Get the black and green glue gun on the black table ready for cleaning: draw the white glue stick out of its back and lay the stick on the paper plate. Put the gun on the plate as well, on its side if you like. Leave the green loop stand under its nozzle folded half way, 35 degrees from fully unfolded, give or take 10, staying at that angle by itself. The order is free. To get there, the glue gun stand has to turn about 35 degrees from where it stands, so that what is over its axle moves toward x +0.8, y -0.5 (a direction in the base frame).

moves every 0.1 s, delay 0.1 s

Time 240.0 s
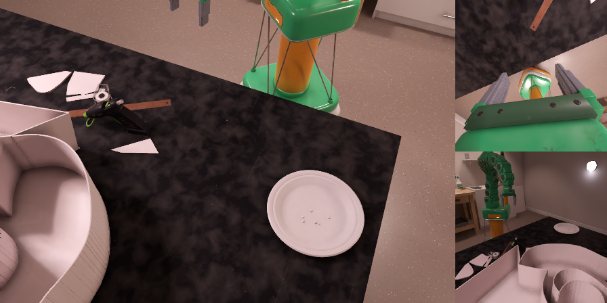C554 R475658480495600498420497560094e501566540

hold
R499500500
R496500499500500501500
R491500498499501503500
R485500496499501506500
R479500494498501508500
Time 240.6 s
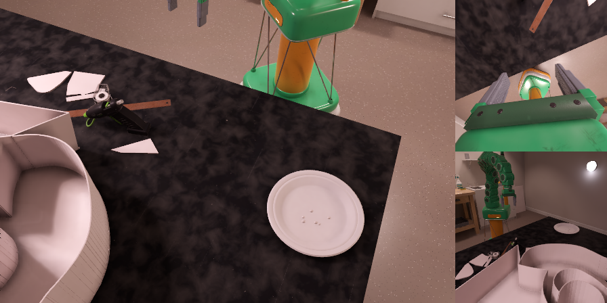C554 R473658479493600498421496561094e501566540

R474499491497501510500
R469497489497501512500
R465495488496501513500e500503493
R460493485495500515500e499504494
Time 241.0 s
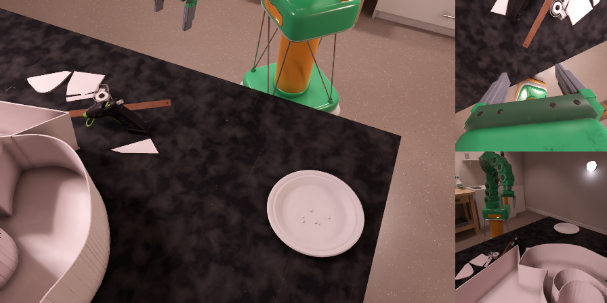C554 R462658476479598495423486562094e502566536

R459490481494499517500e501503491
R458489479494498518500e501503490
R458486475493496519500e501504488
R461486471493493520500e501505487
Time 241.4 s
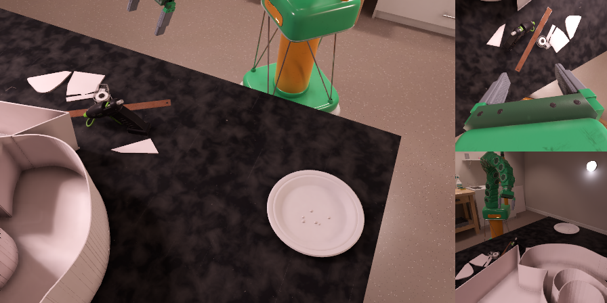C554 R445655468457590488427474563094e502568532

R465485467493491519500e500506486
R470484462493489518500e500508486
R477486458493486518500e499509486
R486491455493484516500e499511485
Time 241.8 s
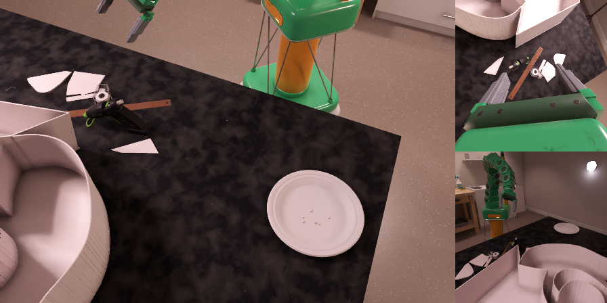C554 R429649453437574474429460558094e502572525

R495498452494481513500
R504504451495478511500
R514512451497476509500
R524523454499475506500
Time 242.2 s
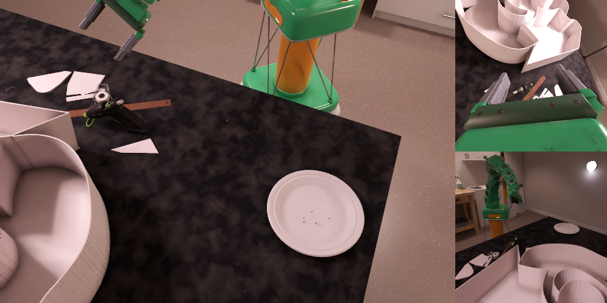C554 R426647433434557452425449542094e501577518

R532533458501474502500
R539539465503473499500
R537536474504473499500
R523521486505476502500e488510497
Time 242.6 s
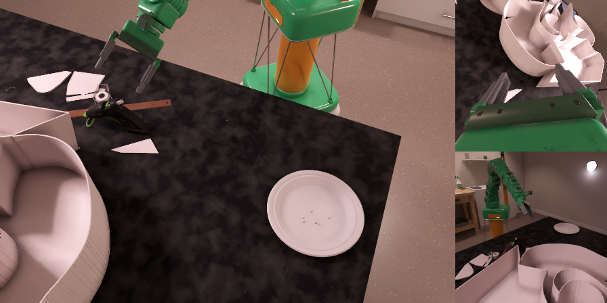C554 R440660415453556432418444511094e500585510

R506504497506479506500e486502504
R497497505507481508500e485497508
R494498510508483507500e487496508
R494502514510485506500e488496507
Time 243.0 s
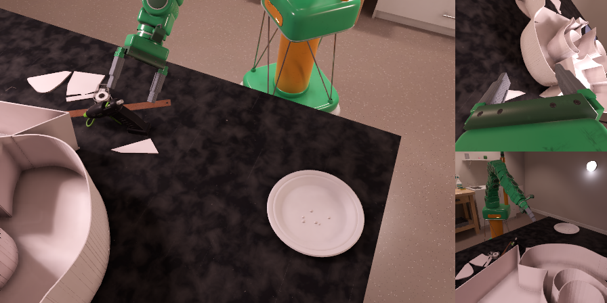C554 R444665412470560426424438481094e495587509

R492506518511487506500e489497507
R491508521512488506500e490497506
R489509524513490506500e491497505
R488511526513492505500
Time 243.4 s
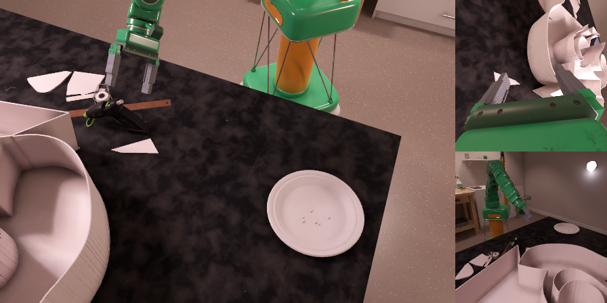C554 R441668420478569431436436456094e491585512

R487511527512493504500
R488511528512494503500
R487510527512496503500
R488509525511497503500e495499502
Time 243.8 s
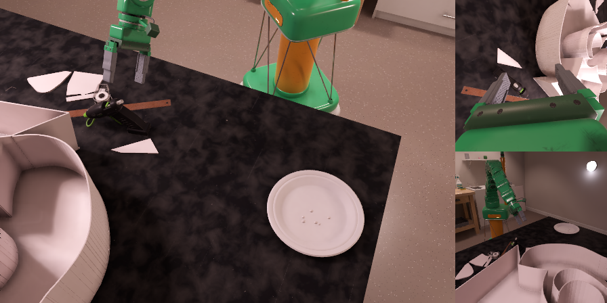C554 R435672431480579443447442439094e488584514

R488507522510498503500e494500503
R490505518508498503500
R491504516507499502500
R494502512505499501500
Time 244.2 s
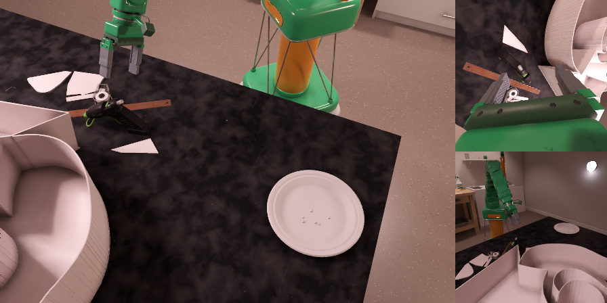C554 R430676441478586454452449429094e486584515

R496501508503499501500
R498500504
R499500501
hold
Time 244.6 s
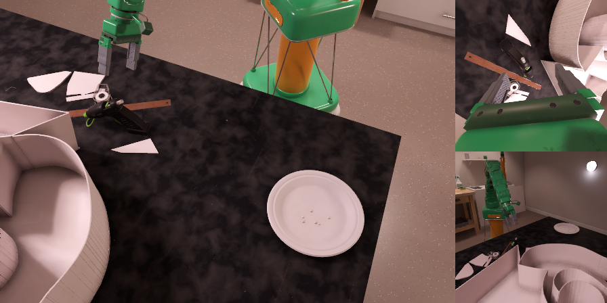C554 R428677445477588458454452426094e485584515

hold
R500509498501501500483
R500519496501501500460
R500527494500500500463
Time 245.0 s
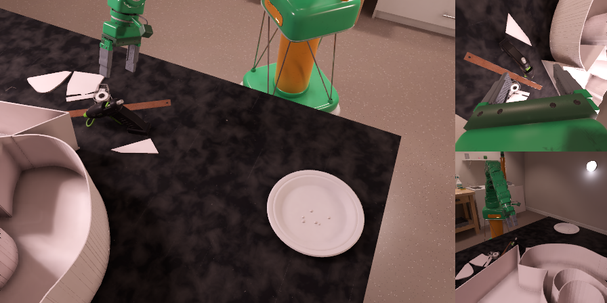C554 R428679444477588459453453426080e485585514

R500531494500500500460
R500530494
R499525493500500501483
R499520494
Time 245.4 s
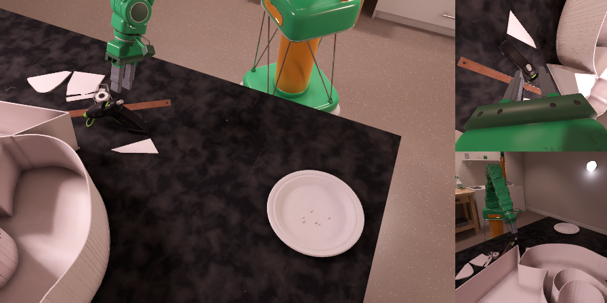C554 R428692442477588459453453425027e483593510

R498516495499501500497
R498514495
R498511495500500500500
R498506497
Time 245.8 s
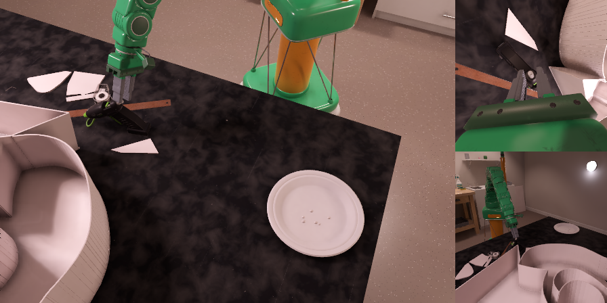C554 R427700439476588459452453426024e481600507

hold
hold
hold
R500501500500500500497
R499503500500500500476
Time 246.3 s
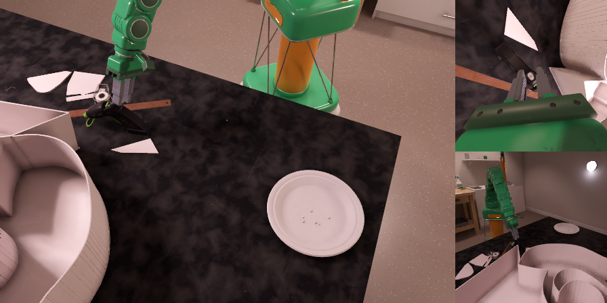C554 R427700439476588459452453426024e481601506

hold
hold
hold
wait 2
R501492500500499500500
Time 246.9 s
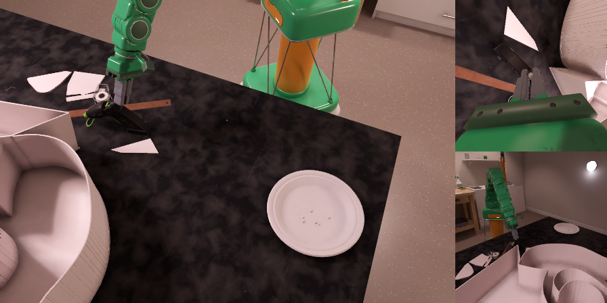C554 R426701439476588459452453426009e480602506

R501485500501498500500
R502485500501495500500
R504490500502490500500
R506494500503486501500
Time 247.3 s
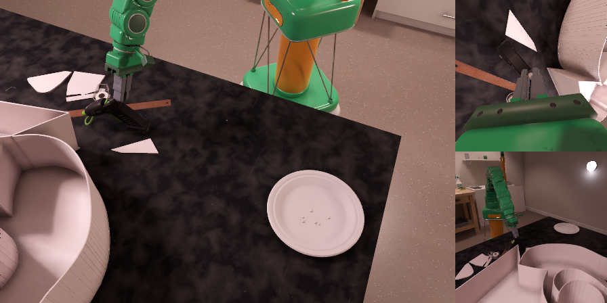C554 R427697439479589459457454422009e481599507

R507497502504484501500
R508498501505482501500
R508498500505482501500
R507498501504482501500
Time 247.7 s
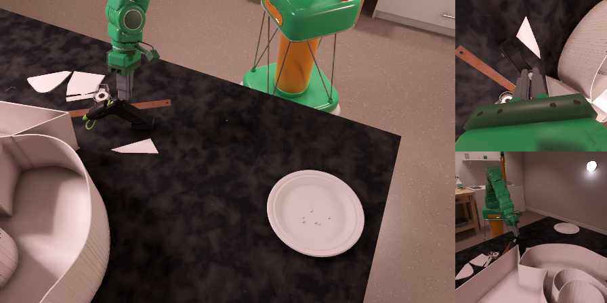C554 R431696439488591461479459411009e479599507

R507498502504483501500
R508499502504483501500
R507499501504482501500
R505499500504482501500
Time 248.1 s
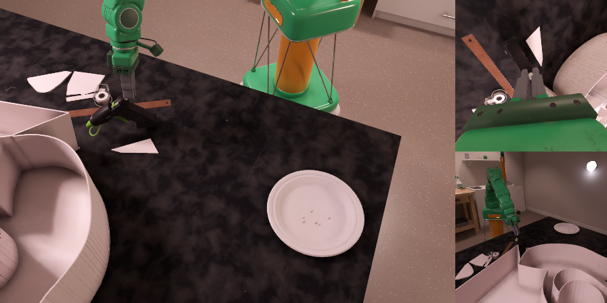C554 R434695440497594465504465406009e477599507

R503500499504483502500
R502501499504483502500
R501500499503482503500
R498498498503482504500
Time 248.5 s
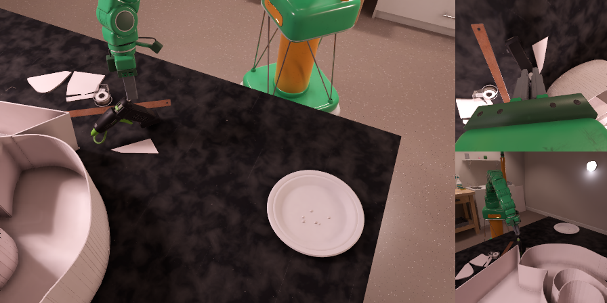C554 R435696439504596471530471409009e475602504

R497499498503483504500
R495501498502483504500
R496501497502483504500
R496500497503483504500
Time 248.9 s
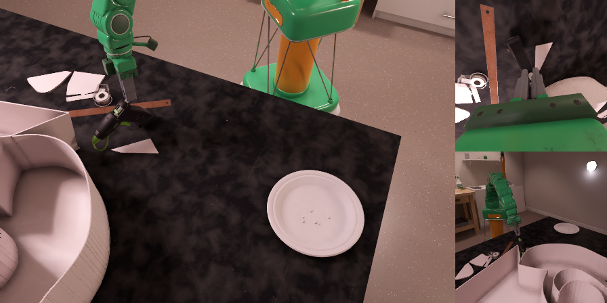C554 R434696439505597476554477419009e474605501

R496500497503482504500
R496499497502482504500
R495500497502483505500
R496502497502483504500
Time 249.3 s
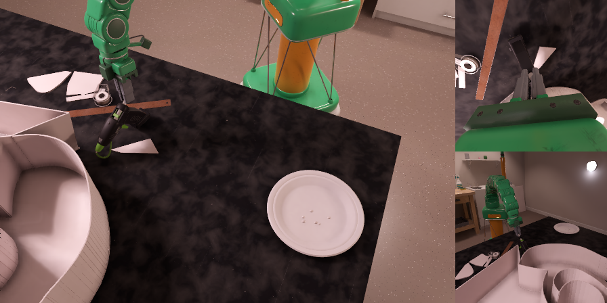C554 R432696437505598482575484436009e472609498

R496501497502482504500
R495499497502482504500
R496499497502483504500
R496500497502483504500
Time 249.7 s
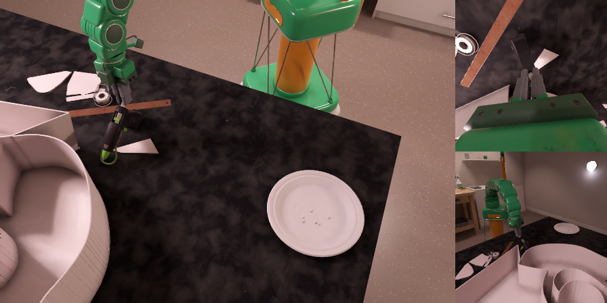C554 R430697436504599487591491459009e471614495

R495501498502483504500
R495501497502483504500
R495500497502484504500
R492504496501487503500
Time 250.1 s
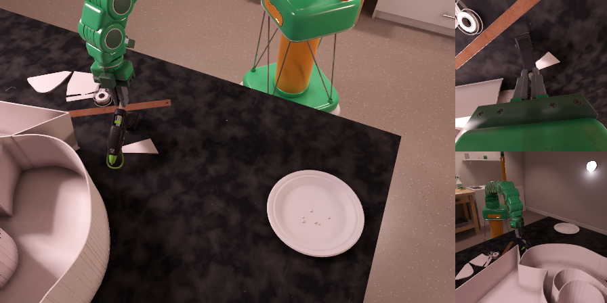C554 R428697435501600492599498483009e470619493

R490506493500489502500e494523494
R487508495499490501500e492527496
R486506496498490502500e493524496
R484507499498489503500e496510499
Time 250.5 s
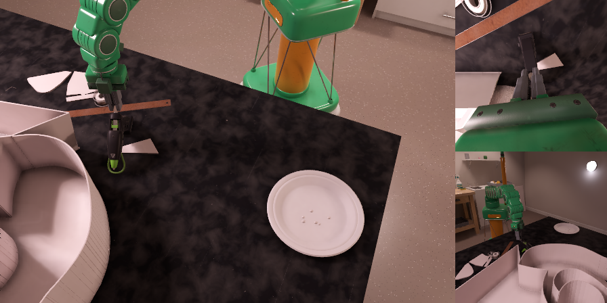C554 R423700433499600492600501500009e468629490

R483503501497488505500
R483503502497487506500
R482504503496487506500
R483507503495487505500
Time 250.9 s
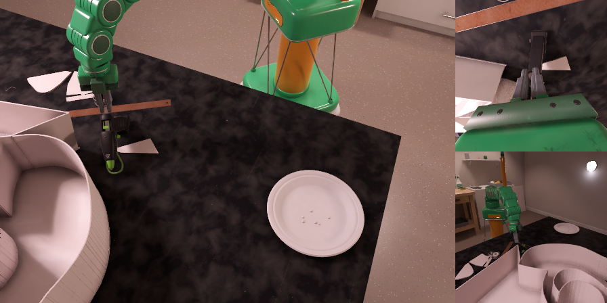C554 R416701432494599486598508519009e465631492

R483510503494487505500
R483513504493487505500
R483515505493488505500
R485517504492489504500
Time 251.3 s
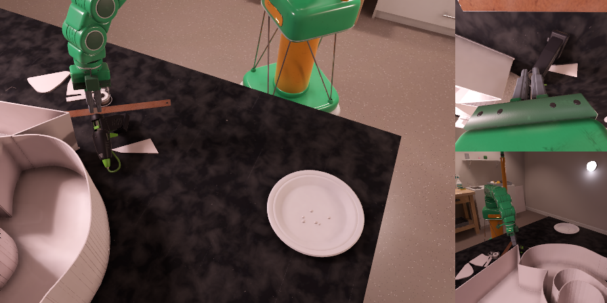C554 R408702433490596474591519536009e461628498

R486518502491489504500
R484515502489490504500
R485515503489491504500
R486517503488492503500
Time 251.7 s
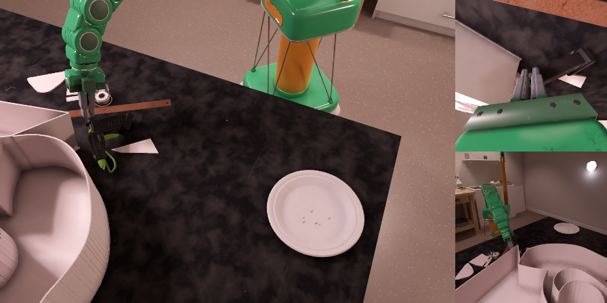C554 R401709433489590459583531546009e455630507

R486519503487492502500
R487520502487494499500
R489520501487496498500
R491519501489497497500
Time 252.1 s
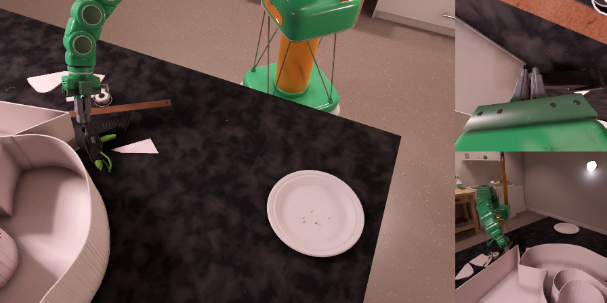C554 R395717434494581442578540548009e447640517

R495517501490499496500
R496514501492499496500
R496512501493500497500e492525511
R498507501
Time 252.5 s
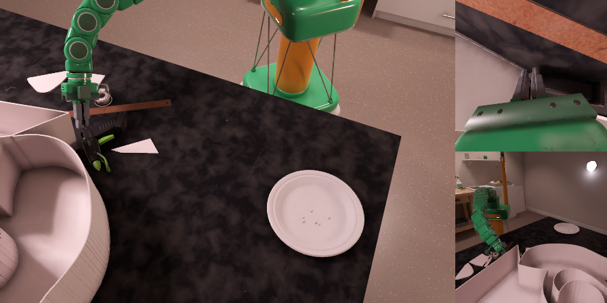C554 R393725434500573431579542545009e441655525

hold
R500500500500500500500
hold
hold
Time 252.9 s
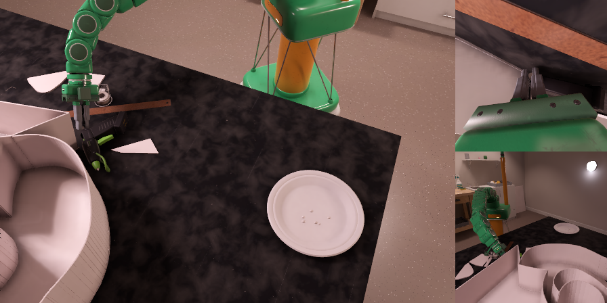C554 R392726434500571430580543543009e440658526

R498500499
R496500498
R495500498
R496499497500500500500
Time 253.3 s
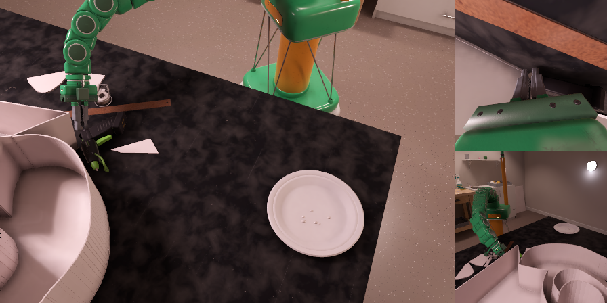C554 R391726434500571430580542543009e439660526

R496500496
R496500497
R495500498
R495498497
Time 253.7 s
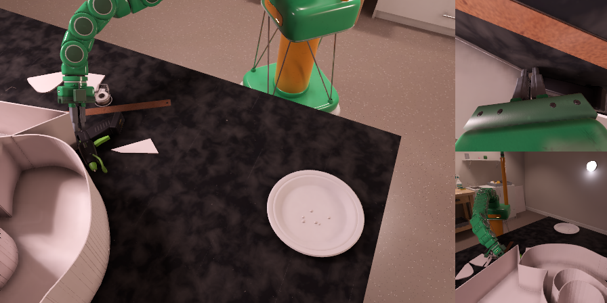C554 R389726433501571430580542544009e439664524

R495499496e500507494
R495501498e500507494
R495501497e501510493
R500499500e500497502
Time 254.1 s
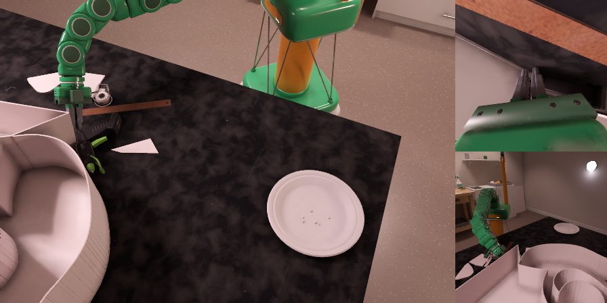C554 R388726432501571430579542544009e439667522

R503499501e499490505
Re500494503
hold
hold
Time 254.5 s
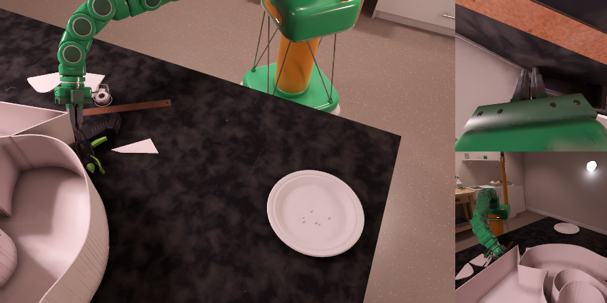C554 R388726432500571430580542543009e439666523

hold
R501500501
R502500501500500500510
R502500501500500500508
hold
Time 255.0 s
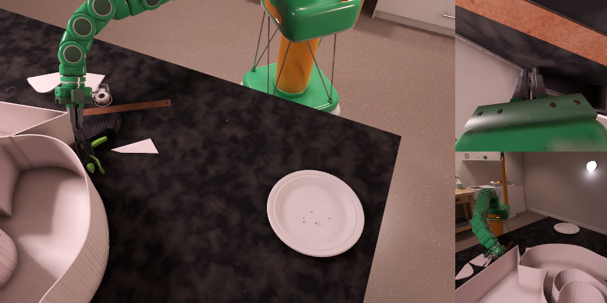C554 R388726432500571430580542543016e439666523

hold
hold
hold
R500500499
R501500498500500500483
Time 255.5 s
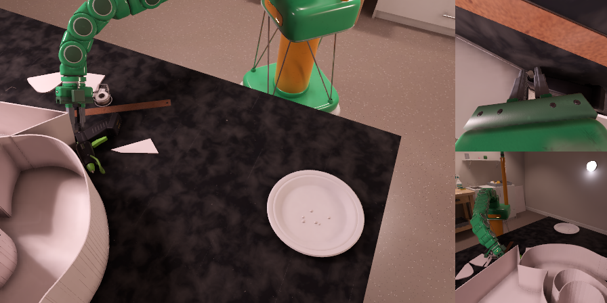C554 R389726432500571430580542543017e439665523

R501500498
hold
hold
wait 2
R496500508
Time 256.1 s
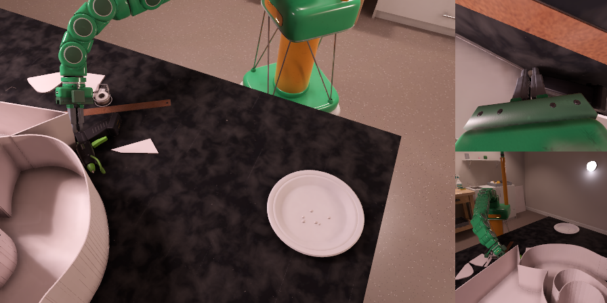C554 R389726431500571430580542543009e439666523

R489500521
R473500550e482496537
R458500578e473499557
R456495582e474503558
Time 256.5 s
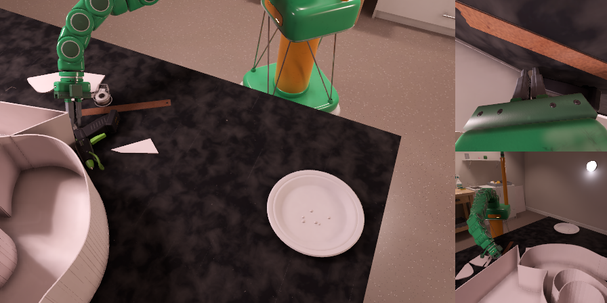C554 R383726441500571429580543543009e435665531

R470486556e483499539
R485484527e492494518
R495491509e497496505
Re499499501
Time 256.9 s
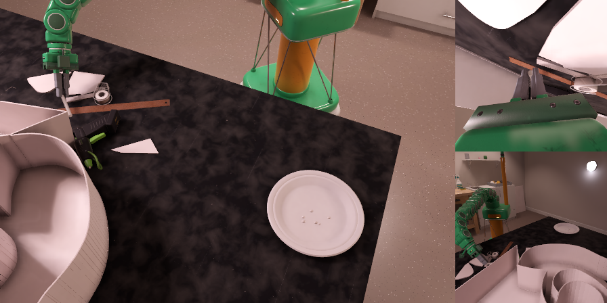C554 R370722466500571430580542543009e427663548

R500499500
hold
hold
R507496501500502498500e502489505
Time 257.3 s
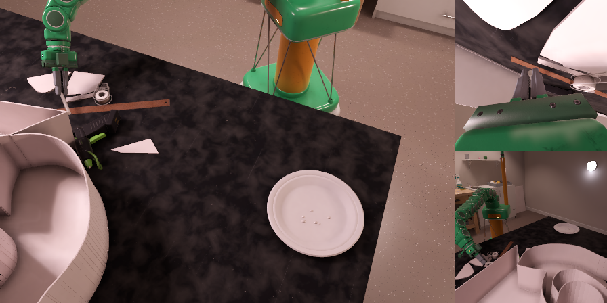C554 R370722466500571430580542543009e427663548

R516492501501503496500e506474508
R521490503502504496500
R524491504503504495500
R525489503503504495500
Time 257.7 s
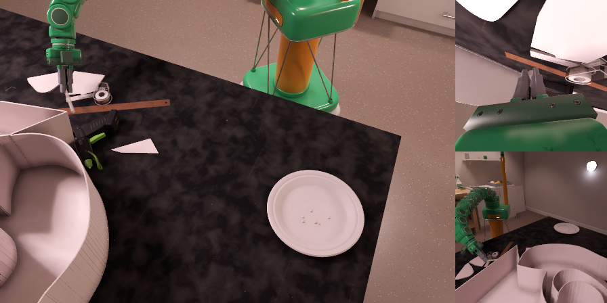C554 R375719467500572430583539540009e429653551

R528489502503505495500
R532489500503505495500
R536489499503505494500
R539489496503505494500
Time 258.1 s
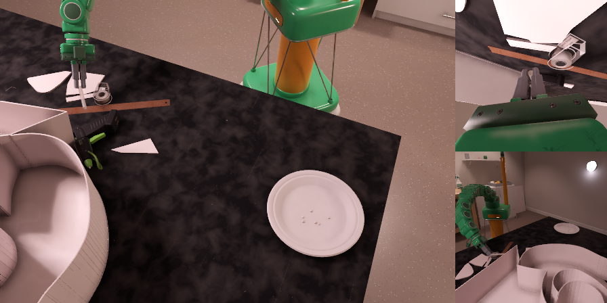C554 R388715468500574433589532534009e437637550

R543490492503505494500
R547492489503505494500e537471475
R547492486502504495500e540475472
R548495482502503496500
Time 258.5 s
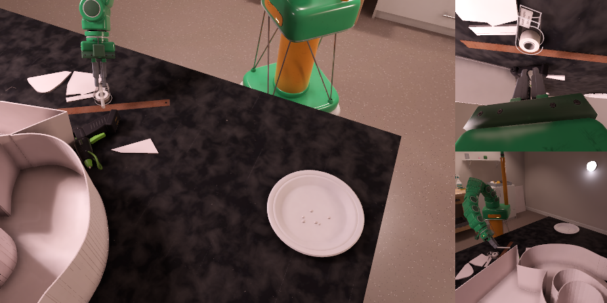C554 R406711465500576435593523527009e452624543

R549498478501503497500
R549500476501503497500
R548499474500502498500
R549500474500502498500
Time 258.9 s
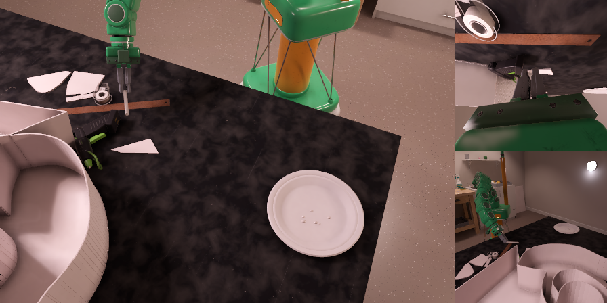C554 R426710457500577436596518522009e472619531

R548500475500502498500
R549500474501502498500
R549500474501502498500
R550500472500502498500
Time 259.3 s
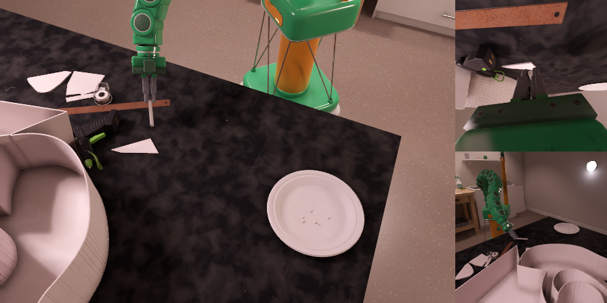C554 R447711448500577436597516518009e494618518

R550500473500502498500
R551499473501502498500
R550500473501503498500
R551500472500502498500
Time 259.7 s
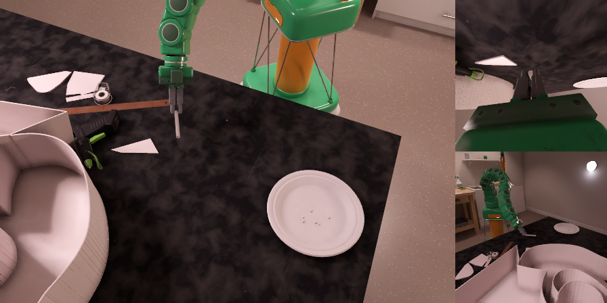C554 R468712438499577437598513515009e514617506

R551501474500502498500
R549501475500502498500
R549501475500502498500
R549501475501503498500
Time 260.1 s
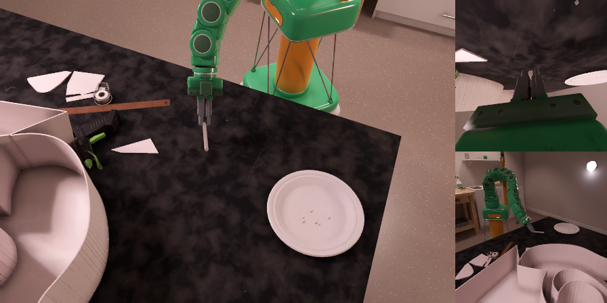C554 R489712427499577437599510511009e534617498

R548501476501503498500
R548501476500502498500
R548501476500502499500
R547500476500503499500
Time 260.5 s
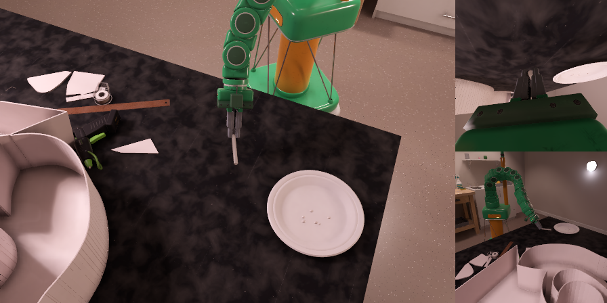C554 R511713417499578438600507507009e550617494

R548500476500503498500
R548500476500503498500
R547500477500503499500e526495487
R548501477499502498500e524495486
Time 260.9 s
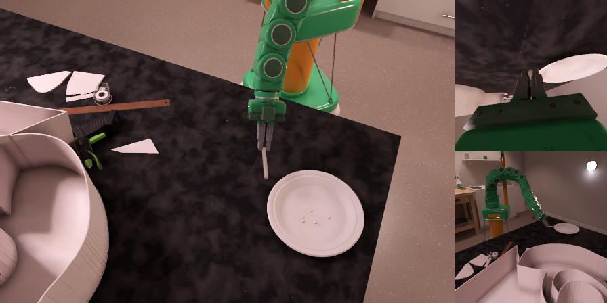C554 R532713407498579438600504503009e563616489

R548502477500502498500e521495485
R546501478500503499500e520494484
R542500479500503499500e517494484
R536501483500502499500e513496486
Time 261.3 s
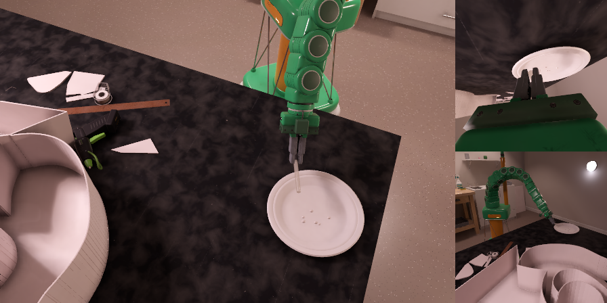C554 R553714397498579438600501499009e573613482

R527500488500501499500e509496489
R515499492e504496492
R507500497e501498496
R502500500
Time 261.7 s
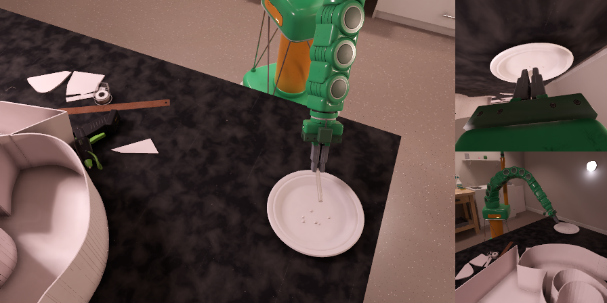C554 R565714391498579438600500497009e577611477

hold
hold
R501506496
R502511492501500500500
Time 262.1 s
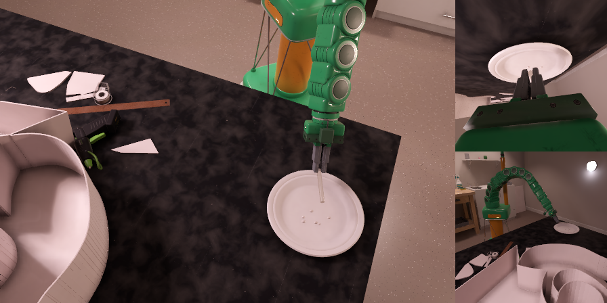C554 R565714391498579438600500497009e577611477

R503514490502500499500
R502514488502501500500
R502512487502500500500
R501512488502500500500
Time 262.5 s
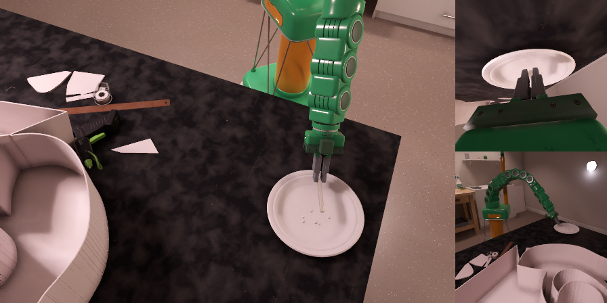C554 R566721387498581441600500496009e574616472

R501512491
R502510494
R502508498
R501504499
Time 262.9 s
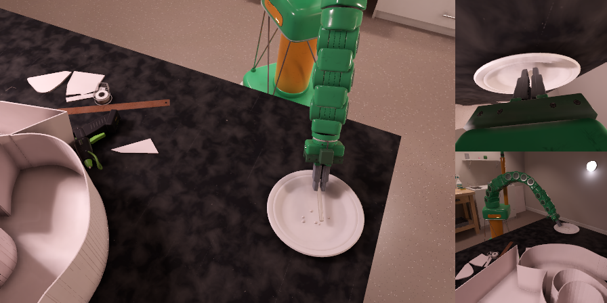C554 R566726384498582442600500496009e573622470

R500501500500500500513
hold
hold
hold
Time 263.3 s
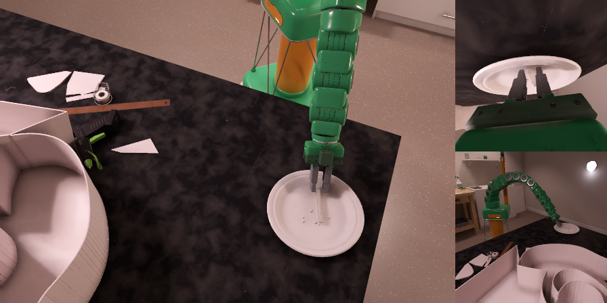C554 R566727384498582442600500496022e573623469

hold
hold
R500490505500500500506e504494508
R500479510500500500515e508485514
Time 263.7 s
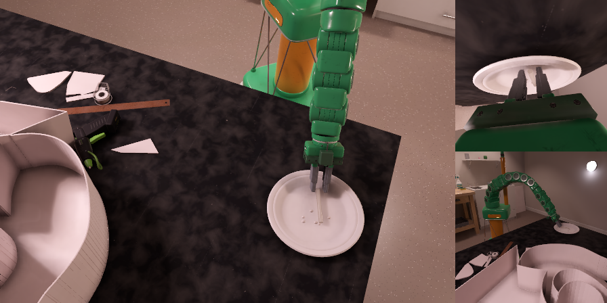C554 R566727384498582442600500496024e573623469

R495471514500501500500
R489469518500504500506
R478473518500508501500
R466483519500512501504
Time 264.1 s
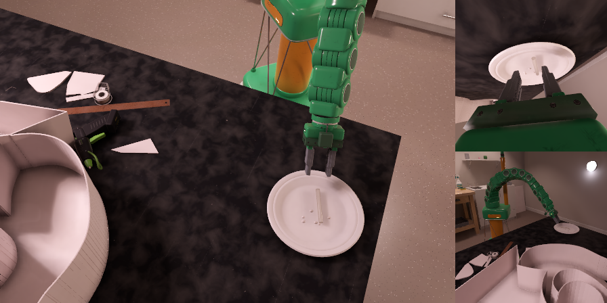C554 R563714391496581442600500492043e576614477

R454492519500515502500
R448496518499517502503
R446498518499518502500
R446498519499519502504
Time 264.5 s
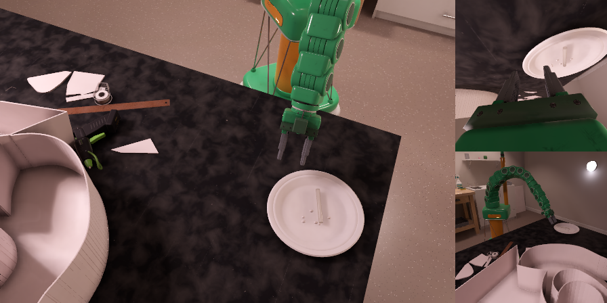C554 R543711398481580444595501470050e574609481

R446499519499518502500e491510510
R447498519498518502504e486507506
R448497519498518502500e484507505
R447497518499518502503e481506504
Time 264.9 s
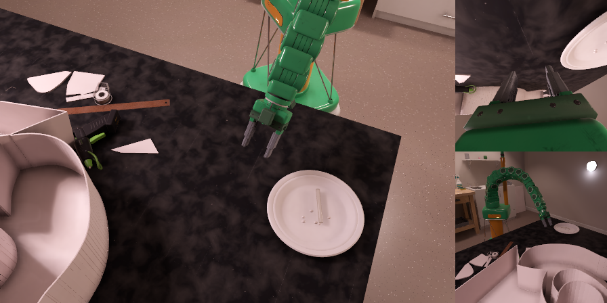C554 R520710406465579450584502445058e569613485

R447498519499518502500e478506502
R448498520498519502504e476505501
R449498519498518502500e474504500
R449498518499518501503e470502498
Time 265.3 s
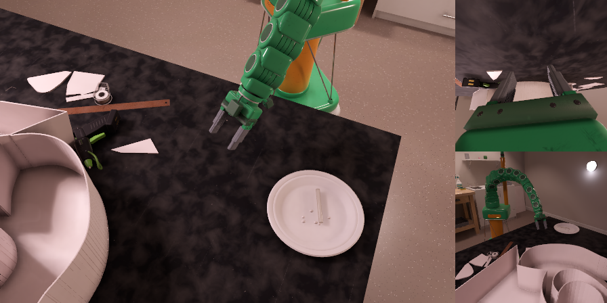C554 R497710413450577460566503425065e560615485

R449498519499518501500e467501497
R450498519498518502504e467501496
R449499520499518502500e465501496
R450498519499517502504e462504498
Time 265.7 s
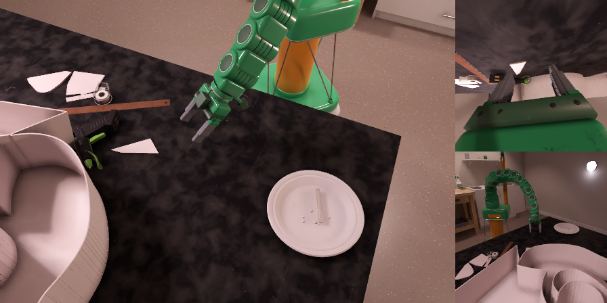C554 R474709421440575474543503410072e546616484

R449497519499518502500
R451498518498518502503
R451499519498517502500
R451499520499517502503
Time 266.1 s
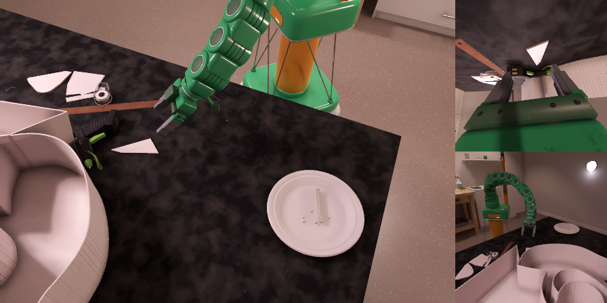C554 R451708429433573490517502401079e528619484

R454499518499516501500
R459499516499514501500
R469499511499510502500
R479500509499507501500
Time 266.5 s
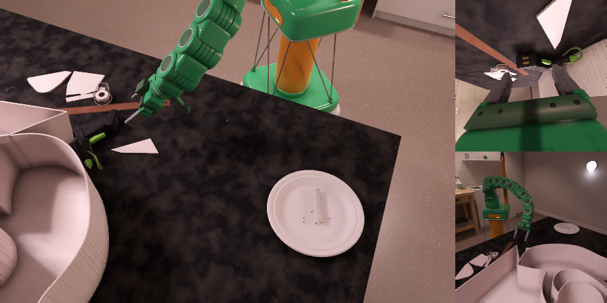C554 R432708437431573505493501400082e509624485

R491499503499504501500
R497500502
hold
hold
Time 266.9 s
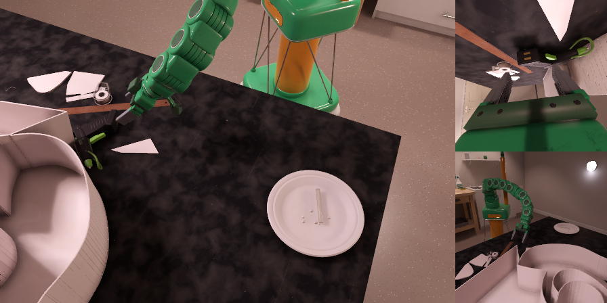C554 R428707438431572508488500401082e504627485

hold
hold
R494509502500499500500
R486518504
R481524506500499500500
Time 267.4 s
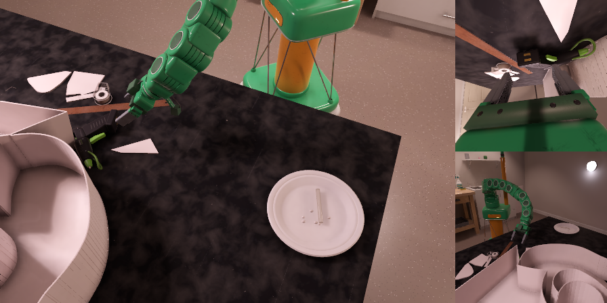C554 R426710438431572507489500401082e503628485

R479526507500499500497
R481523506
R484519503499499500500
R487514501
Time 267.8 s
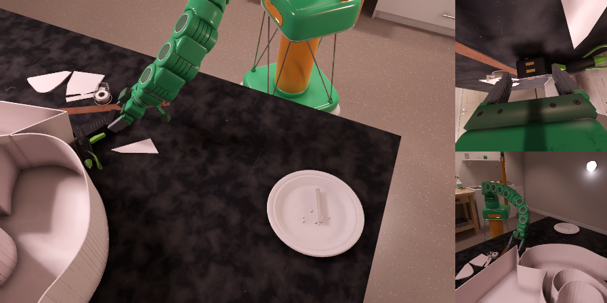C554 R418721441431572507490500401082e495637487

R489510500
R494505500500499500500
hold
hold
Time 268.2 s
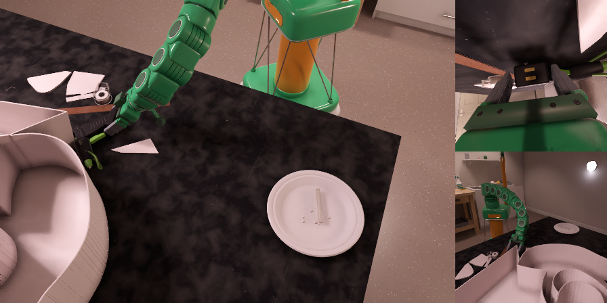C554 R414725441431572507491500400079e490642488

R500500500500500500460
R500500500500500500460
R500500500499500500460
R500500500499500500460
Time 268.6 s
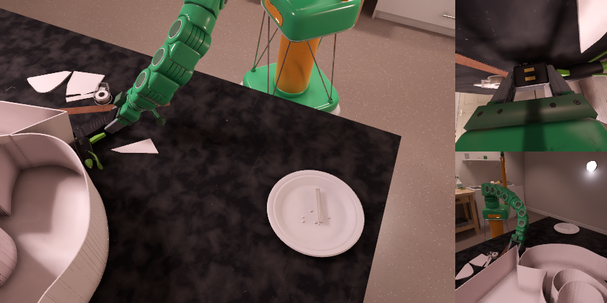C554 R414725441431572507491500400064e490642488

R500499500500500500490
R500499500500500500490
R500500500500500500490
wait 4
R508495499
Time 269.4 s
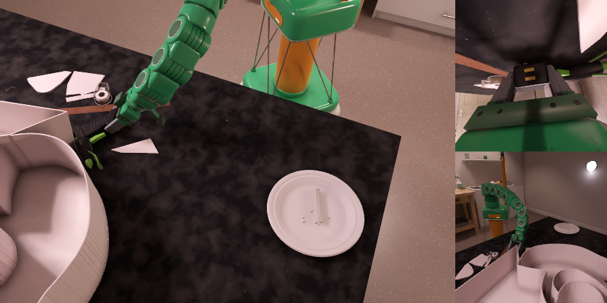C554 R414725441431572506491500400064e490642488

R517490498
R522483497
R525477497
R530473496500499501500
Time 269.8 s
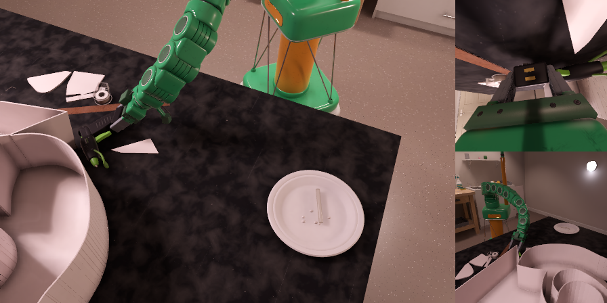C554 R420721441431572506491500400064e495637487

R534472493500497501500
R538477486500492501500
R540488482500487501500
R541494479500485500500
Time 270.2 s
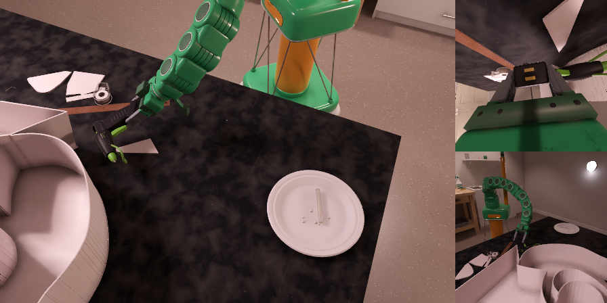C554 R435711437431572501498500400064e511626486

R543497477500484500500
R542498477500483500500
R543499475500482500500
R543498476500482501500
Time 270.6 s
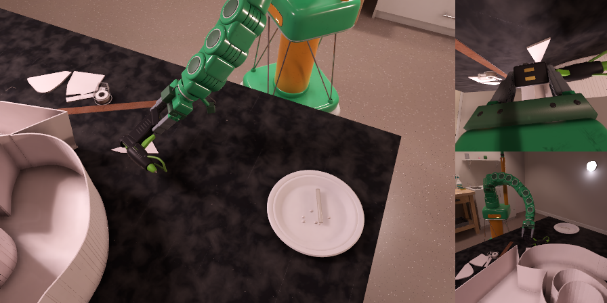C554 R453710427433572484524500403064e528621485

R543498476499483501500
R543499476499483500500
R543498476500483500500
R544497476500483500500
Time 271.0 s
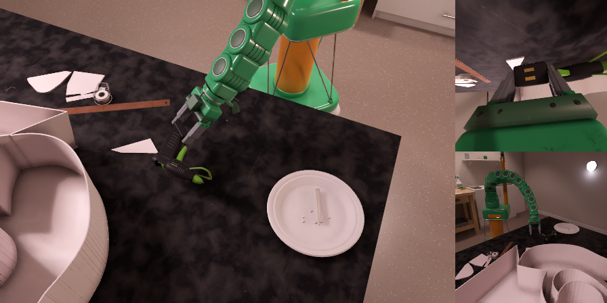C554 R473710417440572466550500413064e542619484

R544498476499482500500
R544498476499482500500
R544498477500483500500
R545499477500482499500
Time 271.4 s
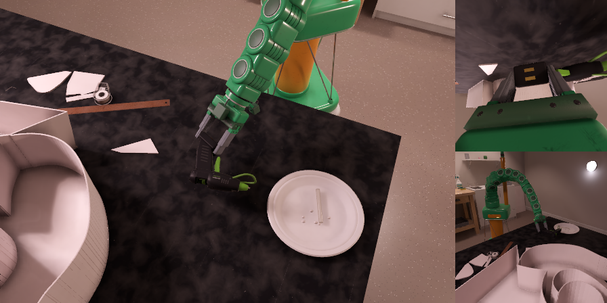C554 R492709406451572450572500430064e553616483

R544499477499482499500
R545498476499482500500
R545498477500482500500
R545498477499482499500
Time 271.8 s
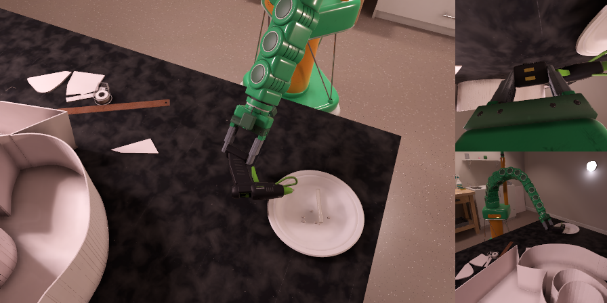C554 R512709396467572439588501453064e557613480

R545499478499483499500
R545499478500482499500
R544500478500482499500e493499489
R538503479499485499500e494505489
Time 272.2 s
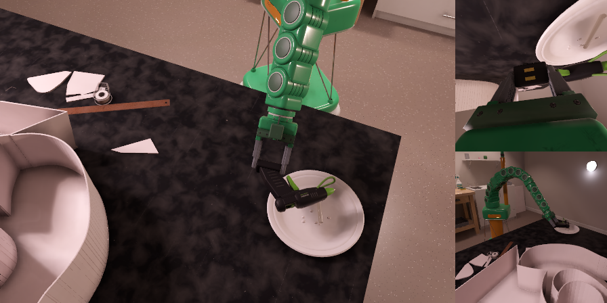C554 R532709387484572433597501478064e556609475

R533506478499487499500e493509488
R519509480499492499500
R506511481
R500514483499499500500
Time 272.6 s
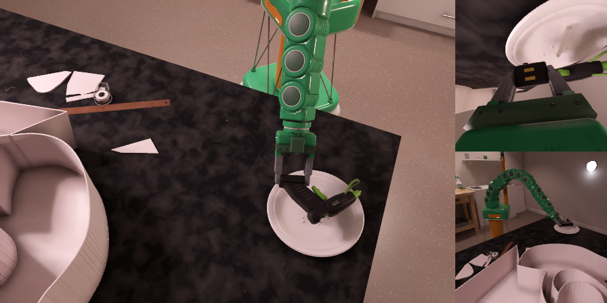C554 R545712379497572431600500496064e553613470

R498515485
R496513488
R497510492
R497506496e502508496
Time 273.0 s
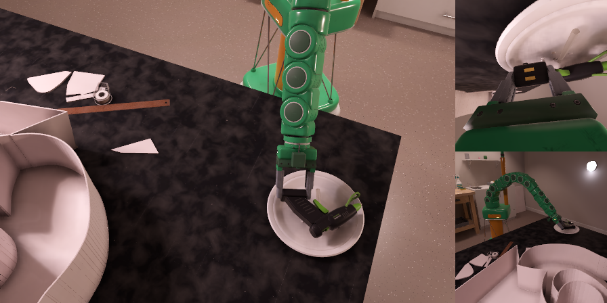C554 R546720373497572431600501497064e553621466

R497502498e502504498
Re504501498
Re505500497
R498499500500500499500e505499497
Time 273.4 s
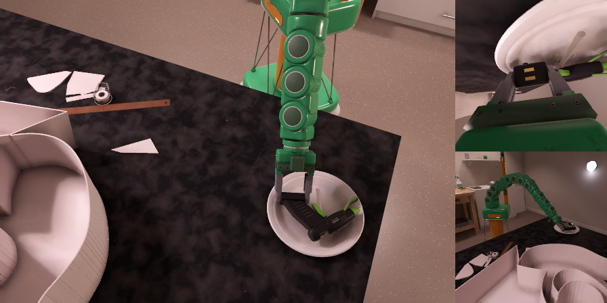C554 R545722372497572431600501496064e552624465

Re506498497
R499499499e506499496
Re505499496
Re505498497
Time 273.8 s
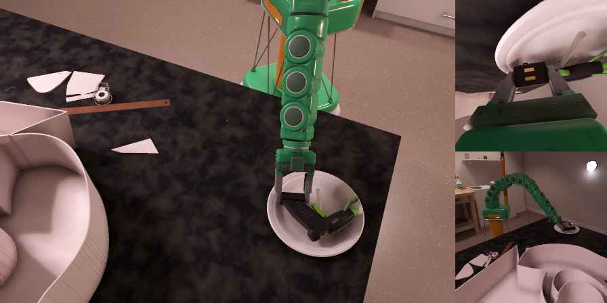C554 R545722372496572431600501496064e552624465

Re505498497
Re505498497
hold
hold
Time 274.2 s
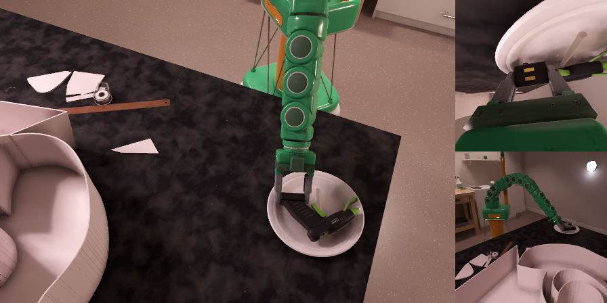C554 R545722372496572431600501496064e552624465

R500499499499500499516
hold
hold
hold
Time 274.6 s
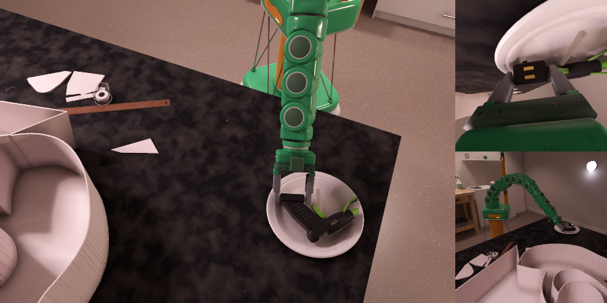C554 R545722372497572430600500496079e551624465

hold
hold
R500492506
R500485513500500500497
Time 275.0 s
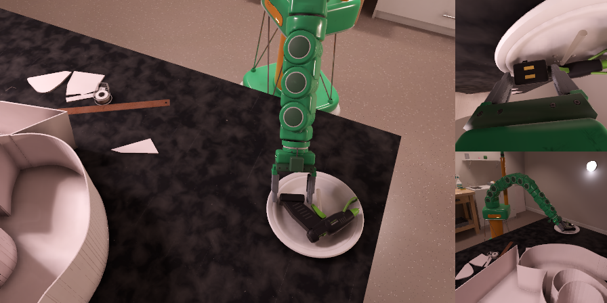C554 R545721372497572430600500496080e551624466

R503484514
R506485513500502500500
R508485512500503500500
R505491509
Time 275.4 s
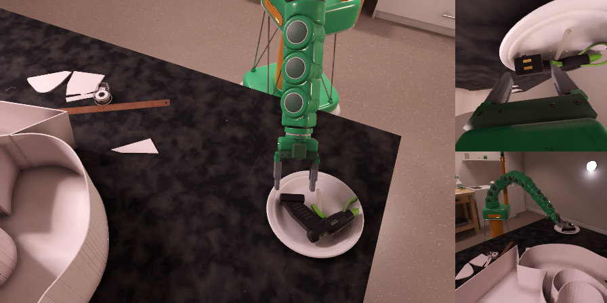C554 R547715378497571430600499495080e549620473

R502496503501501501500
Re502495496
R505499500500502500491
R515498500500506500500e518500500
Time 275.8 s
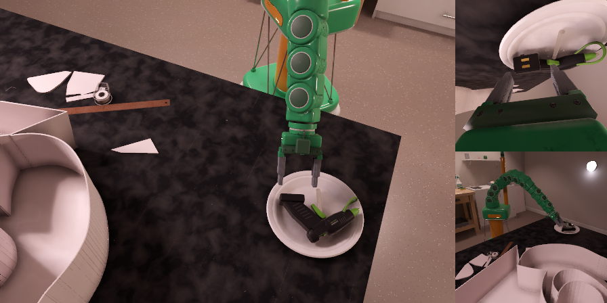C554 R548713380495572431600500493070e550618475

R524497499500509500500e530499498
R531497498500511500490e539500496
R536499498500514500500e549498492
R541500498500515501489e558496486
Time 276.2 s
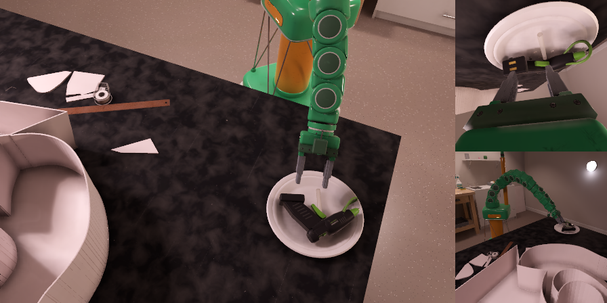C554 R559713380486572432598499479058e561618475

R542500497500515501500e562497486
R540500497500516501491e562501488
R540501498500516500500e561504490
R540502499500515500496e559508492
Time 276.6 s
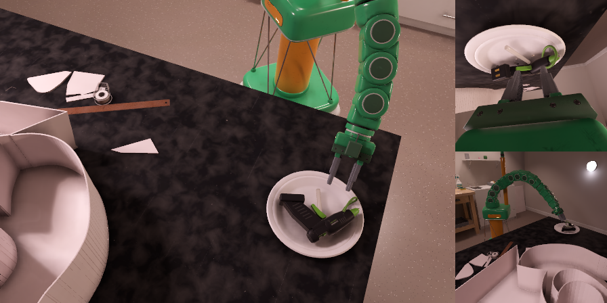C554 R576712378470572437590500457038e586617470

R536501499500512500500e548509495
R526500499500509501500
R516501500500505501500
hold
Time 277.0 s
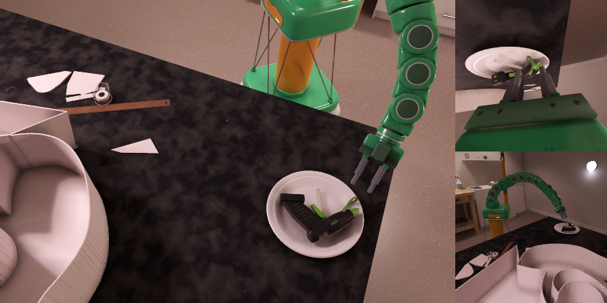C554 R590713378461572443582500443034e606620468

R501499500
hold
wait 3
R500499499
hold
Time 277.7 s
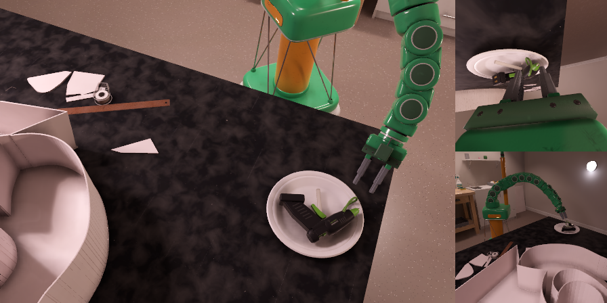C554 R590713378460572443582500443034e608621468

hold
R499499499500501500500
R498499498500504500500
R500500500500500500500
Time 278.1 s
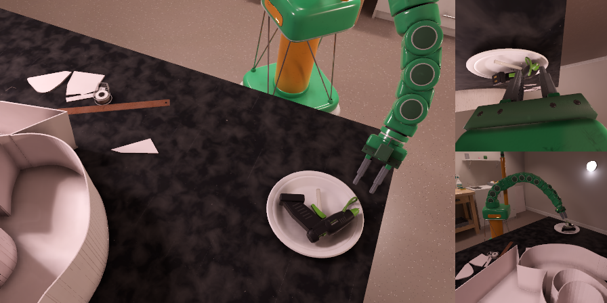C554 R590713378460572443582500442034e608621468

hold
hold
hold
hold
hold
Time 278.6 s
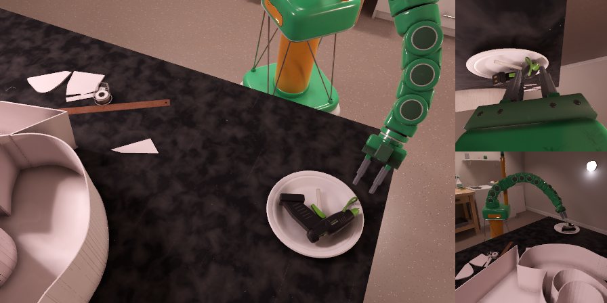C554 R590713378459572443582500442034e608621468

R500499500
hold
R500498499
R501497498
R501497498
R500497498499500500500
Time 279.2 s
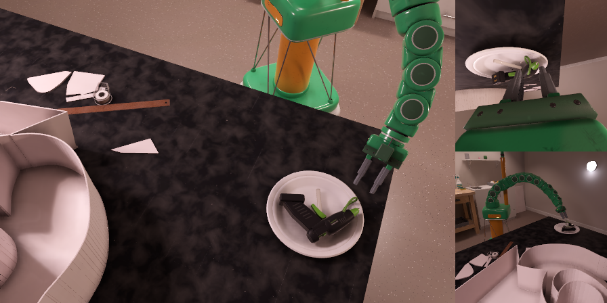C554 R591712377460572443582500442034e609621468

hold
R499500500
R499502502
R499503502501500500500
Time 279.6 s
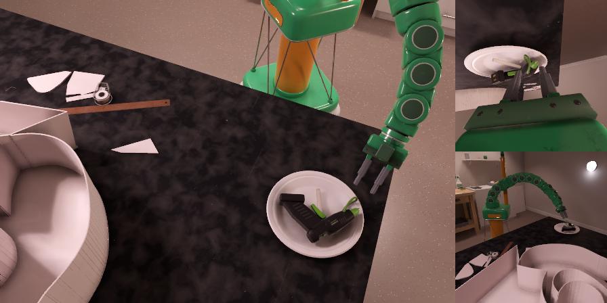C554 R590712377460571443582500442034e608621468

R499502502
hold
R500500501
hold
R500500500
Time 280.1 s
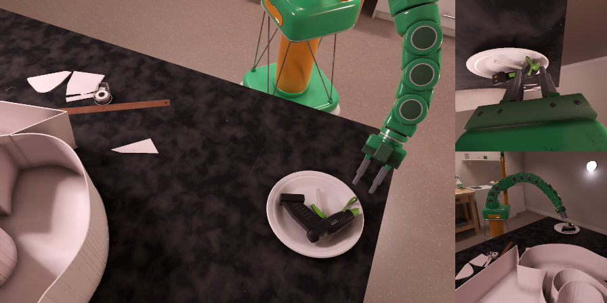C554 R590713378459572443582500442034e608621468

hold
hold
hold
hold
R501500500
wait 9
R498498499500501501500
R495496497499502501500
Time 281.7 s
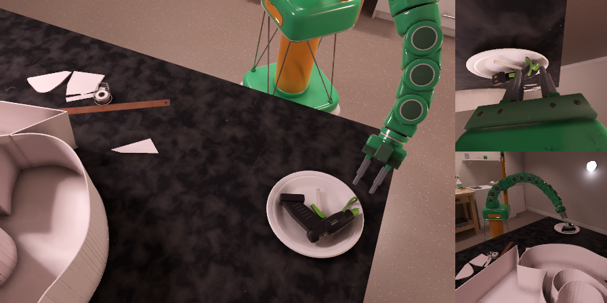C554 R590713378459572443582500442034e608621468

R492493494498504502500
R489491491498506503500
R488490490498507504500
R487489491498509504500
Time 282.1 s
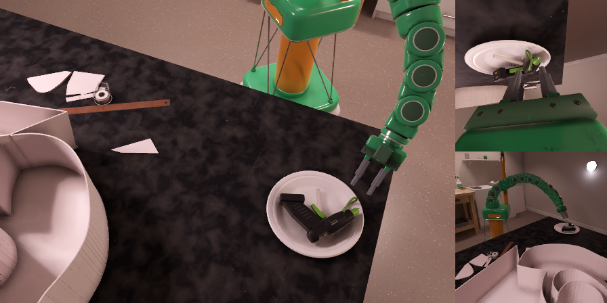C554 R587710375454569444578501438034e609622466

R488488491498510504500
R490490493498510503500e506510490
R494491494498510502500e506510490
R497494497499511502500e508513491
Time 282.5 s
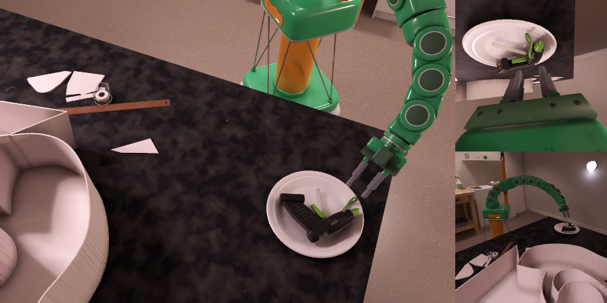C554 R582705371444566450569503427034e612626463

R503498499500510501500e509516492
R506501501500510499500e508516493
R509503504501509498500e508515494
R514504505502508497500e508514496
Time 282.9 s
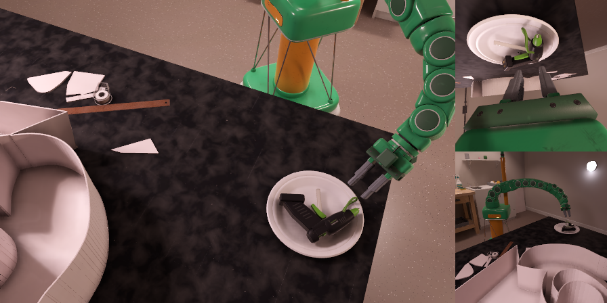C554 R582704370437566459556503417034e615632460

R513508508503507497500e506515496
R515508508503505497500e506513497
R513508507503504497500e504511498
R514506507502504497500e505509499
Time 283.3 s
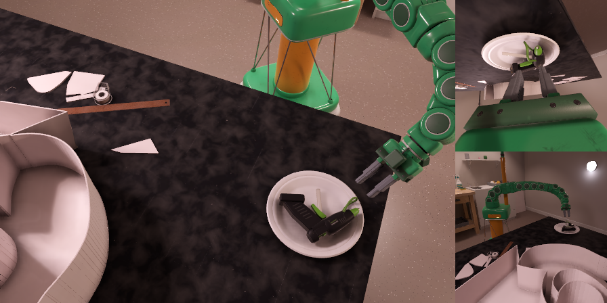C554 R588706373436570468548503412034e618637458

R510506506502503497500
R507505504502502498500
R504502503
hold
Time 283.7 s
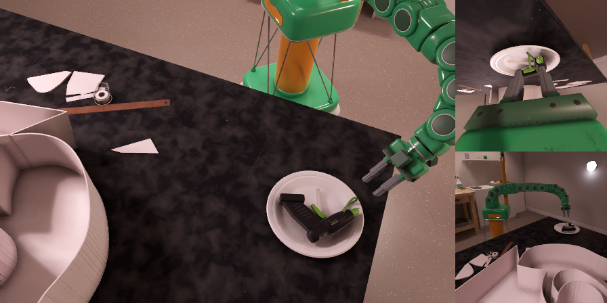C554 R593708376438574473544504410034e619640458

hold
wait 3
R499500500
hold
hold
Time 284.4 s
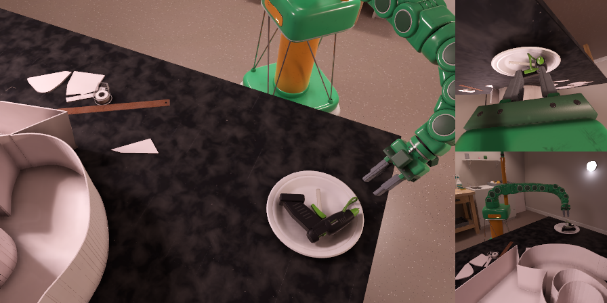C554 R593709376438574473544504410034e620640458

hold
R494507498502499499496
R488515495503499498491
R486518495502499499500
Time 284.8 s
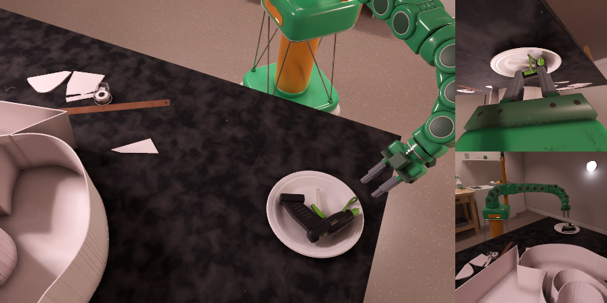C554 R591711375439575474544506411027e619641457

R488516496501499499493
R489513496501499499500
R490511496
R494507498
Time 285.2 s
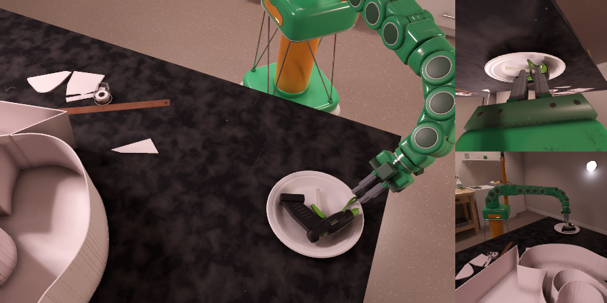C554 R587717373440576475546507411018e614647455

hold
hold
R500499500500500500490
hold
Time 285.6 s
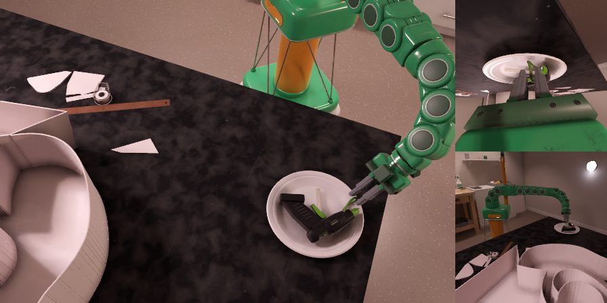C554 R586718373440576475546507411018e613649454

hold
hold
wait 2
R499499501500496499500
R497498502500492498500
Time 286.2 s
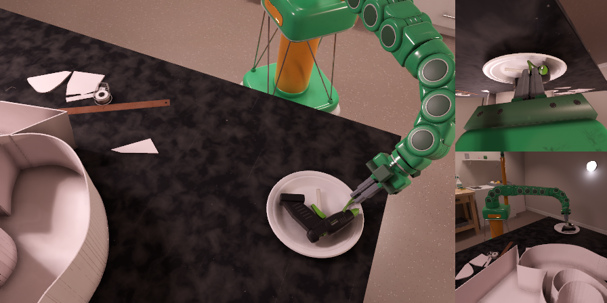C554 R586718373441576475546507412007e613649454

R495497503500489498500
R495498504500486498500
R494499505500485498500
R493499505500485499500
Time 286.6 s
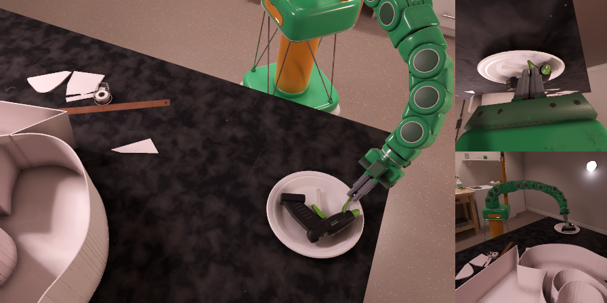C554 R584718374448577464562505422007e609636457

R494499503500485499500
R494500503500485499500
R494500503499485499500
R494500502499486499500
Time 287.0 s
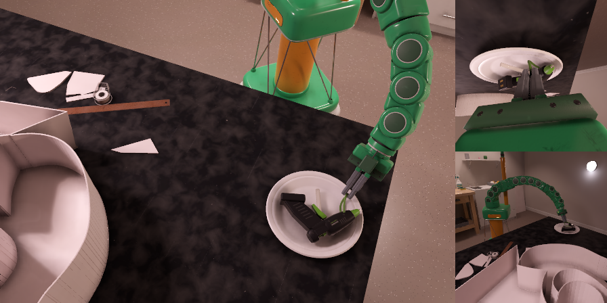C554 R581718376458577453578504438007e602627462

R495500501500489500500
R496501501500492500500
hold
R500499500500498500500
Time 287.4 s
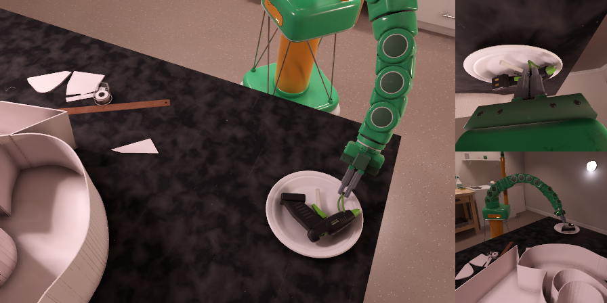C554 R579719377466577446587503450007e597623464

hold
hold
hold
hold
R500499499500500500515
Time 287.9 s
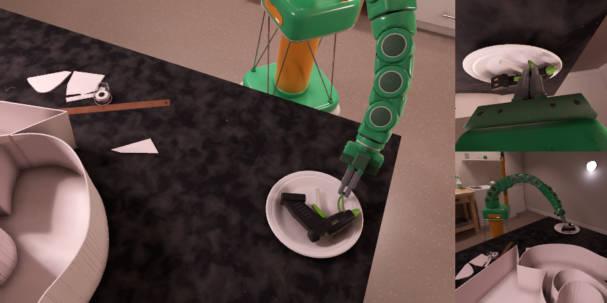C554 R579719377467577446587504451006e597623464

hold
R500499500
hold
R502495503500500500506
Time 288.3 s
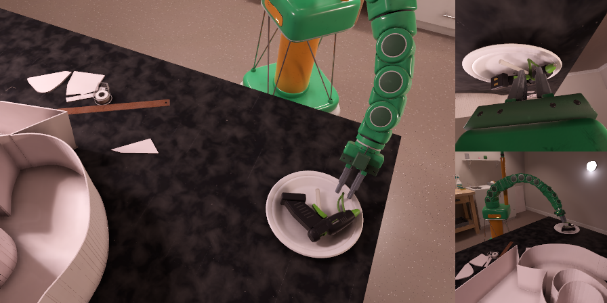C554 R579719376467577446587504451021e596623464

R505488509
R509480514500500500512
R511474519
R513471522501501500514
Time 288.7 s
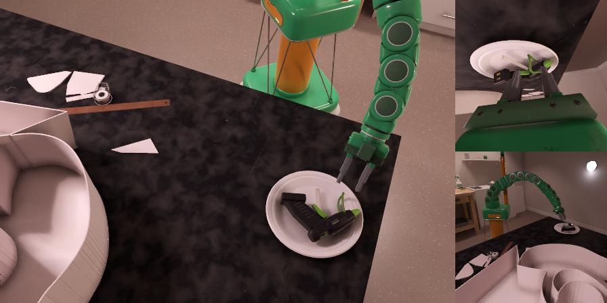C554 R582712381467577445588503452039e599617468

R514468522
R512473520501501500507
R509480516
R505487509
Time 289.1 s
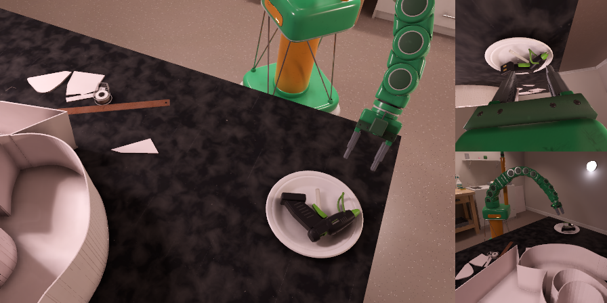C554 R588700390467577445587503451060e604605477

R502496504
hold
hold
hold
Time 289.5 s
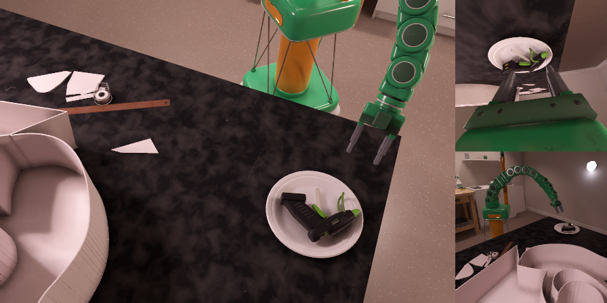C554 R588698391467577446587503451060e605601479

hold
hold
hold
hold
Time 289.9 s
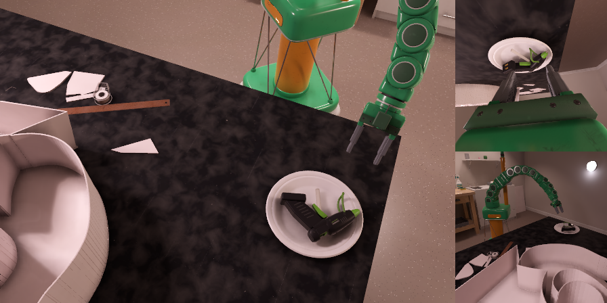C554 R588698391467577446587503451060e605601479

hold
hold
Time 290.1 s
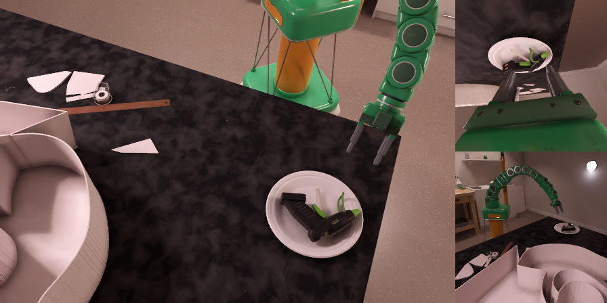C554 R588698391467577446587503451060e605601479

hold
hold
hold
hold
R500499500
done
